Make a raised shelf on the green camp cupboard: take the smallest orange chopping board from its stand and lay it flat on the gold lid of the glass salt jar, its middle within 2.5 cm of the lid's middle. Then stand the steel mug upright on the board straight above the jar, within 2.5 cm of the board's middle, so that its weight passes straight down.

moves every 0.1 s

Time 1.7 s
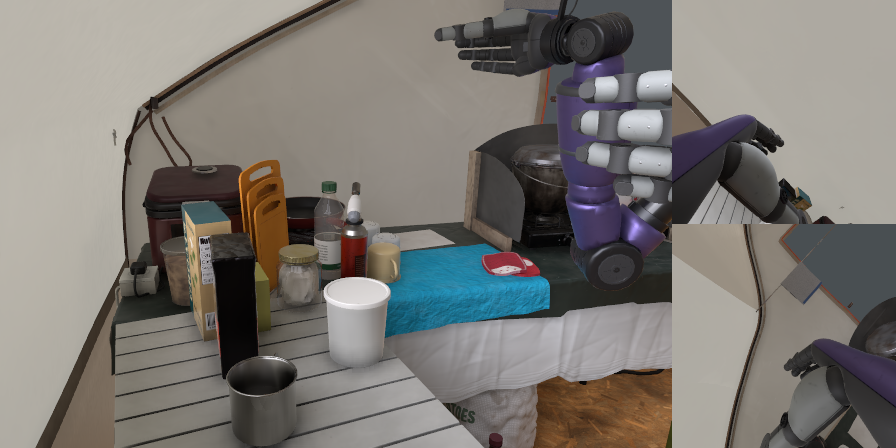C517 R565484565410504542542495591168t526482716i537682718m507683719r478684713l451681680e647600514 L579510389435504576576499565168t526518716i537318718m507317719r478316713l451319680e687594281

R501499500t500501500i500499500m500499500r500499500 L501499500
R499501500501499499500t500509501i500491501m500491500r500491500l500494504
R496504499502499498500t500512501i500486501m500488500r500488500l500491505
R490510498504497496500t500515501i500486500m500488500r500488500l500493504
R483516497506496494500t500513500i500489500m500488500r500488500
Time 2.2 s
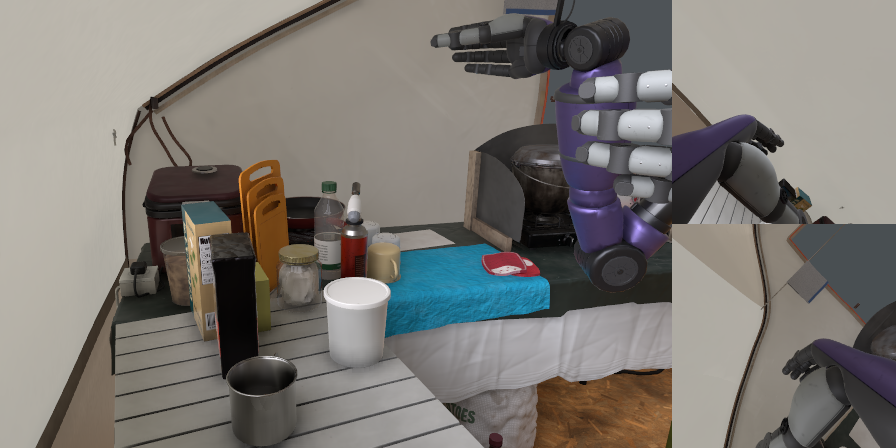C517 R562487564409506540540490591149t527494718i537668719m507671719r478672713l451673684e650602516 L579510389435504576576499565168t526518716i537318718m507317719r478316713l451319680e687593281

R477523496508494492500t500513500i500488500m500488500r500488500l501492504e526511519 L502499501
R472527494510493490500t500513500i500487500m500488500r500488500l501490504e529510525
R470529493511492488500t500513500i500488500m500488500r500488500l500490504e528507526
R469530493511492488500t500512500i500488500m500488500r500488500e525504526
R468530493511492488500t500510500i500488500m500488500r500488500l500489502e521501526
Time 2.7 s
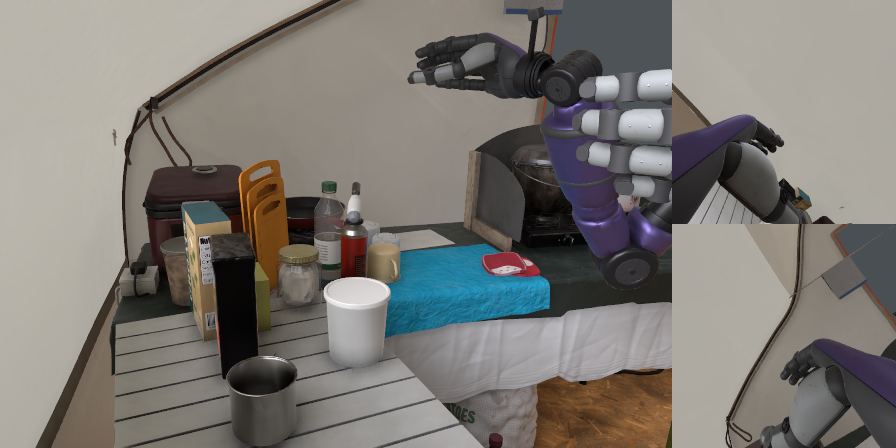C517 R546502560407518531524467591109t526515718i537649719m507652719r478652713l451660690e665606529 L579510389435504576576499565168t526518716i537318718m507317719r478316713l451319680e687593281

R468530493511491488500t500510500i500488500m500488500r500488500l500484502e517498526
R468530492511491488500t500509500i500488500m500488500r500488500l500486501e512496526
R469529492511491488500t500509500i500488500m500488500r500488500l500489500e508493526
R468529492511492488500t500509500i500488500m500488500r500488500l500490500e504490526
R467529492511492488500t500509500i500488500m500488500r500488500l500489500e501488525
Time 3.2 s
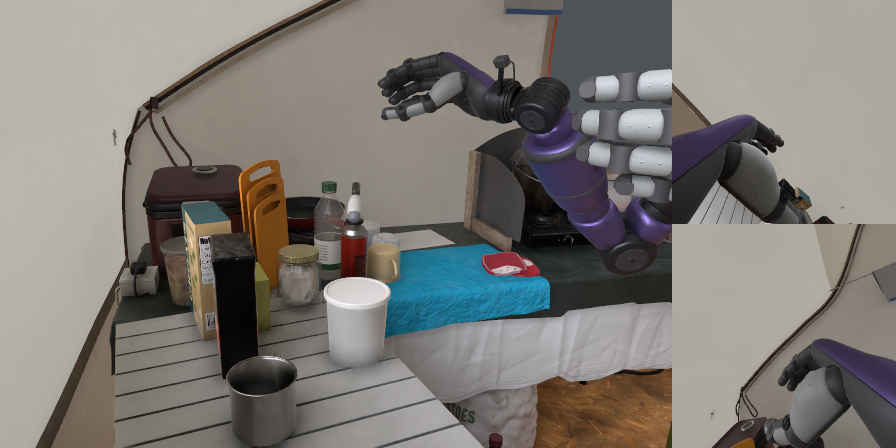C517 R526521555409535523499443582072t526531718i537627719m507631719r478631713l452637691e673604545 L579510389435504576576499565168t526518716i537318718m507317719r478316713l451319680e687593281

R467530492511491488500t500509500i500490500m500488500r500488500l500489500e498487524
R467529491511491488500t500509500i500495500m500495500r500495500l500489500e494486524
R468529492511491488500t500510500i500497500m500495500r500495500l500496500e491484523
R468528492511491488500t500501500i500497500m500499500r500497500l500495500e488482522
R467528491510491488500t501509498i500493499m500494499e485481520
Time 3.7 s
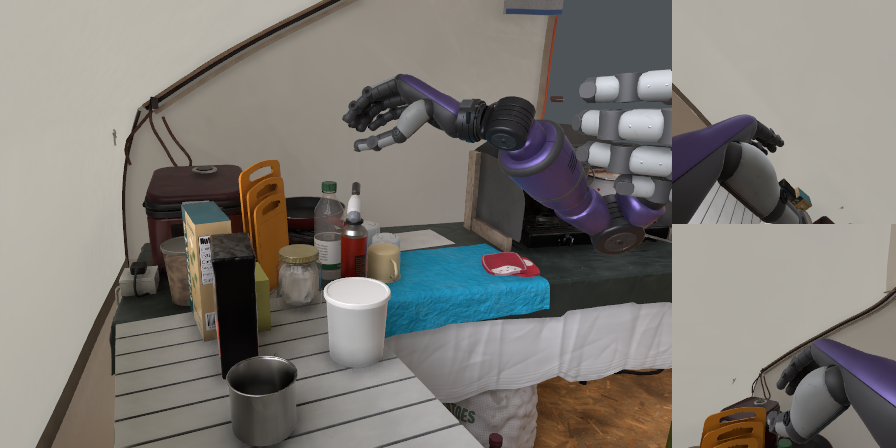C517 R510537550415549519475431568051t527542718i537619719m507621719r478621713l452626691e673596559 L579510389435504576576499565168t526518716i537318718m507317719r478316713l451319680e687593281

R467528491510491488500t500501500i500499500m500499500e482480518
R467529491511491489500t500511498i500496499m500497499e480479516
R467529491511491489500t499499501i500504500m500500501
R467528492510491489500
R468528494510491489500
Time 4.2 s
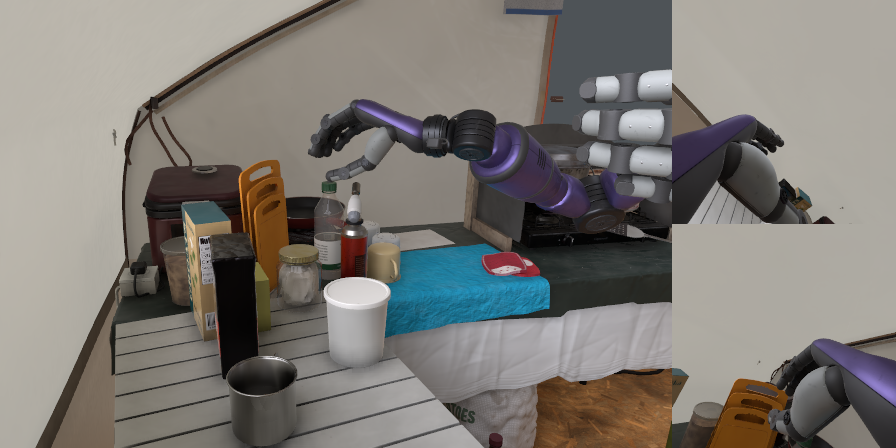C517 R489556545426565520448428546046t526546717i537618719m507619720r478620713l451623691e664585568 L579510389435505576576499565168t526518716i537318718m507317719r478316713l451319680e687594281

R470529497510491490500e477478509
R472529501509491491500
R476527505507492492500
R481523506506493493500
R487516505504495496500
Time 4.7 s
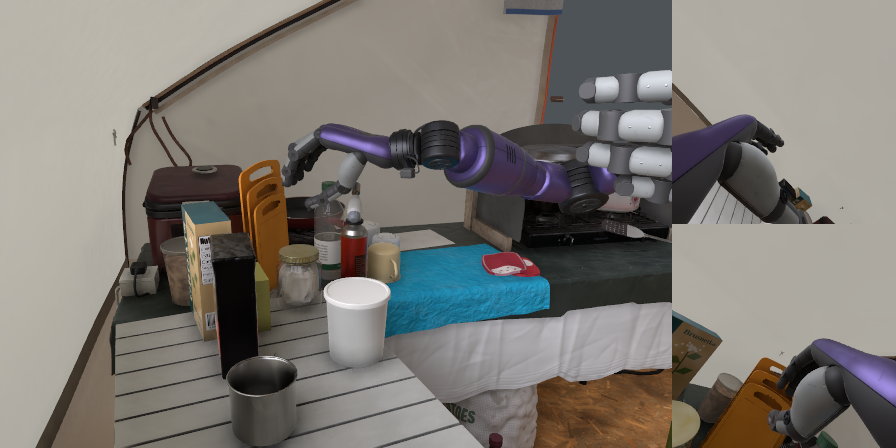C517 R476573546437574522431433527047t526545718i537619719m507619720r478620713l452623691e656575573 L579510389435505576576499565168t526518716i537318718m507317719r478316713l451319680e687593281

R492509504502497498500
R497505502501498500500
hold
hold
hold
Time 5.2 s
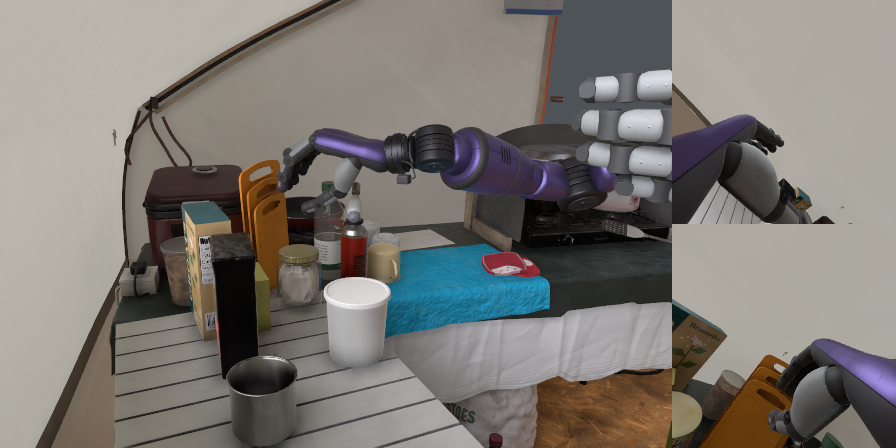C517 R474575547437574522430433524047t526545718i537619719m507619720r478620713l452623691e655574574 L579510389435504576576499565168t526518716i537318718m507317719r478316713l451319680e687593281

R501499500500500500500
hold
hold
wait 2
R502498501
R503498501
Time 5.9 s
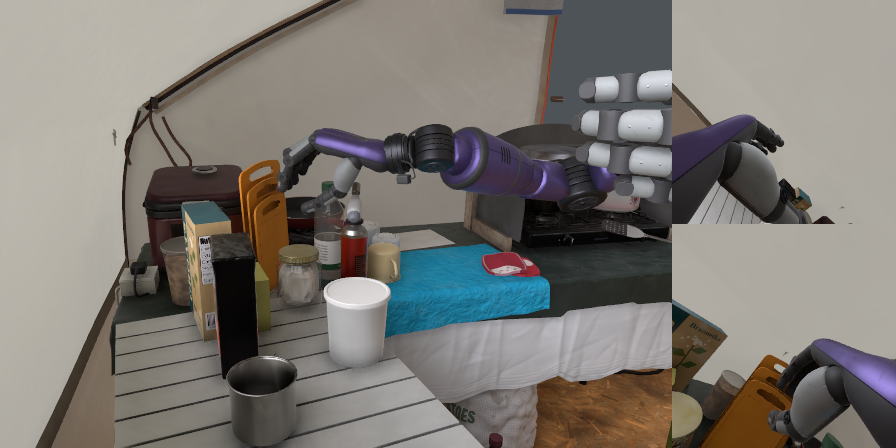C517 R474575547437574522430433524047t526545718i537619719m507619720r478620713l452623691e655574574 L579510389435504576576499565168t526518716i537318718m507317719r478316713l451319680e687593281

hold
hold
hold
R497499502500500501500
R493500504501500502500
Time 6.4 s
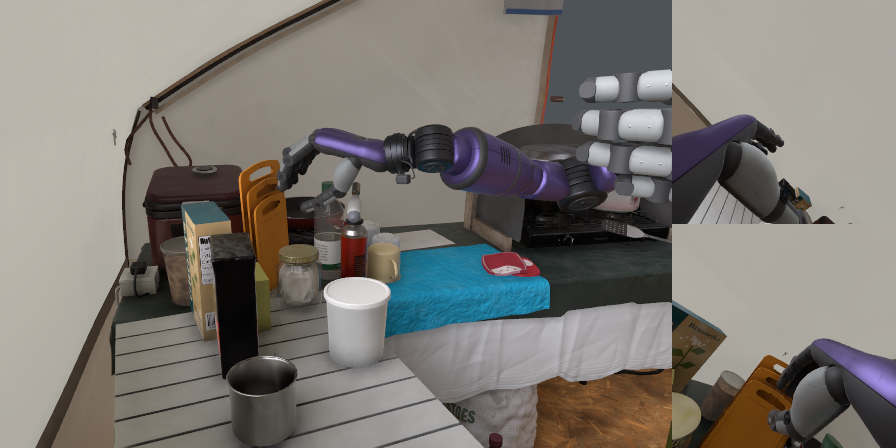C517 R473574547436574522430432524047t526545718i537619719m507619720r478620713l452623691e655574574 L579510389435504576576499565168t526518716i537318718m507317719r478316713l451319680e687593281

R487502506501500504500
R484504508501500505500e486507482
R486506507501500504500e487506483
R491507505501500503500e488507484
R496508503e491507485
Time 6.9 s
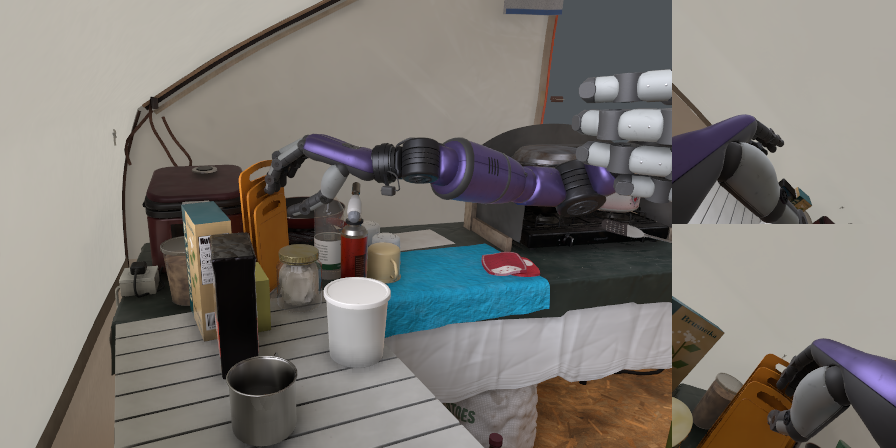C517 R465578550433570523434429523047t526545718i537619719m507619720r478620713l452623691e652575570 L579510389435505576576499565168t526518716i537318718m507317719r478316713l451319680e687593281

R500509501e492507486
R503505501e494506488
R506503499e495505490
R511501497m500499499e497504493
R515501496m500498499e499504495
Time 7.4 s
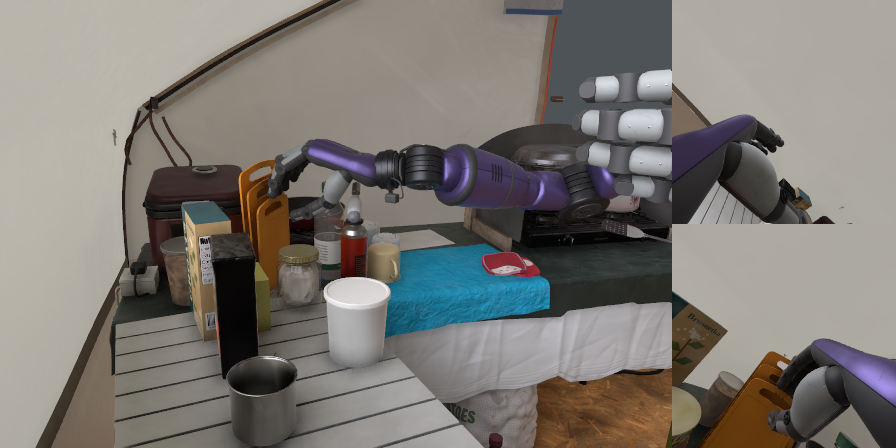C517 R468580549432569524435428522048t526545718i537619719m507620720r478620713l452623691e655578570 L579510389435504576576499565168t526518716i537318718m507317719r478316713l451319680e687593281

R514499497m500498499
R511496498m500497499
R506494499
R503494499m499500500
Rm500501500
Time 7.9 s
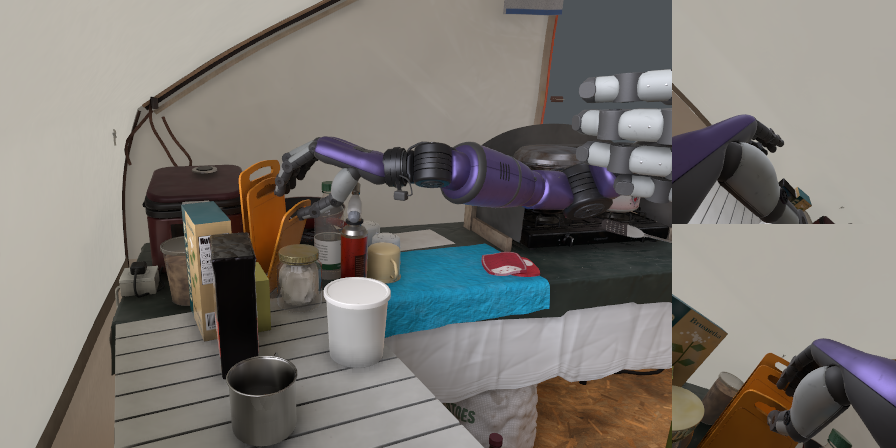C517 R472578548432569524435428523048t526544718i537619719m507618719r478620713l452623691e657578572 L579510389435504576576499565168t526518716i537318718m507317719r478316713l451319680e687594281

hold
hold
hold
R502498501
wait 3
R500502501499500498500t500509500i500493500m500492500r500492500l500491500
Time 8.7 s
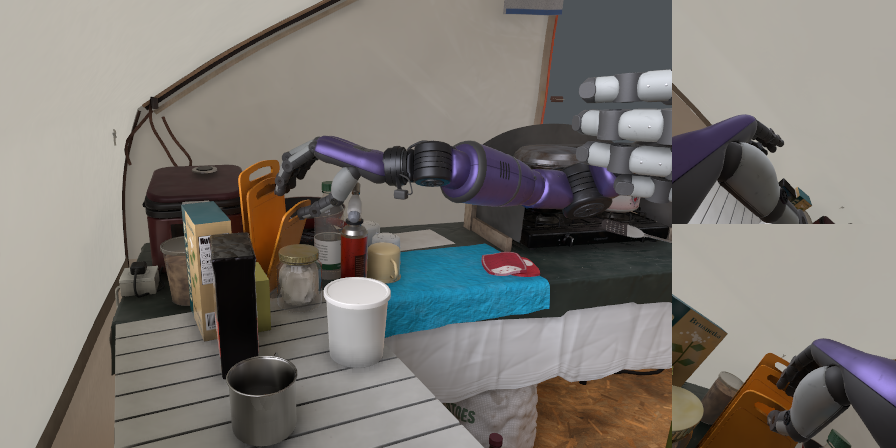C517 R472578548432569524434428523048t526544718i537619719m507619719r478620713l452623691e657578572 L579510389435504576576499565168t526518716i537318718m507317719r478316713l451319680e687594281

R498505502498500495500t500512500i500490500m500489500r500488500l500488500
R494508503496500491500t500512500i500489500m500489500r500488500l500487500
R492511504495500487500t501500500i500499500m500501500r500496500l501496500
R491512505495500485500t501506498i500498499m500499499r500496500l501497500
R492513505495499485500t501515496i500493498m500496499
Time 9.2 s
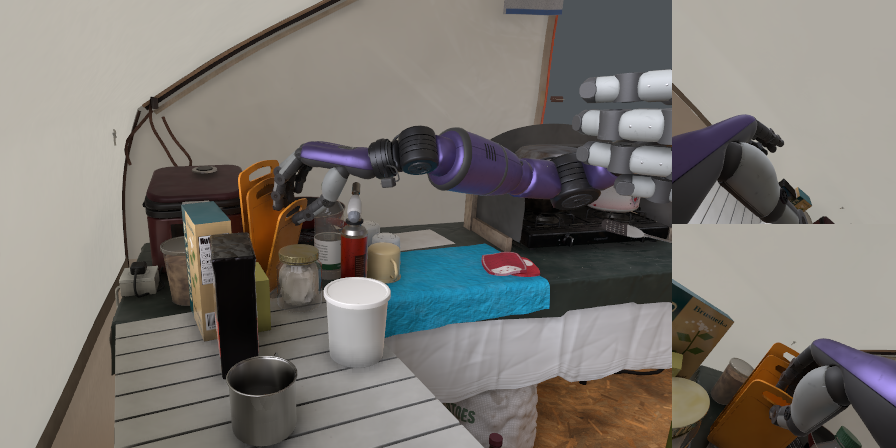C517 R469585549447583519422444527029t527555717i537610719m507611719r478608713l452610691e648570572 L579510389435504576576499565168t526518716i537318718m507317719r478316713l451319680e687594281

R495509504496499489500t502527492i499487497m500491498
R498504502497499494500t502523493i499488497m500493498
Ri500492498m500495499r500498500l500498500
Ri500491498r500497500l500497500
R501499501m500496500l500497500
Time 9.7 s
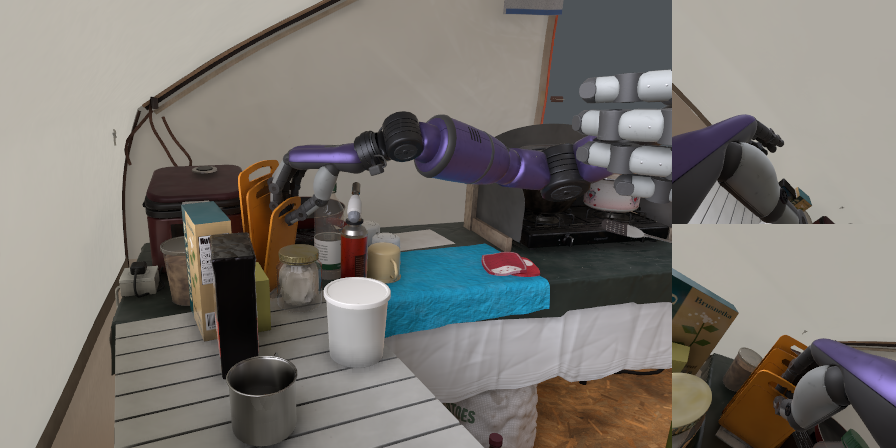C517 R467589549457589515415455528001t528574713i536601717m507602717r478603713l452608692e643566572 L579510389435504576576499565168t526518716i537318718m507317719r478316713l451319680e687594281

Rt501509497r500498500l500498499
Rr500498500l500498499
Rt501512496i500491497m500497499
R502499501t501514496i500490497m500496499r500498500
R502497501
R502493500t501514495i499489496r500496498
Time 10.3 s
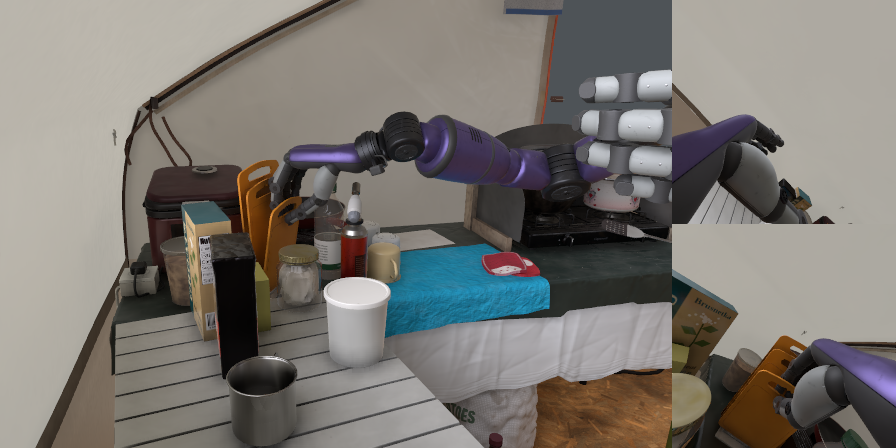C517 R467588549457589515416454528000t528574714i537600718m507600718r478601713l452606691e643566572 L579510389435504576576499565168t526518716i537318718m507317719r478316713l451319680e687594281

R503485500t501515495i499487496m500495498r500496498e488495493
R505476500499501500500e487492495
R507467500498501500500r500498499e486491495
R509462498497501500500t501517494i499486495m501495498e485491494
R510456497495502500500e484490493
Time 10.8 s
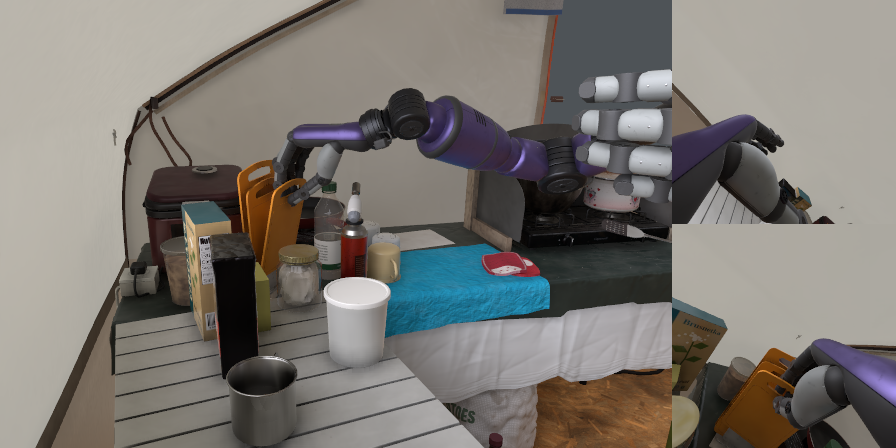C517 R470574548456589512416455531000t528574714i537600718m507599718r478599712l452605691e642562574 L579510389435504576576499565168t526518716i537318718m507317719r478316713l451319680e687594281

R512452498494503500500e482489492
R513450498492504499500e480488491
R513453497489505499500e479490488
R511458495486506500500m500495498r501500500e478493484
R510465493484507500500
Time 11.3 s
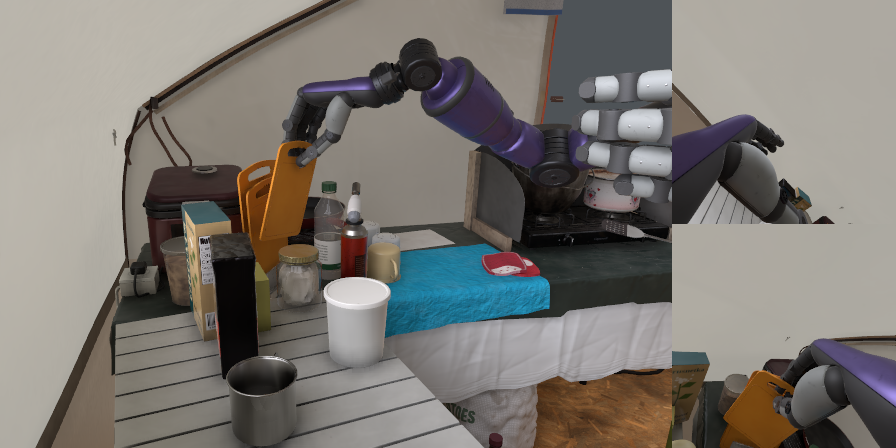C517 R476551545456590498420462547000t528574715i536600718m507599718r478599712l452605691e638557574 L579510389435504576576499565168t526518716i537318718m507317719r478316713l451319680e687594281

R510471491482508500500
R509476490480509500500
R509479489479510500500
R508479489479510499500
R509479489479510499500
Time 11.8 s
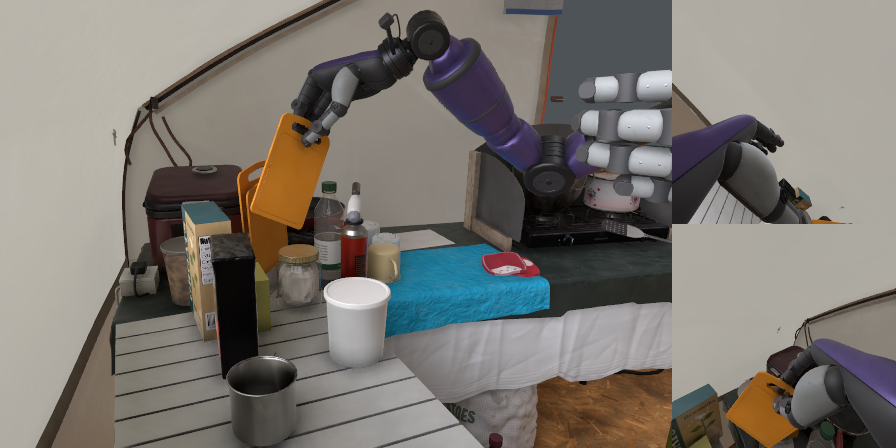C517 R480538538453584471431485571000t528573715i536600718m507599718r479599712l452605691e632560566 L579510389435504576576499565168t526518716i537318718m507317719r478316713l451319680e687594281

R509481488479510500500
R510486488479510500500t501518493i499486495m500494498r499501501
R511491487479510500500e488509474
R513499485479510499500r500498499
R514507483479509499500
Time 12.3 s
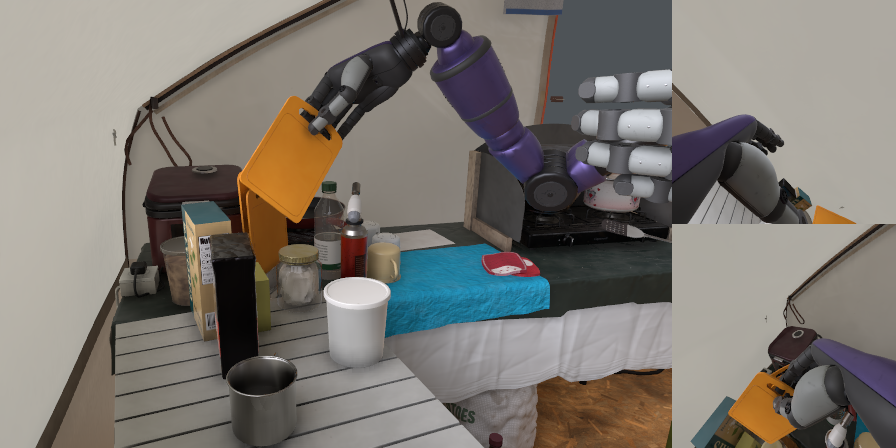C517 R486533530445567451446517583000t528573715i536599718m507599718r478599712l452605691e629566555 L579510389435504576576499565168t526518716i537318718m507317719r478316713l451319680e687593281

R515513482479509500500
R515515482479509500500
R516516482479509499500
R516515482478509499500
R515515481478509499500
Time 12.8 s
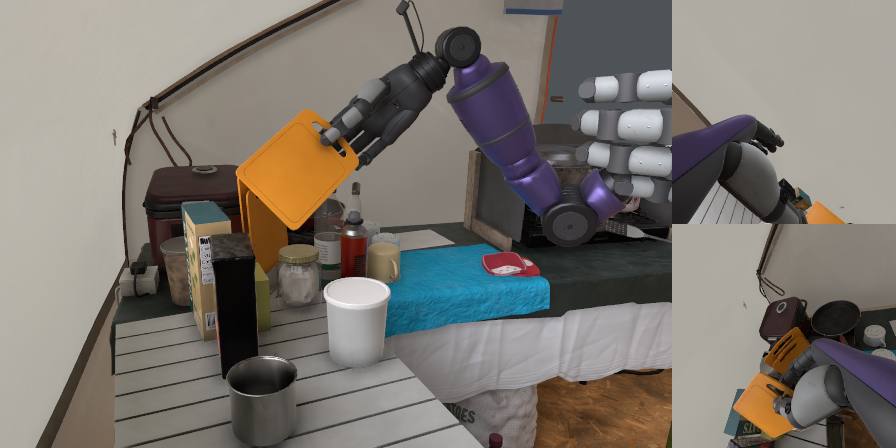C517 R493540520434543439461549578000t528573715i536599718m507598718r479598712l452605691e634583538 L579510389435505576576499565168t526518716i537318718m507317719r478316713l451319680e687593281

R515516481479509499500
R514518482479509500500e511523460
R512522484479509500500e514523459
R508526489478509500500e515522458
R505530493478509500500e519520469
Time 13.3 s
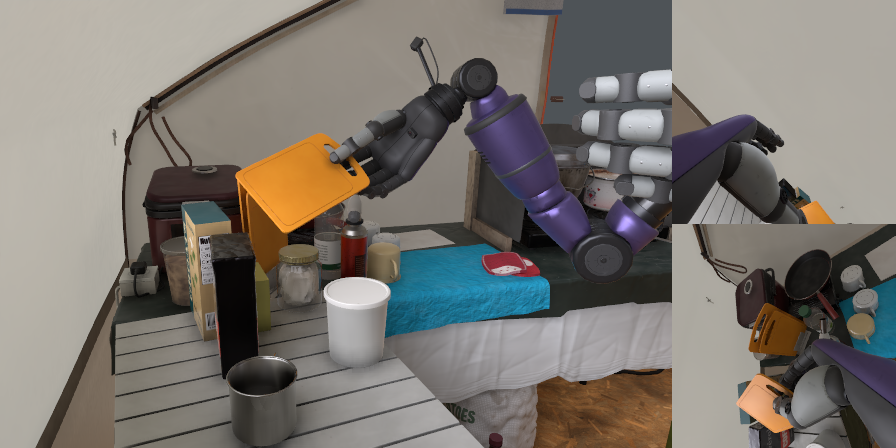C517 R498550513422518440473577558000t527573715i536599718m507598718r479598711l452605691e644598517 L579510389435505576576499565168t526518716i537318718m507317719r478316713l451319680e687593281

R503534496478510500500e526519488
R502535499479510500500e530518500
R502536499479509500500e530516503
R501536499479509500500e530515503
R501536498479509500500e529513503
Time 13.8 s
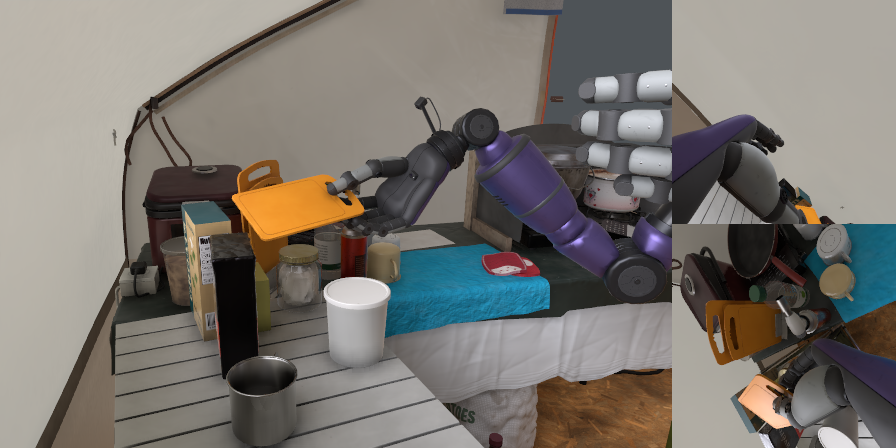C517 R496568513412496453480594527000t527572715i536599718m507598718r479598711l452605691e662608514 L579510389435505576576499565168t526518716i537318718m507317719r478316713l451319680e687593281

R502534498479509500500e527511501
R502531498481508500500e520510488
R502526499484507500500e511508476
R501518498489505500500e503504477
R501510499493503500500e498501484
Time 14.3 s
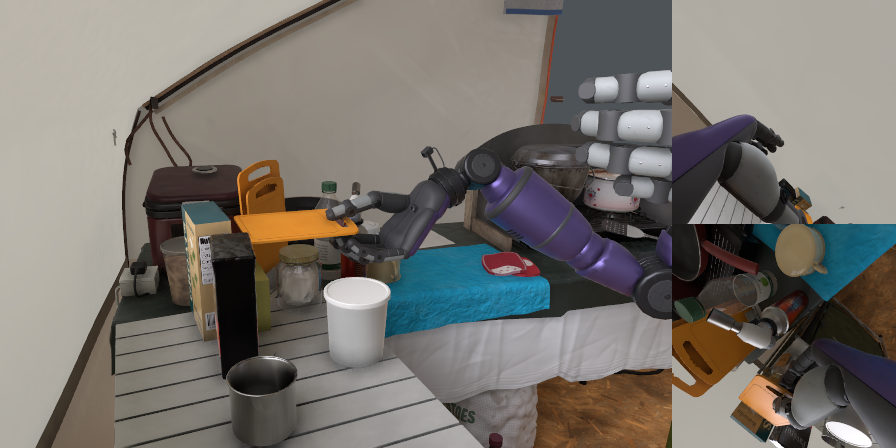C517 R496581513407483468481598501000t527572715i536599718m507598718r479598711l452605691e674614507 L579510389435504576576499565168t526518716i537318718m507317719r478316713l451319680e687594281

R502503500t501520492m501496498e494499492
R502501500499501499500e493498497
hold
hold
R501498500
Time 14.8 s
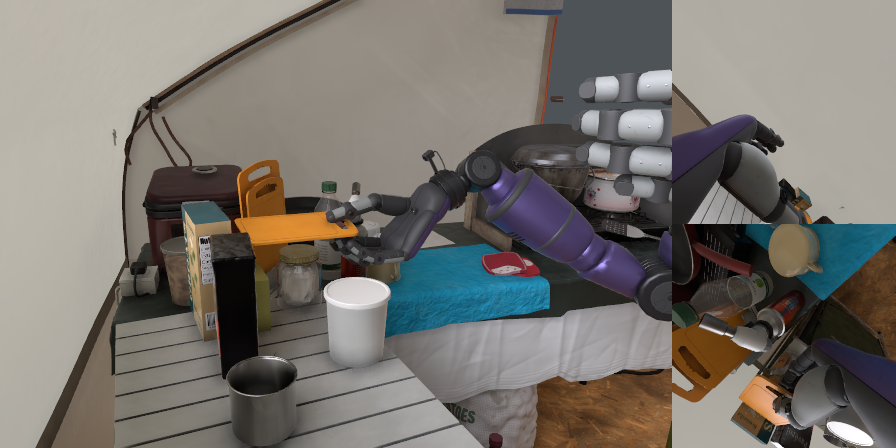C517 R496582513406483469482598500000t527572715i536599718m508599718r479598711l452605691e675615506 L579510389435504576576499565168t526518716i537318718m507317719r478316713l451319680e687593281

hold
hold
R501497500
hold
hold
hold
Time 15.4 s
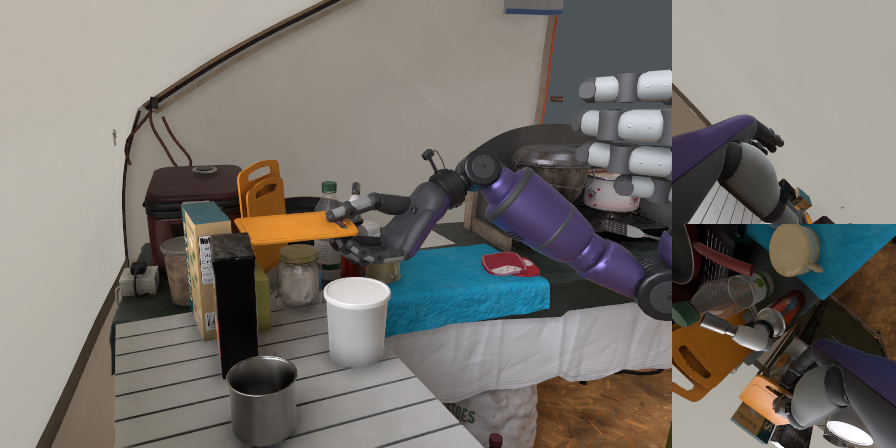C517 R496582513406483469483598500001t527572715i536599718m508599718r479598711l452605691e674614506 L579510389435504576576499565168t526518716i537318718m507317719r478316713l451319680e687594281

R501502499
R502506499499501501500
R503513499499502500500
R504518499499503500500
R503519498499503500500
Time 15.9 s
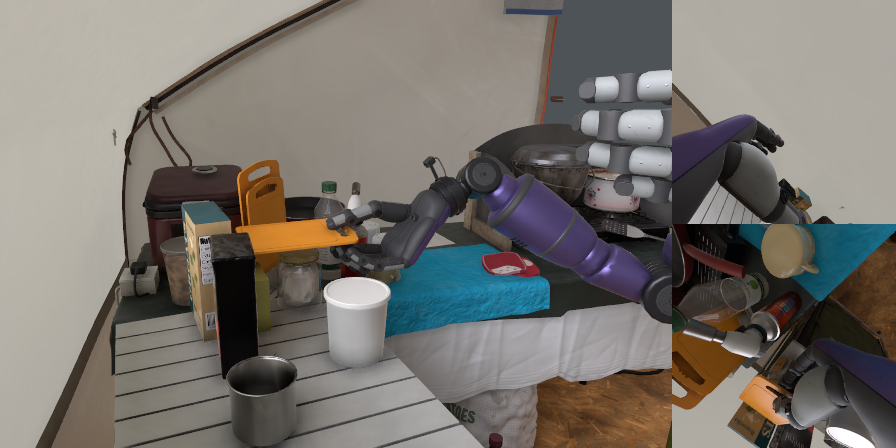C517 R496587513406484472483599500001t527572715i536599718m508599718r479598711l452605691e677615503 L579510389435504576576499565168t526518716i537318718m507317719r478316713l451319680e687593281

R503517498499502499500
R503512499
R502508500499501500500
R501504500
R501501500
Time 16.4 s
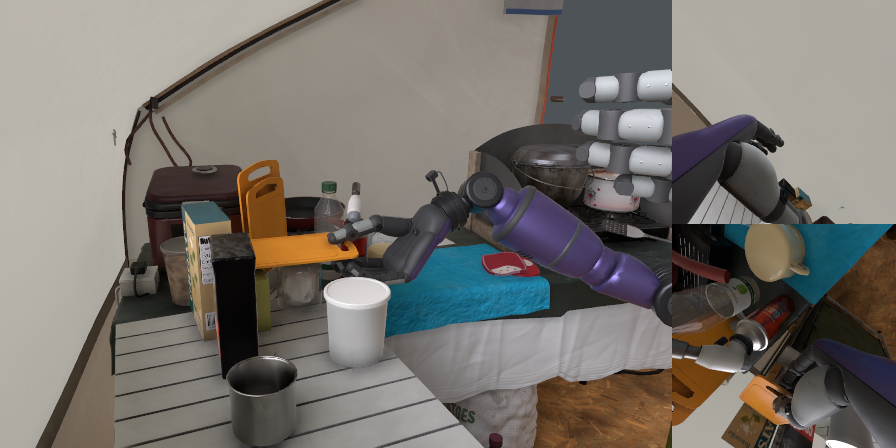C517 R497594512405484474484599499001t527572715i536599718m508599718r479598711l452605691e680617499 L579510389435504576576499565168t526518716i537318718m507317719r478316713l451319680e687593281

Rt501521491m500496499r500501501
hold
R501499500500500500500
Rt501521492r500499500
R501499500500500500500t501516494i500490497m500497499r500498499
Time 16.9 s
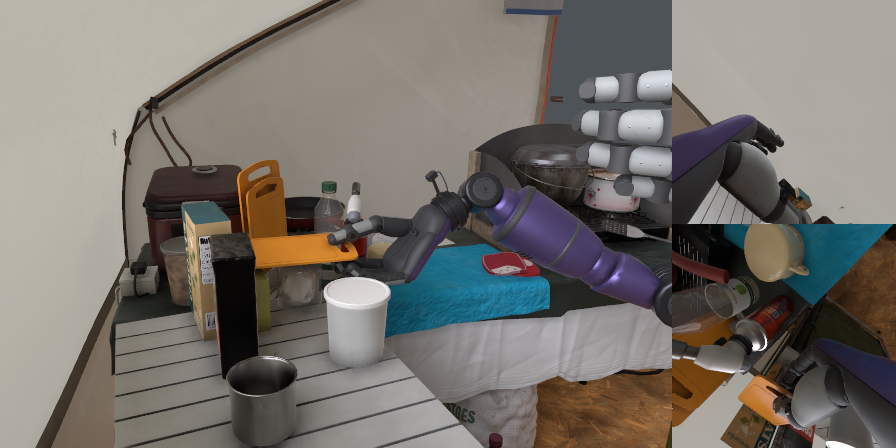C517 R497594512405485474484599499001t527572715i536599718m507599718r479599712l452605691e680616499 L579510389435504576576499565168t526518716i537318718m507317719r478316713l451319680e687593281

Rt500505498i500497499m500499500r500499500
Rt500499500i500501500m500501500r500501500l500501500
Rt500498500i500502500m500503500r500503500l500503500
Rt500498500i500504500m500504500r500505500l500504500
Rt500497500i500504500m500505500r500506500l500505500
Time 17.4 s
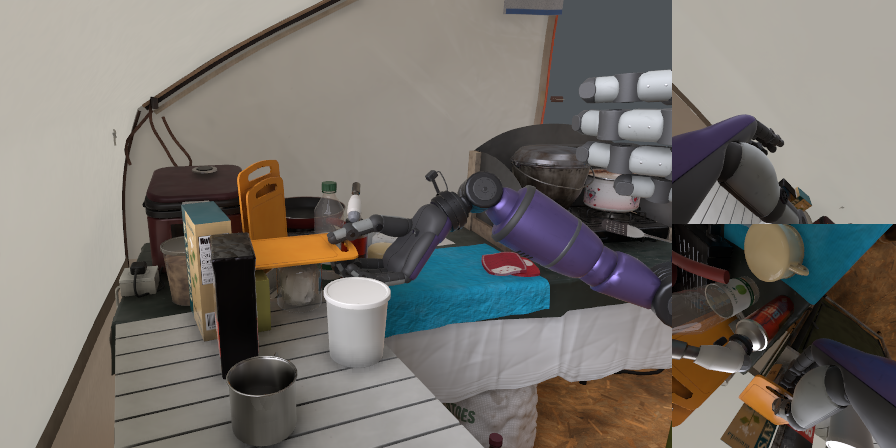C517 R497594512405485474485599499006t527569715i536601718m507602718r479601712l452608691e680616499 L579510389435504576576499565168t526518716i537318718m507317719r478316713l451319680e687594281

Rt499484501i500514501m500512501r500514500l500511500
Rt499475502i500521501m500517501r500519500l500516501
Rt499469502i500522501m500517500r500525501l499524500
Rt500470501i500525500m500527500r500518501l501521500
Rt500471500i500527500r500524500l500525500
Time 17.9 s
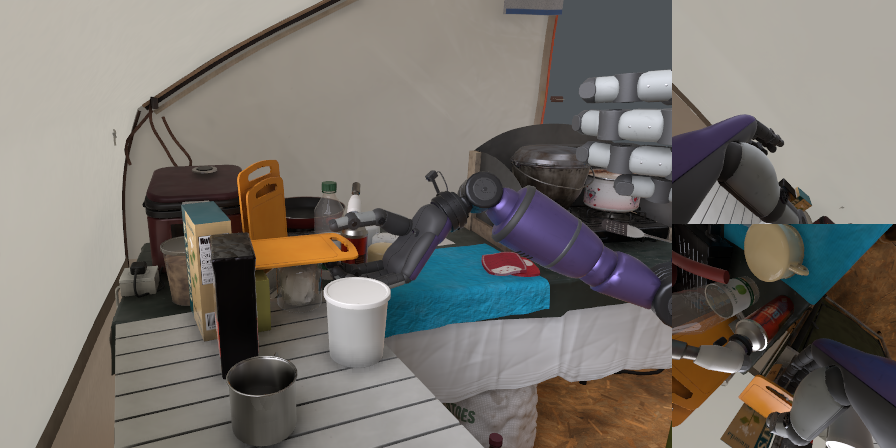C517 R497594512405485474484599499066t526536718i536629719m507626719r478629713l452634691e680616499 L579510389435504576576499565168t526518716i537318718m507317719r478316713l451319680e687594281

Rt500477500i500523500m500526500r500519500l500521500
Ri500512500m500515500r500518500
hold
Rl500501500
hold
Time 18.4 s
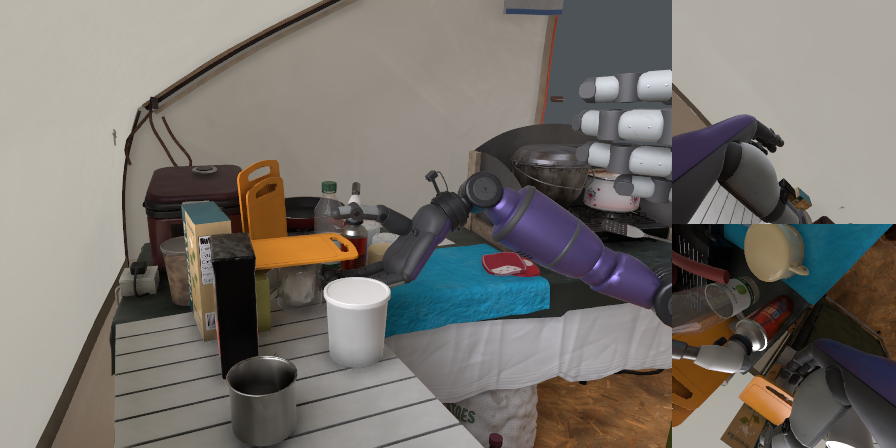C517 R497594512405485474484599499112t526512718i536651719m507651719r478652713l452656691e680616499 L579510389435504576576499565168t526518716i537318718m507317719r478316713l451319680e687594281

R502499501
R506499502e497499503
R511499503e501500504
R520499506e508502504
R529499509e515504505
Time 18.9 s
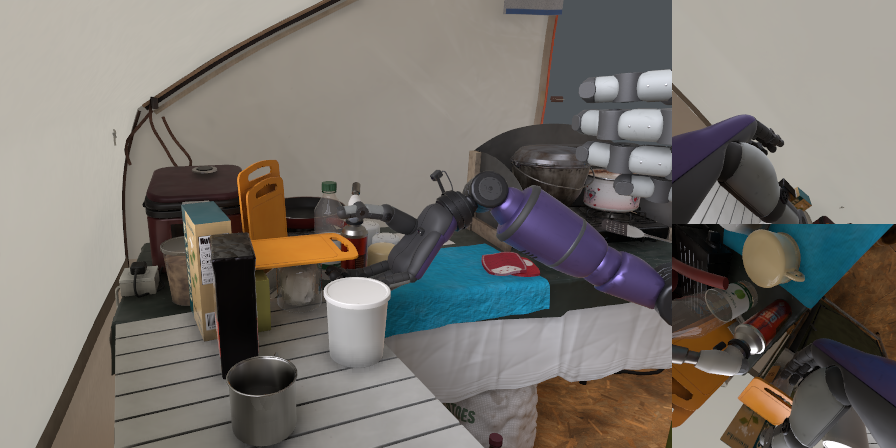C517 R501594514405485474485599499112t526512718i536651719m507651719r478652713l452656691e684617501 L579510389435504576576499565168t526518716i537318718m507317719r478316713l451319680e687593281

R535495511502499501500
R537490511504497501500
R534482509508494502500
R529474506513492503500
R522469499517490503500e502495541
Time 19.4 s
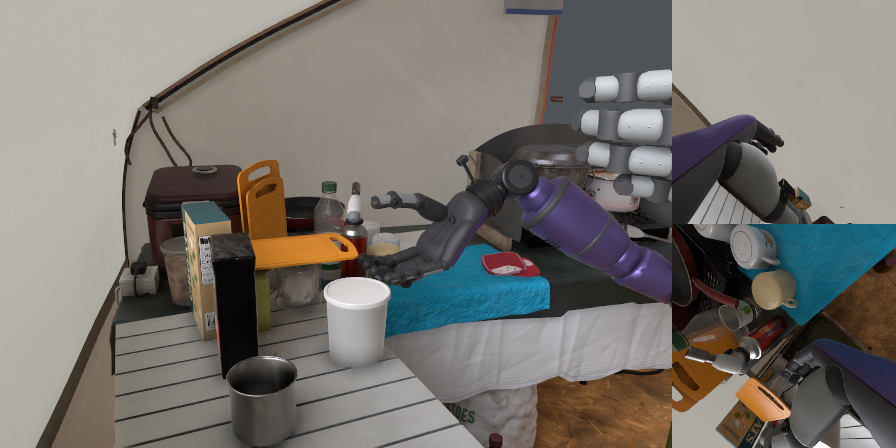C517 R519588518407488466484598510112t526512718i536651719m507651719r478652713l452656691e697619510 L579510389436504576576499565168t526518716i537318718m507317719r478316713l451319680e687594281

R517468490520488502500e495492544
R510473480521487503500e489490539
R505478473520487503500e485490532
R502483467520487503500
R500484463520486503500
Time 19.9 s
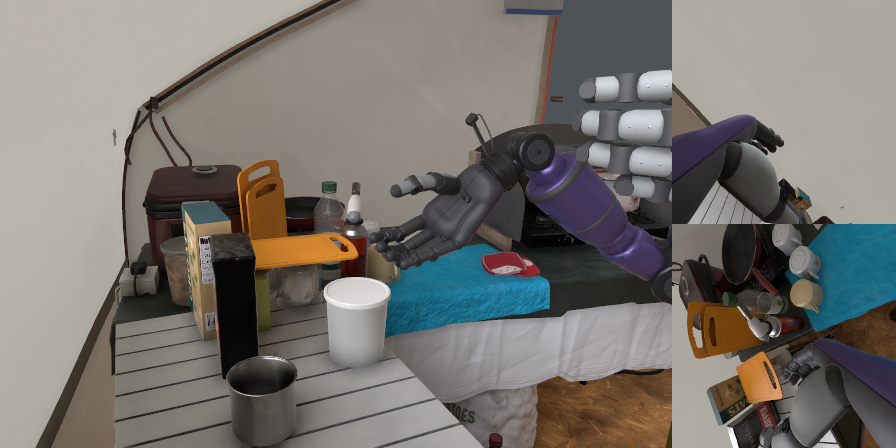C517 R525576505416502445475587542112t526512718i536651719m507651719r478652713l452656691e695615530 L579510389435504576576499565168t526518716i537318718m507317719r478316713l451319680e687594281

R500485462520487503500
R500485462520487503500e470486523
R500484461520486502500e465483524
R500485462520486502500e461481521
R500484461520486502500e459480517
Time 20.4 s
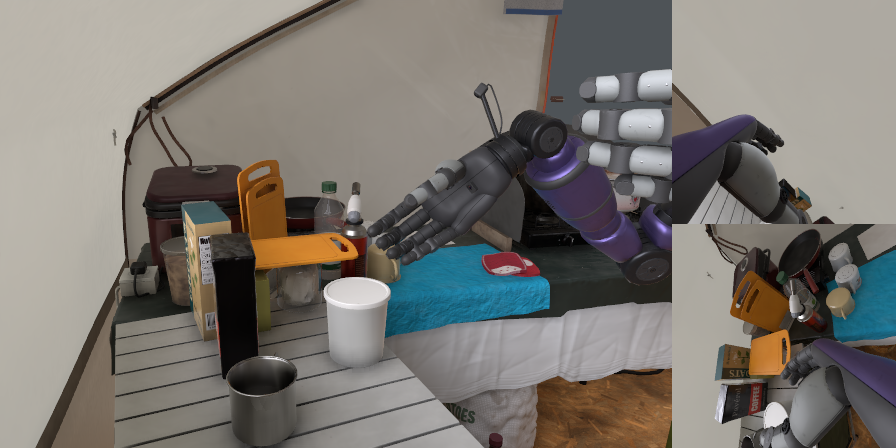C517 R526570483430524433460564565112t526512718i536651719m507651719r478652713l452656691e681608542 L579510389435504576576499565168t526518716i537318718m507317719r478316713l451319680e687594281

R500485460520486502500e456479513
R500484460519487502500e454478509
R499486460519487501500
R493490460519486501500
R486495458518486502500
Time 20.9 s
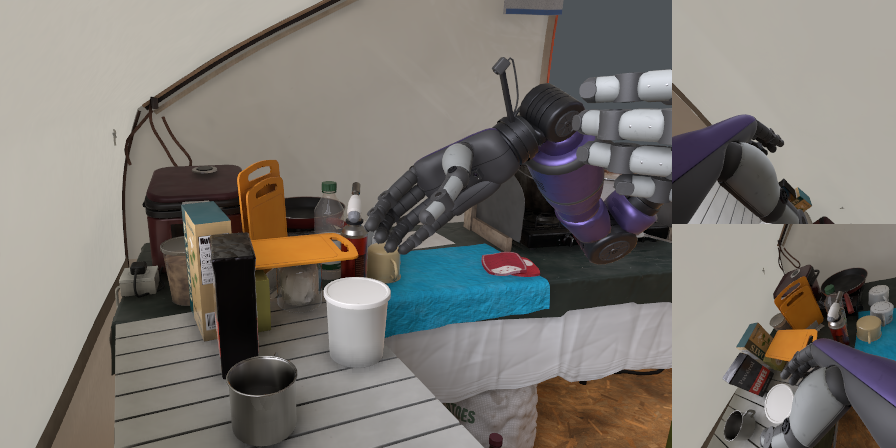C517 R525566462444549434443535574112t526512718i536651719m507651719r478652713l452656691e658596546 L579510389435504576576499565168t526518716i537318718m507317719r478316713l451319680e687594281

R478501457517487502500
R473506456516488501500e456479481
R469509456515489501500e458479477
R467511456515489502500
R466511456515489503500
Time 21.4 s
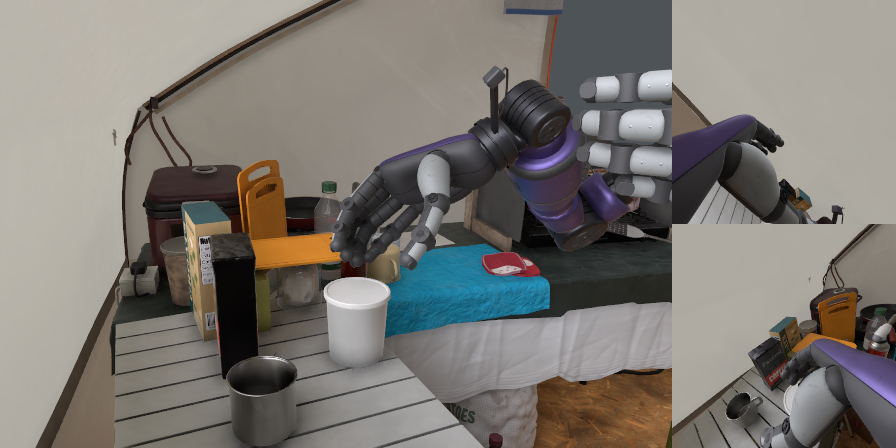C517 R511571439456569443428509568112t526512718i536651719m507651719r478652713l452656691e635585536 L579510389435505576576499565168t526518716i537318718m507317719r478316713l451319680e687594281

R466511455515490503500
R466511455515490503500e466479463
R467511454515490503500e468478462
R467512455515491503500e470478459
R468512455514491503500e473479456
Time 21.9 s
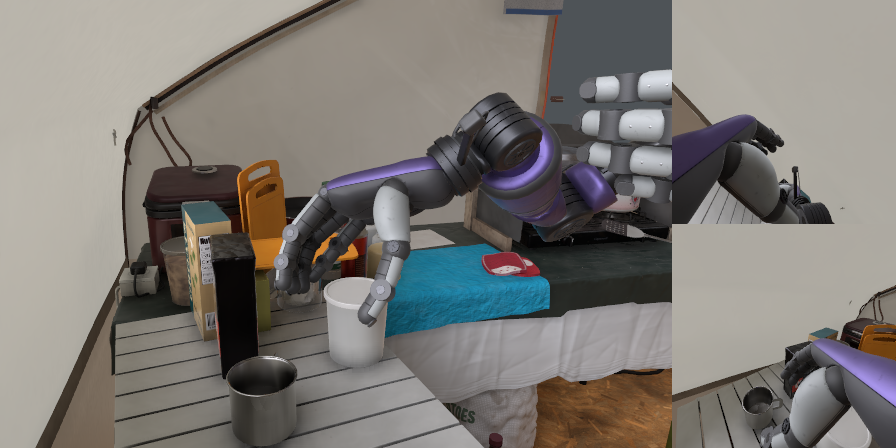C517 R492580416464584460415488552112t526512718i536651719m507651719r478652713l452656691e617572518 L579510389435505576576499565168t526518716i537318718m507317719r478316713l451319680e687594281

R471510459513492504500e478480458
R476507465511493504500e483482462
R484504475507495504500
R491503484503497503500
R496501492
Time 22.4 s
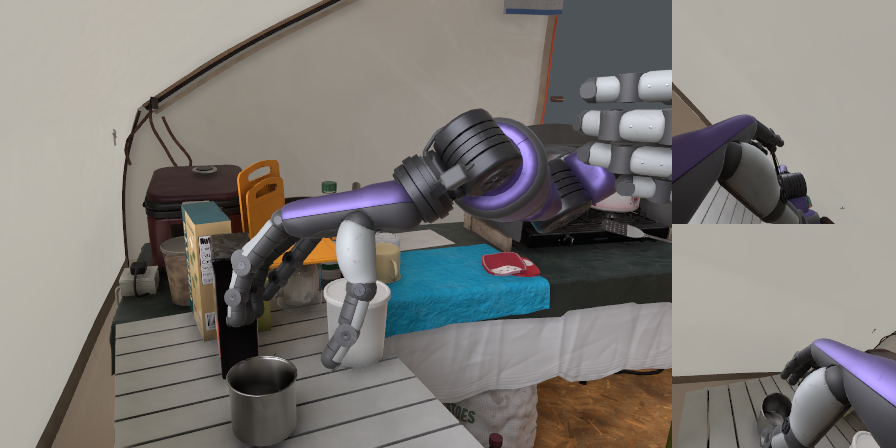C517 R481585401466591475410477538112t526512718i536651719m507651719r478652713l452656691e608563502 L579510389435505576576499565168t526518716i537318718m507317719r478316713l451319680e687594281

hold
R502499500498500502500
R502500499
hold
hold
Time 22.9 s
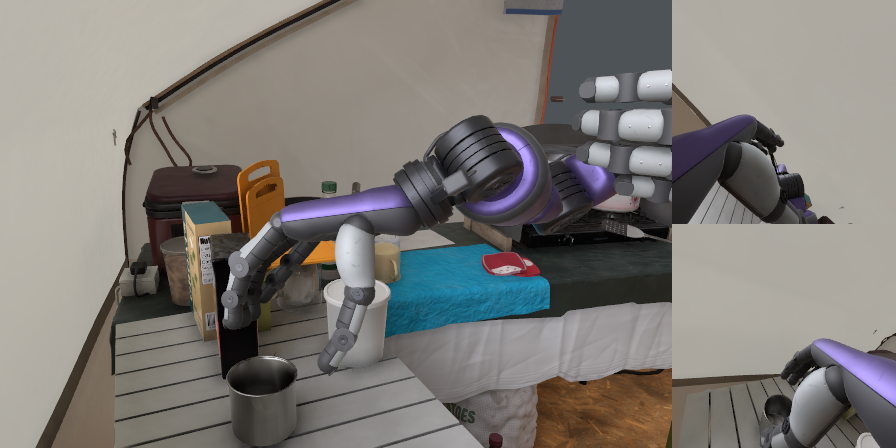C517 R480585400464590473411476538112t526512718i536651719m507651719r478652713l452656691e609564502 L579510389435504576576499565168t526518716i537318718m507317719r478316713l451319680e687594281

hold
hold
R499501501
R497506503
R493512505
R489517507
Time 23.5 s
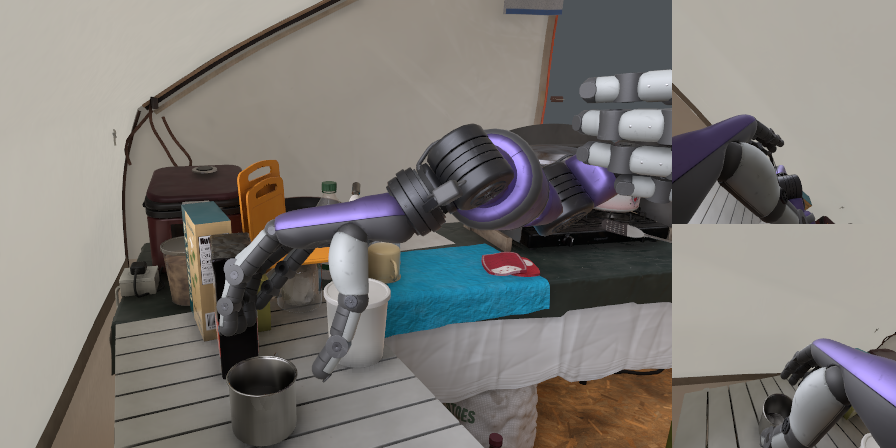C517 R477589401465590474411476538112t526512718i536651719m507651719r478652713l452656691e609564502 L579510389435504576576499565168t526518716i537318718m507317719r478316713l451319680e687594281

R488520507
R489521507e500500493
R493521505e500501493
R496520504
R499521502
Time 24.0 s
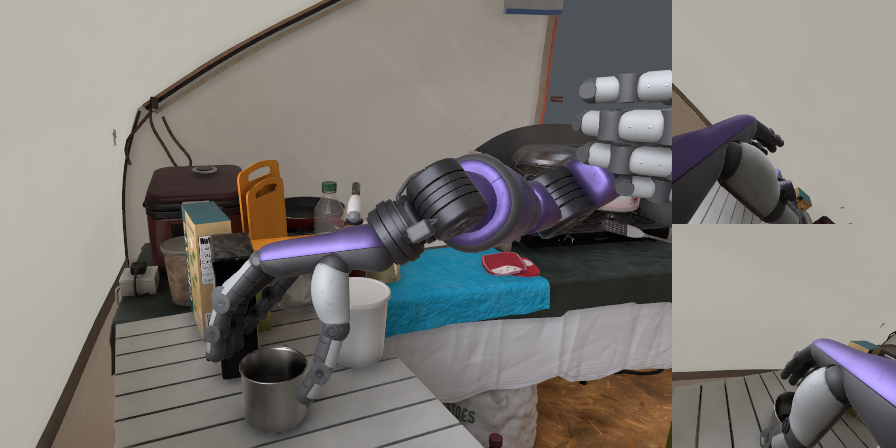C517 R472601404465590473410476537112t526512718i536651719m507651719r478652713l452656691e611566503 L579510389435505576576499565168t526518716i537318718m507317719r478316713l451319680e687594281

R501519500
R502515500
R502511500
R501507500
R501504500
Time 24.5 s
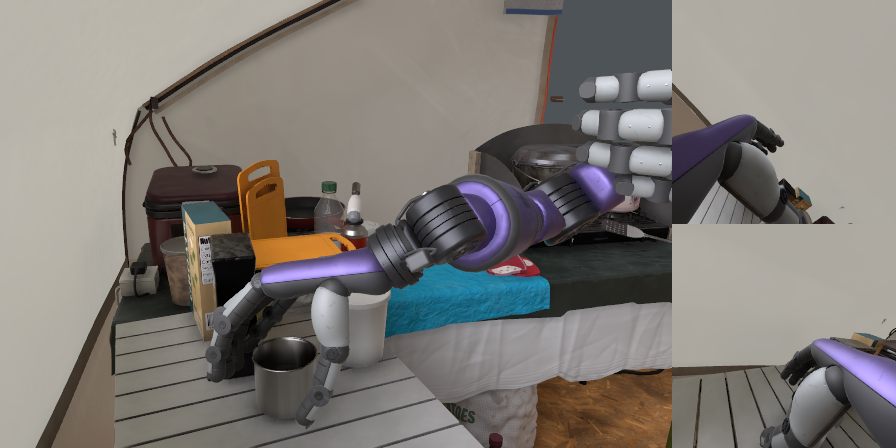C517 R472608404464590473411476538112t526512718i536651719m507651719r478652713l452656691e613569502 L579510389435504576576499565168t526518716i537318718m507317719r478316713l451319680e687594281

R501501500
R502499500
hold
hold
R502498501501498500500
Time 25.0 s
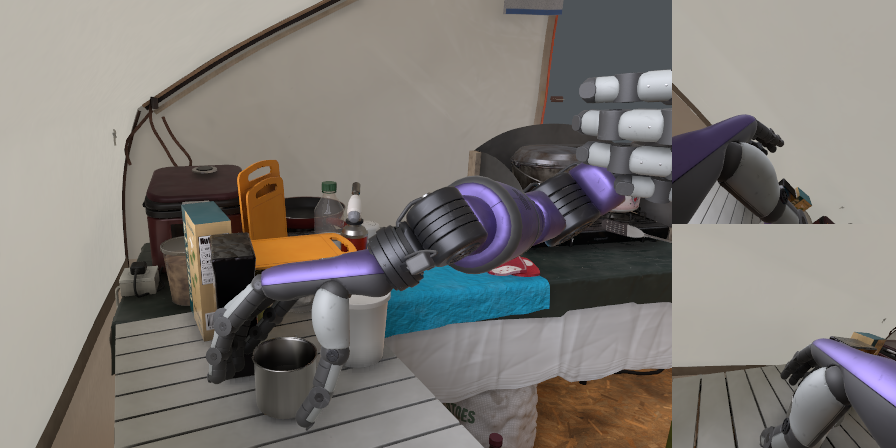C517 R472609404464590473411476538112t526512718i536651719m507651719r478652713l452656691e613570502 L579510389435504576576499565168t526518716i537318718m507317719r478316713l451319680e687594281

R503498502503496500500
R505497504506493499500
R506496505509490499500
R507496507510487499500e490485509
R508497506510486499500e490484510
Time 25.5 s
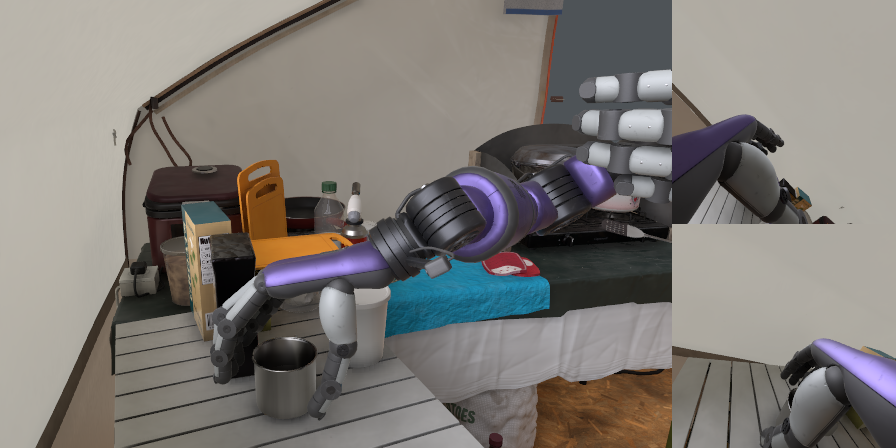C517 R475608406469593481406472517112t526512718i536651719m507651719r478652713l452656691e611566508 L579510389435504576576499565168t526518716i537318718m507317719r478316713l451319680e687594281

R508496507510486499500
R509496506511486498500
R508496506511487498500
R508496506510487498500
R507498508510487498500
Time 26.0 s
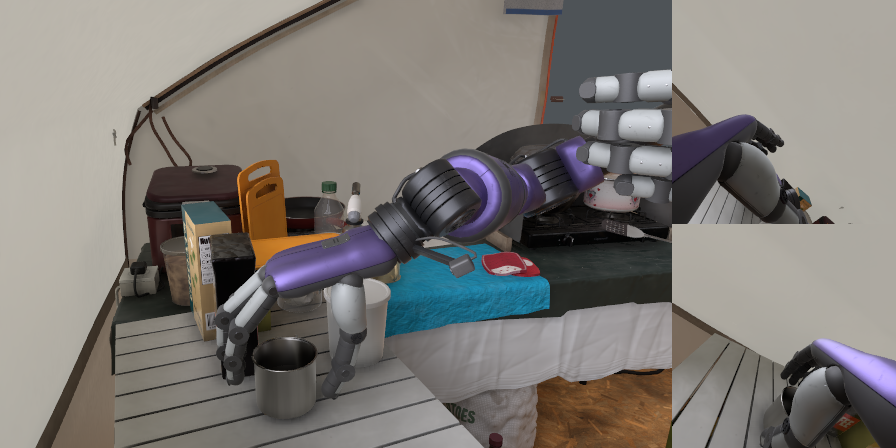C517 R479607410474596493404473490112t526512718i536651719m507651719r478652713l452656691e608559517 L579510389435504576576499565168t526518716i537318718m507317719r478316713l451319680e687594281

R505500510510487499500
R502501512510487499500
R502503512508488498500
R500502510506492499500
R500501507503495499500
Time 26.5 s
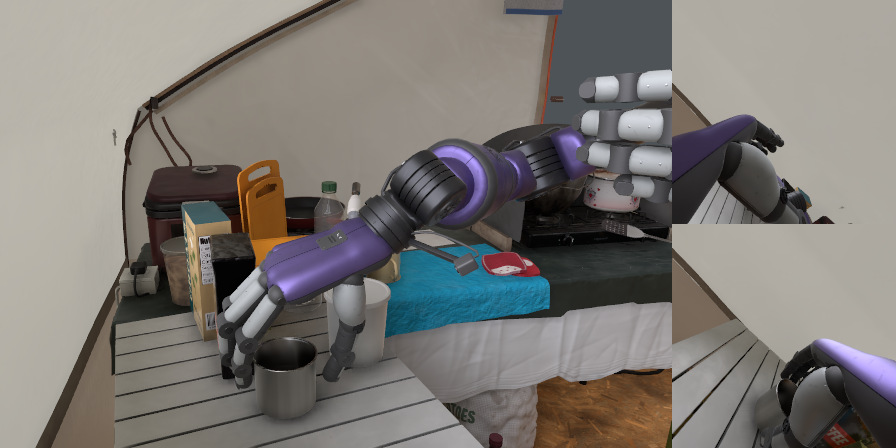C517 R480609416475597505409479463112t526512718i536651719m507651719r478652713l452656691e606553523 L579510389435504576576499565168t526518716i537318718m507317719r478316713l451319680e687594281

R501500503
R501498502500500500500
hold
hold
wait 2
R501500500
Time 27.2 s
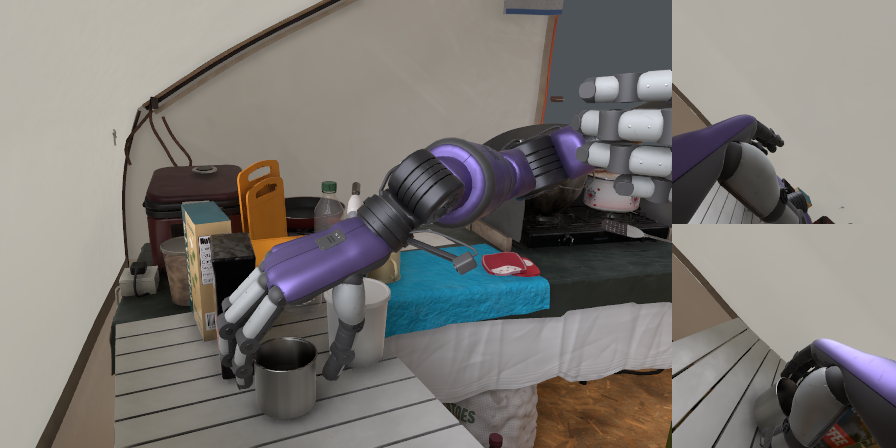C517 R480609417476597505410479463112t526512718i536651719m507651719r478652713l452656691e606553523 L579510389435504576576499565168t526518716i537318718m507317719r478316713l451319680e687594281

hold
hold
hold
Rt500504500i500496500m500496500r500496500l500497500
Rt500512500i500488500m500488500r500489500l500489500
Rt500512500m500488500r500489500l500489500
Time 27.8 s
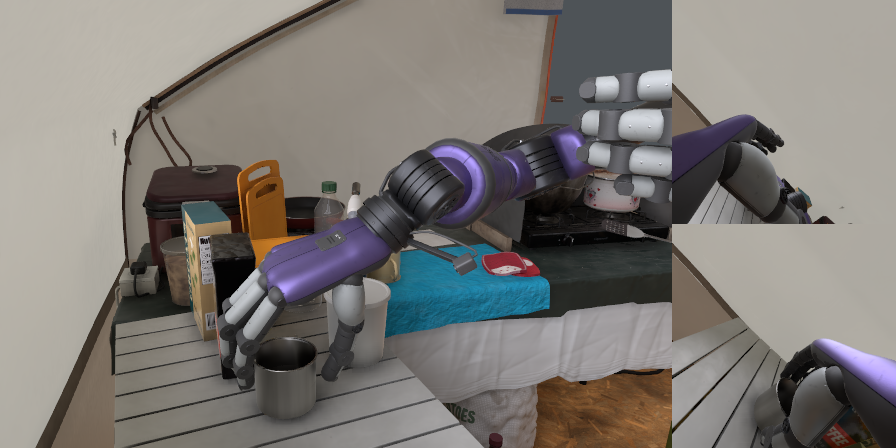C517 R480609417476597505410479463103t526517718i536646719m507647719r478648713l452651692e606553523 L579510389435504576576499565168t526518716i537318718m507317719r478316713l451319680e687594281

Rt500511500i500488500m500488500r500488500l500490499
Rt500509500i500495500m500501500r500495500l500491500
Rt500497500i500495500r500495500l500496500
Rt500500499i500499500m500498500r500495500l500496500
Rt500505499i500495499m500494499
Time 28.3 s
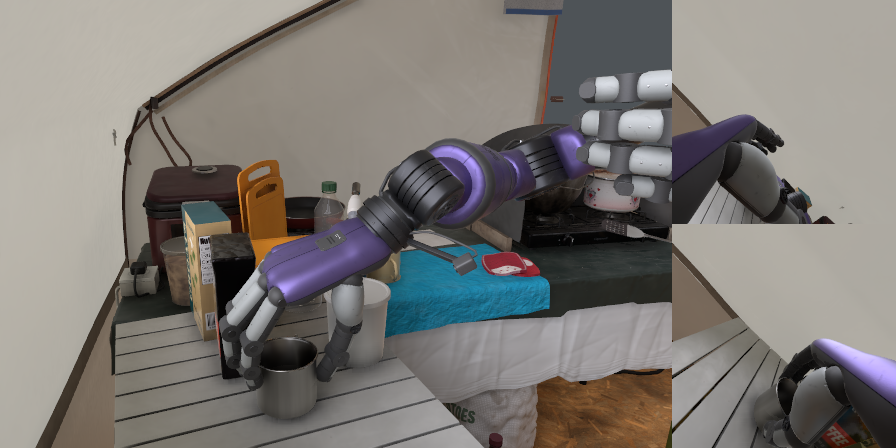C517 R480609417476597505410479463088t526525718i536635720m507642719r479636713l452638691e606553523 L579510389435504576576499565168t526518716i537318718m507317719r478316713l451319680e687594281

Rt501515499i500493499m500492499
Rt501516499i500492499r500498500l499499500
R502498500t501517498i500492499m500492499r500497500l499497500
R502496501i500491499
R502491501m500491499r500497500l500497500e495495491
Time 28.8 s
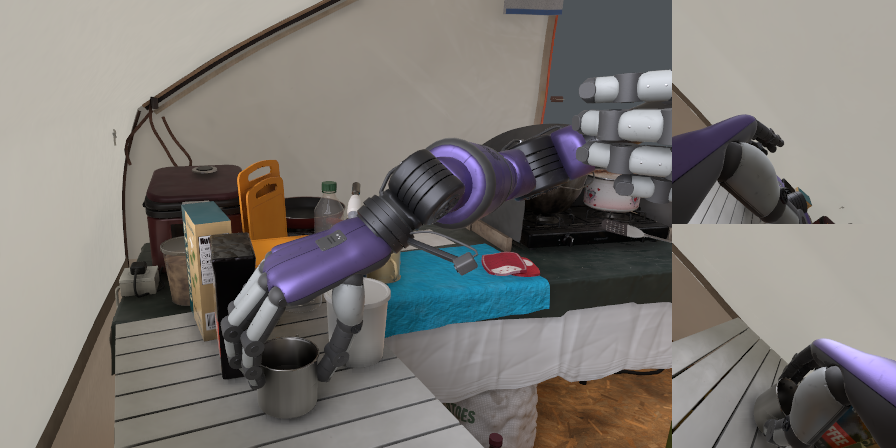C517 R480609417476597505410479463083t527527717i537633719m507638719r479631713l451634691e606553523 L579510389435504576576499565168t526518716i537318718m507317719r478316713l451319680e687594281

R502482501r500497499e493491492
R503472500e492488492
R506462501e491485493
R508455501e490482494
R510450502t499518498m500493499
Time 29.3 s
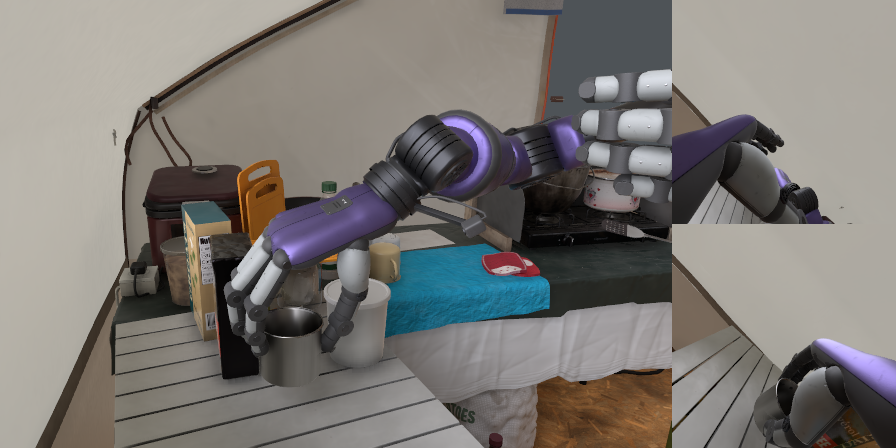C517 R482594417475597505410478463082t527526717i537632719m507637719r478629713l452633691e604547527 L579510389435504576576499565168t526518716i537318718m507317719r478316713l451319680e687594281

R510449504
R510453510501502499500
R510459519501504499500
R509470530500506498500e497486508
R507478542500508498500
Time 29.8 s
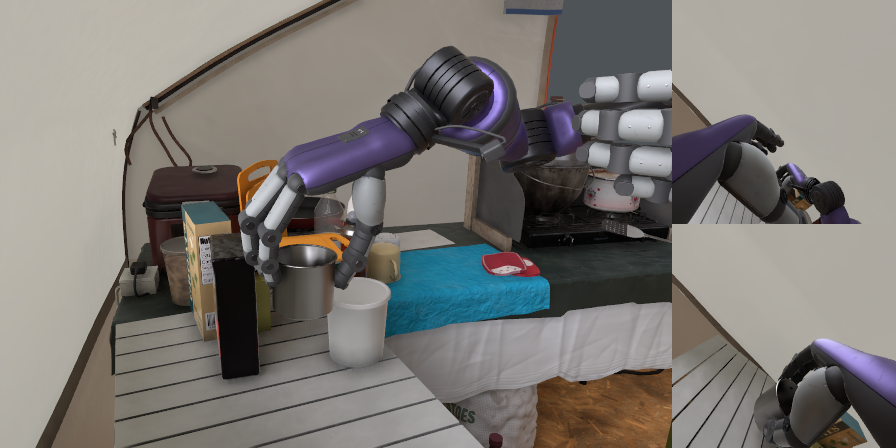C517 R487572425474596506408477468082t527526717i537632719m507637719r478629713l452633691e603539533 L579510389435504576576499565168t526518716i537318718m507317719r478316713l451319680e687594281

R505484550501510498500
R505488553501511498500
R502491554501512498500
R499493555501513498500e502493510
R494496555501515497500e500492506
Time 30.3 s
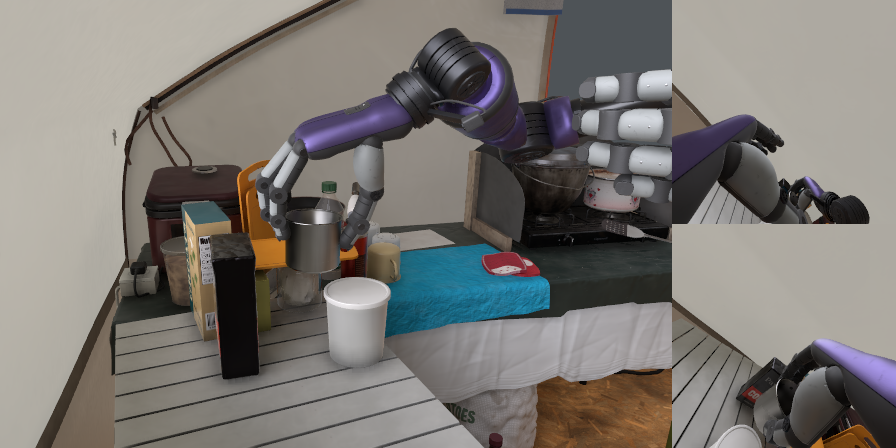C517 R488566453476597510403477488082t527526717i537632719m507637719r478629713l452633691e608536548 L579510389435504576576499565168t526518716i537318718m507317719r478316713l451319680e687594281

R491499555501515498500e498494501
R488502554502515498500e498497498
R486502554502516499500e497498495
R486502554502516499500e496497494
R486502554502516500500e496497494
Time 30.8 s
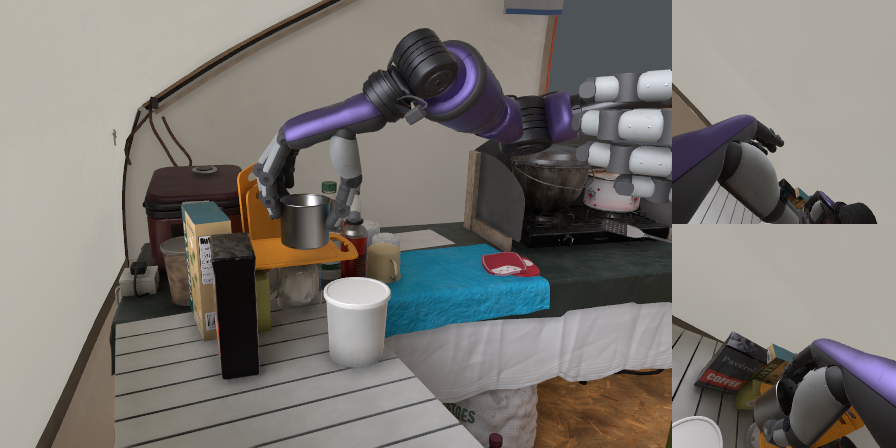C517 R481567482482597516403480516082t526526717i537632719m507637719r478629713l452633691e610534554 L579510389435504576576499565168t526518716i537318718m507317719r478316713l451319680e687593281

R488502549502514500500
R490501541501512501500
R493500529501509501500
R496500518502506501500
R499499508
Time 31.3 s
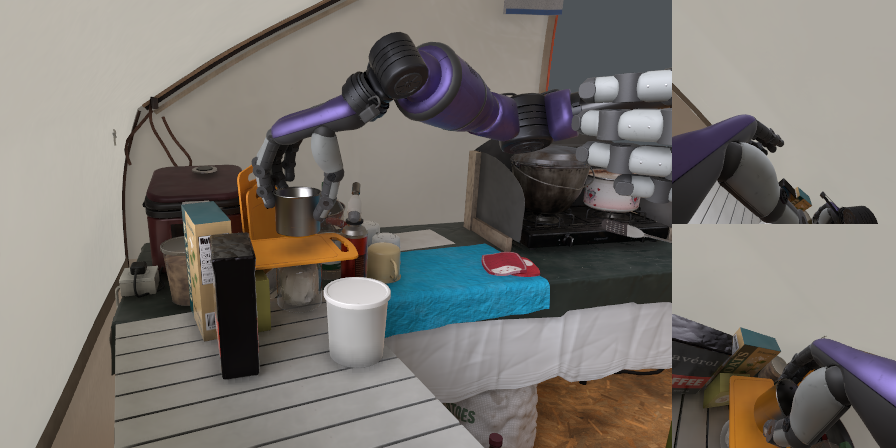C517 R476568501486597519408480534082t526526717i537632719m507637719r478629713l452633691e610533555 L579510389435505576576499565168t526518716i537318718m507317719r478316713l451319680e687593281

hold
hold
hold
R501501500
R501505500
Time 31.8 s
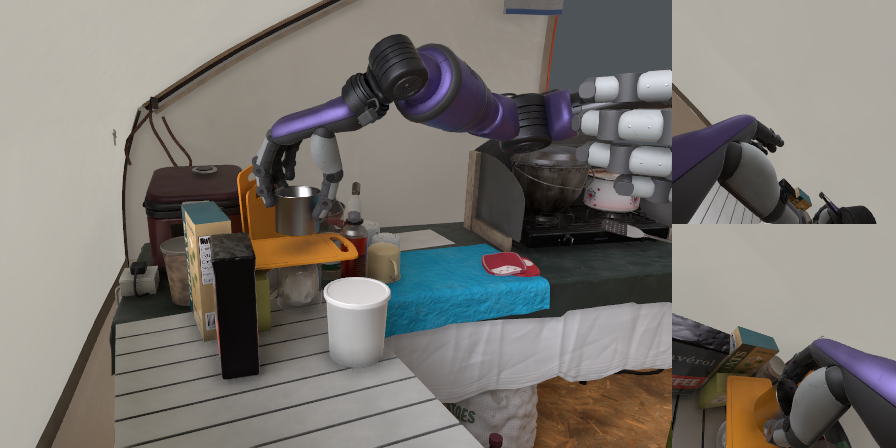C517 R476568502485597521408479534082t526526717i537632719m507637719r478629713l452633691e610533555 L579510389435504576576499565168t526518716i537318718m507317719r478316713l451319680e687593281

R500509500
R500513499499500499500
R500514499
R501513499
R502509500e495504490
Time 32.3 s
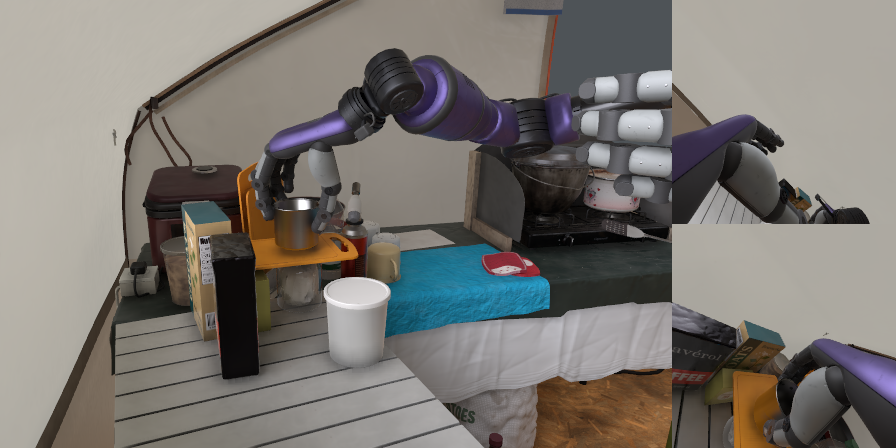C517 R475575501487597520408481534082t526526717i537632719m507637719r478629713l452633691e611536554 L579510389435505576576499565168t526518716i537318718m507317719r478316713l451319680e687593281

R501505500e495502490
R501501500
R501500500
hold
hold
hold
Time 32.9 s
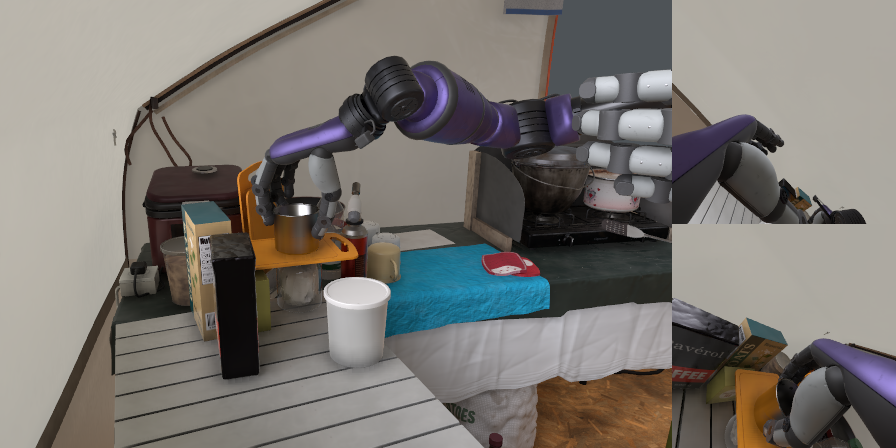C517 R475577501487597520408480534083t526526717i537632719m507638719r478629713l452633691e611536555 L579510389435504576576499565168t526518716i537318718m507317719r478316713l451319680e687594281

Rt499509499i500496499m500496499r500499500
Rt501500500i500500501m500499500r500499500
Rt500499500i500502500m500502500r500502500l500502500
Rt500498500i500503500m500503500r500503500l500503500
Rt500497500i500504500m500504500r500505500l500505500
Rt500493500i500510500m500507500r500512500l500510500
Rt500488500i500516500m500512500r500520500l500519500
Rm500509500
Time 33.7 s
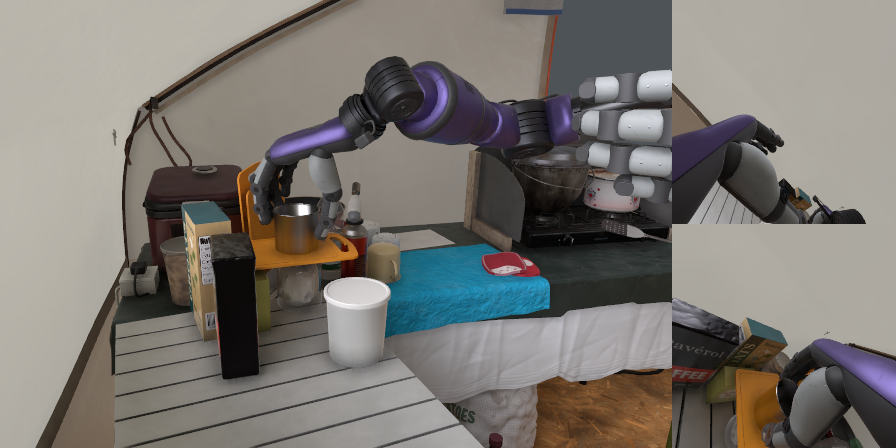C517 R475577501487597520408480534102t526517718i537644719m507647719r478643713l452646691e611536555 L579510389435504576576499565168t526518716i537318718m507317719r478316713l451319680e687594281

Rt500495500
Rl500502500
Rl500501500
hold
R501497500
R501493500
R502486500
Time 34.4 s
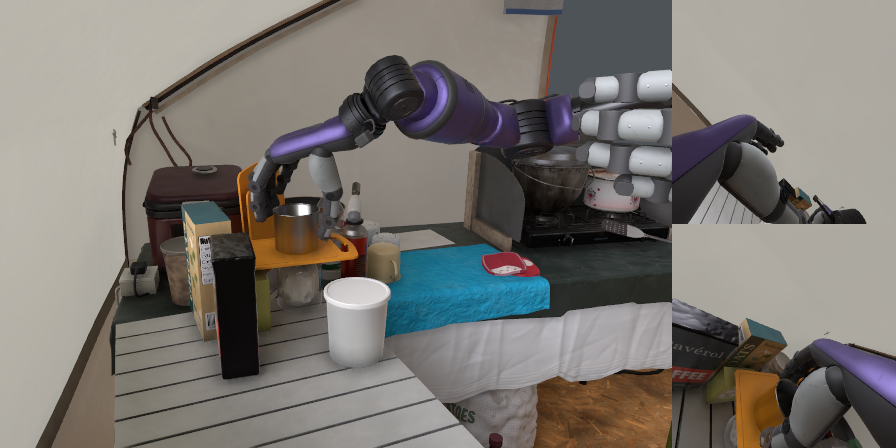C517 R475576501487597520408480534113t526512717i537651719m507651719r478652713l452656691e611536554 L579510389435504576576499565168t526518716i537318718m507317719r478316713l451319680e687594281

R502478500
R504471500499500500500
R507465501498500501500
R513461501496500502500e496489500
R520458503493500502500e501489508
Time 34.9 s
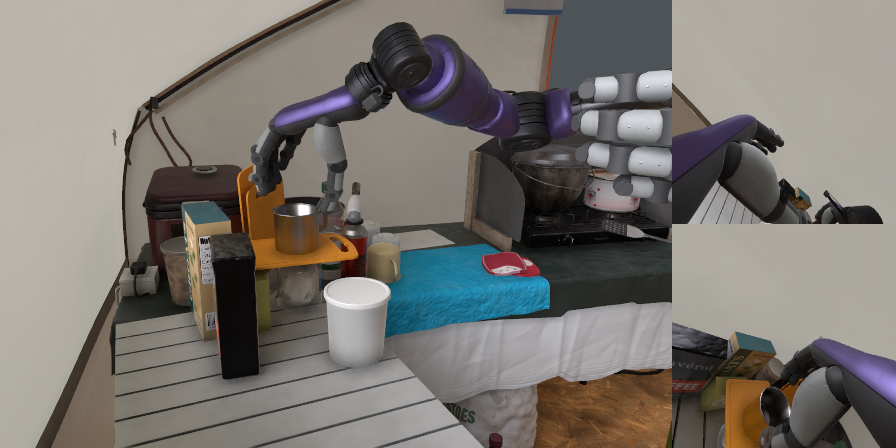C517 R477563501485597518408479535113t526512718i537651719m507651719r478652713l452656691e611531557 L579510389435504576576499565168t526518716i537318718m507317719r478316713l451319680e687594281

R525460505491500503500e505493512
R526465505491500503500e507497512
R522474504493500501500e504498507
R515482502495500500500e499498500
R509490501497501499500
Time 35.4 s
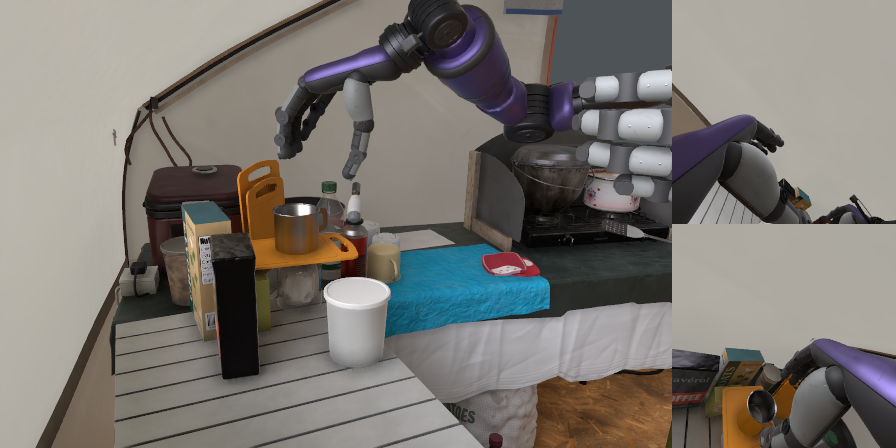C517 R488544502477597504410477537113t526512718i537651719m507651719r478652713l452656691e617528568 L579510389435504576576499565168t526518716i537318718m507317719r478316713l451319680e687594281

hold
hold
hold
hold
hold
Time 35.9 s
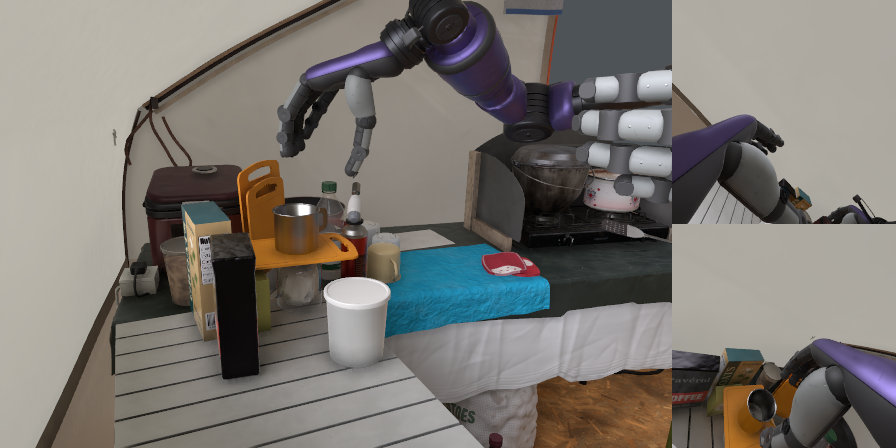C517 R489544502479598503410479538113t526512718i537651719m507651719r478652713l452656691e617528568 L579510389435504576576499565168t526518716i537318718m507317719r478316713l451319680e687594281

hold
hold
hold
hold
hold
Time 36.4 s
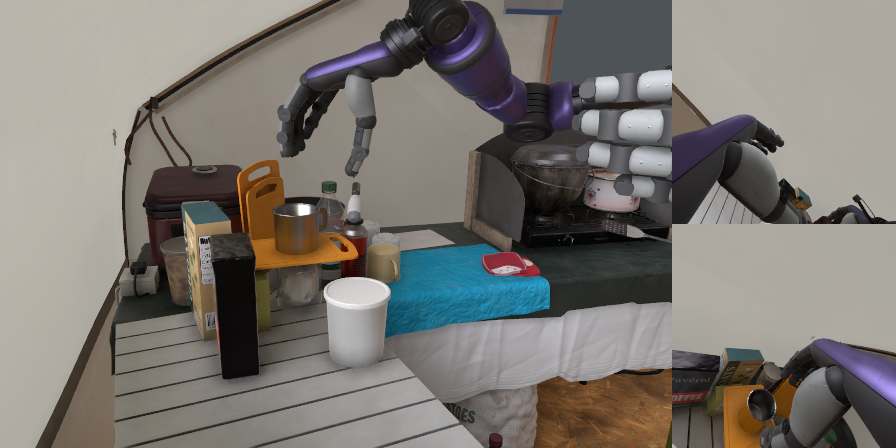C517 R489544502479598503410479538113t526512718i537651719m507651719r478652713l452656691e617528568 L579510389435504576576499565168t526518716i537318718m507317719r478316713l451319680e687594281

hold
hold
hold
hold
hold
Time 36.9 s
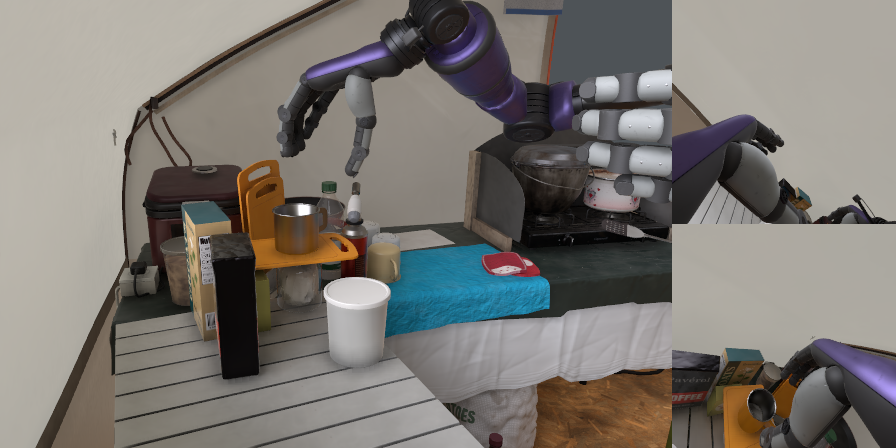C517 R489544502479598503410479538113t526512718i537651719m507651719r478652713l452656691e617528568 L579510389435504576576499565168t526518716i537318718m507317719r478316713l451319680e687594281

done
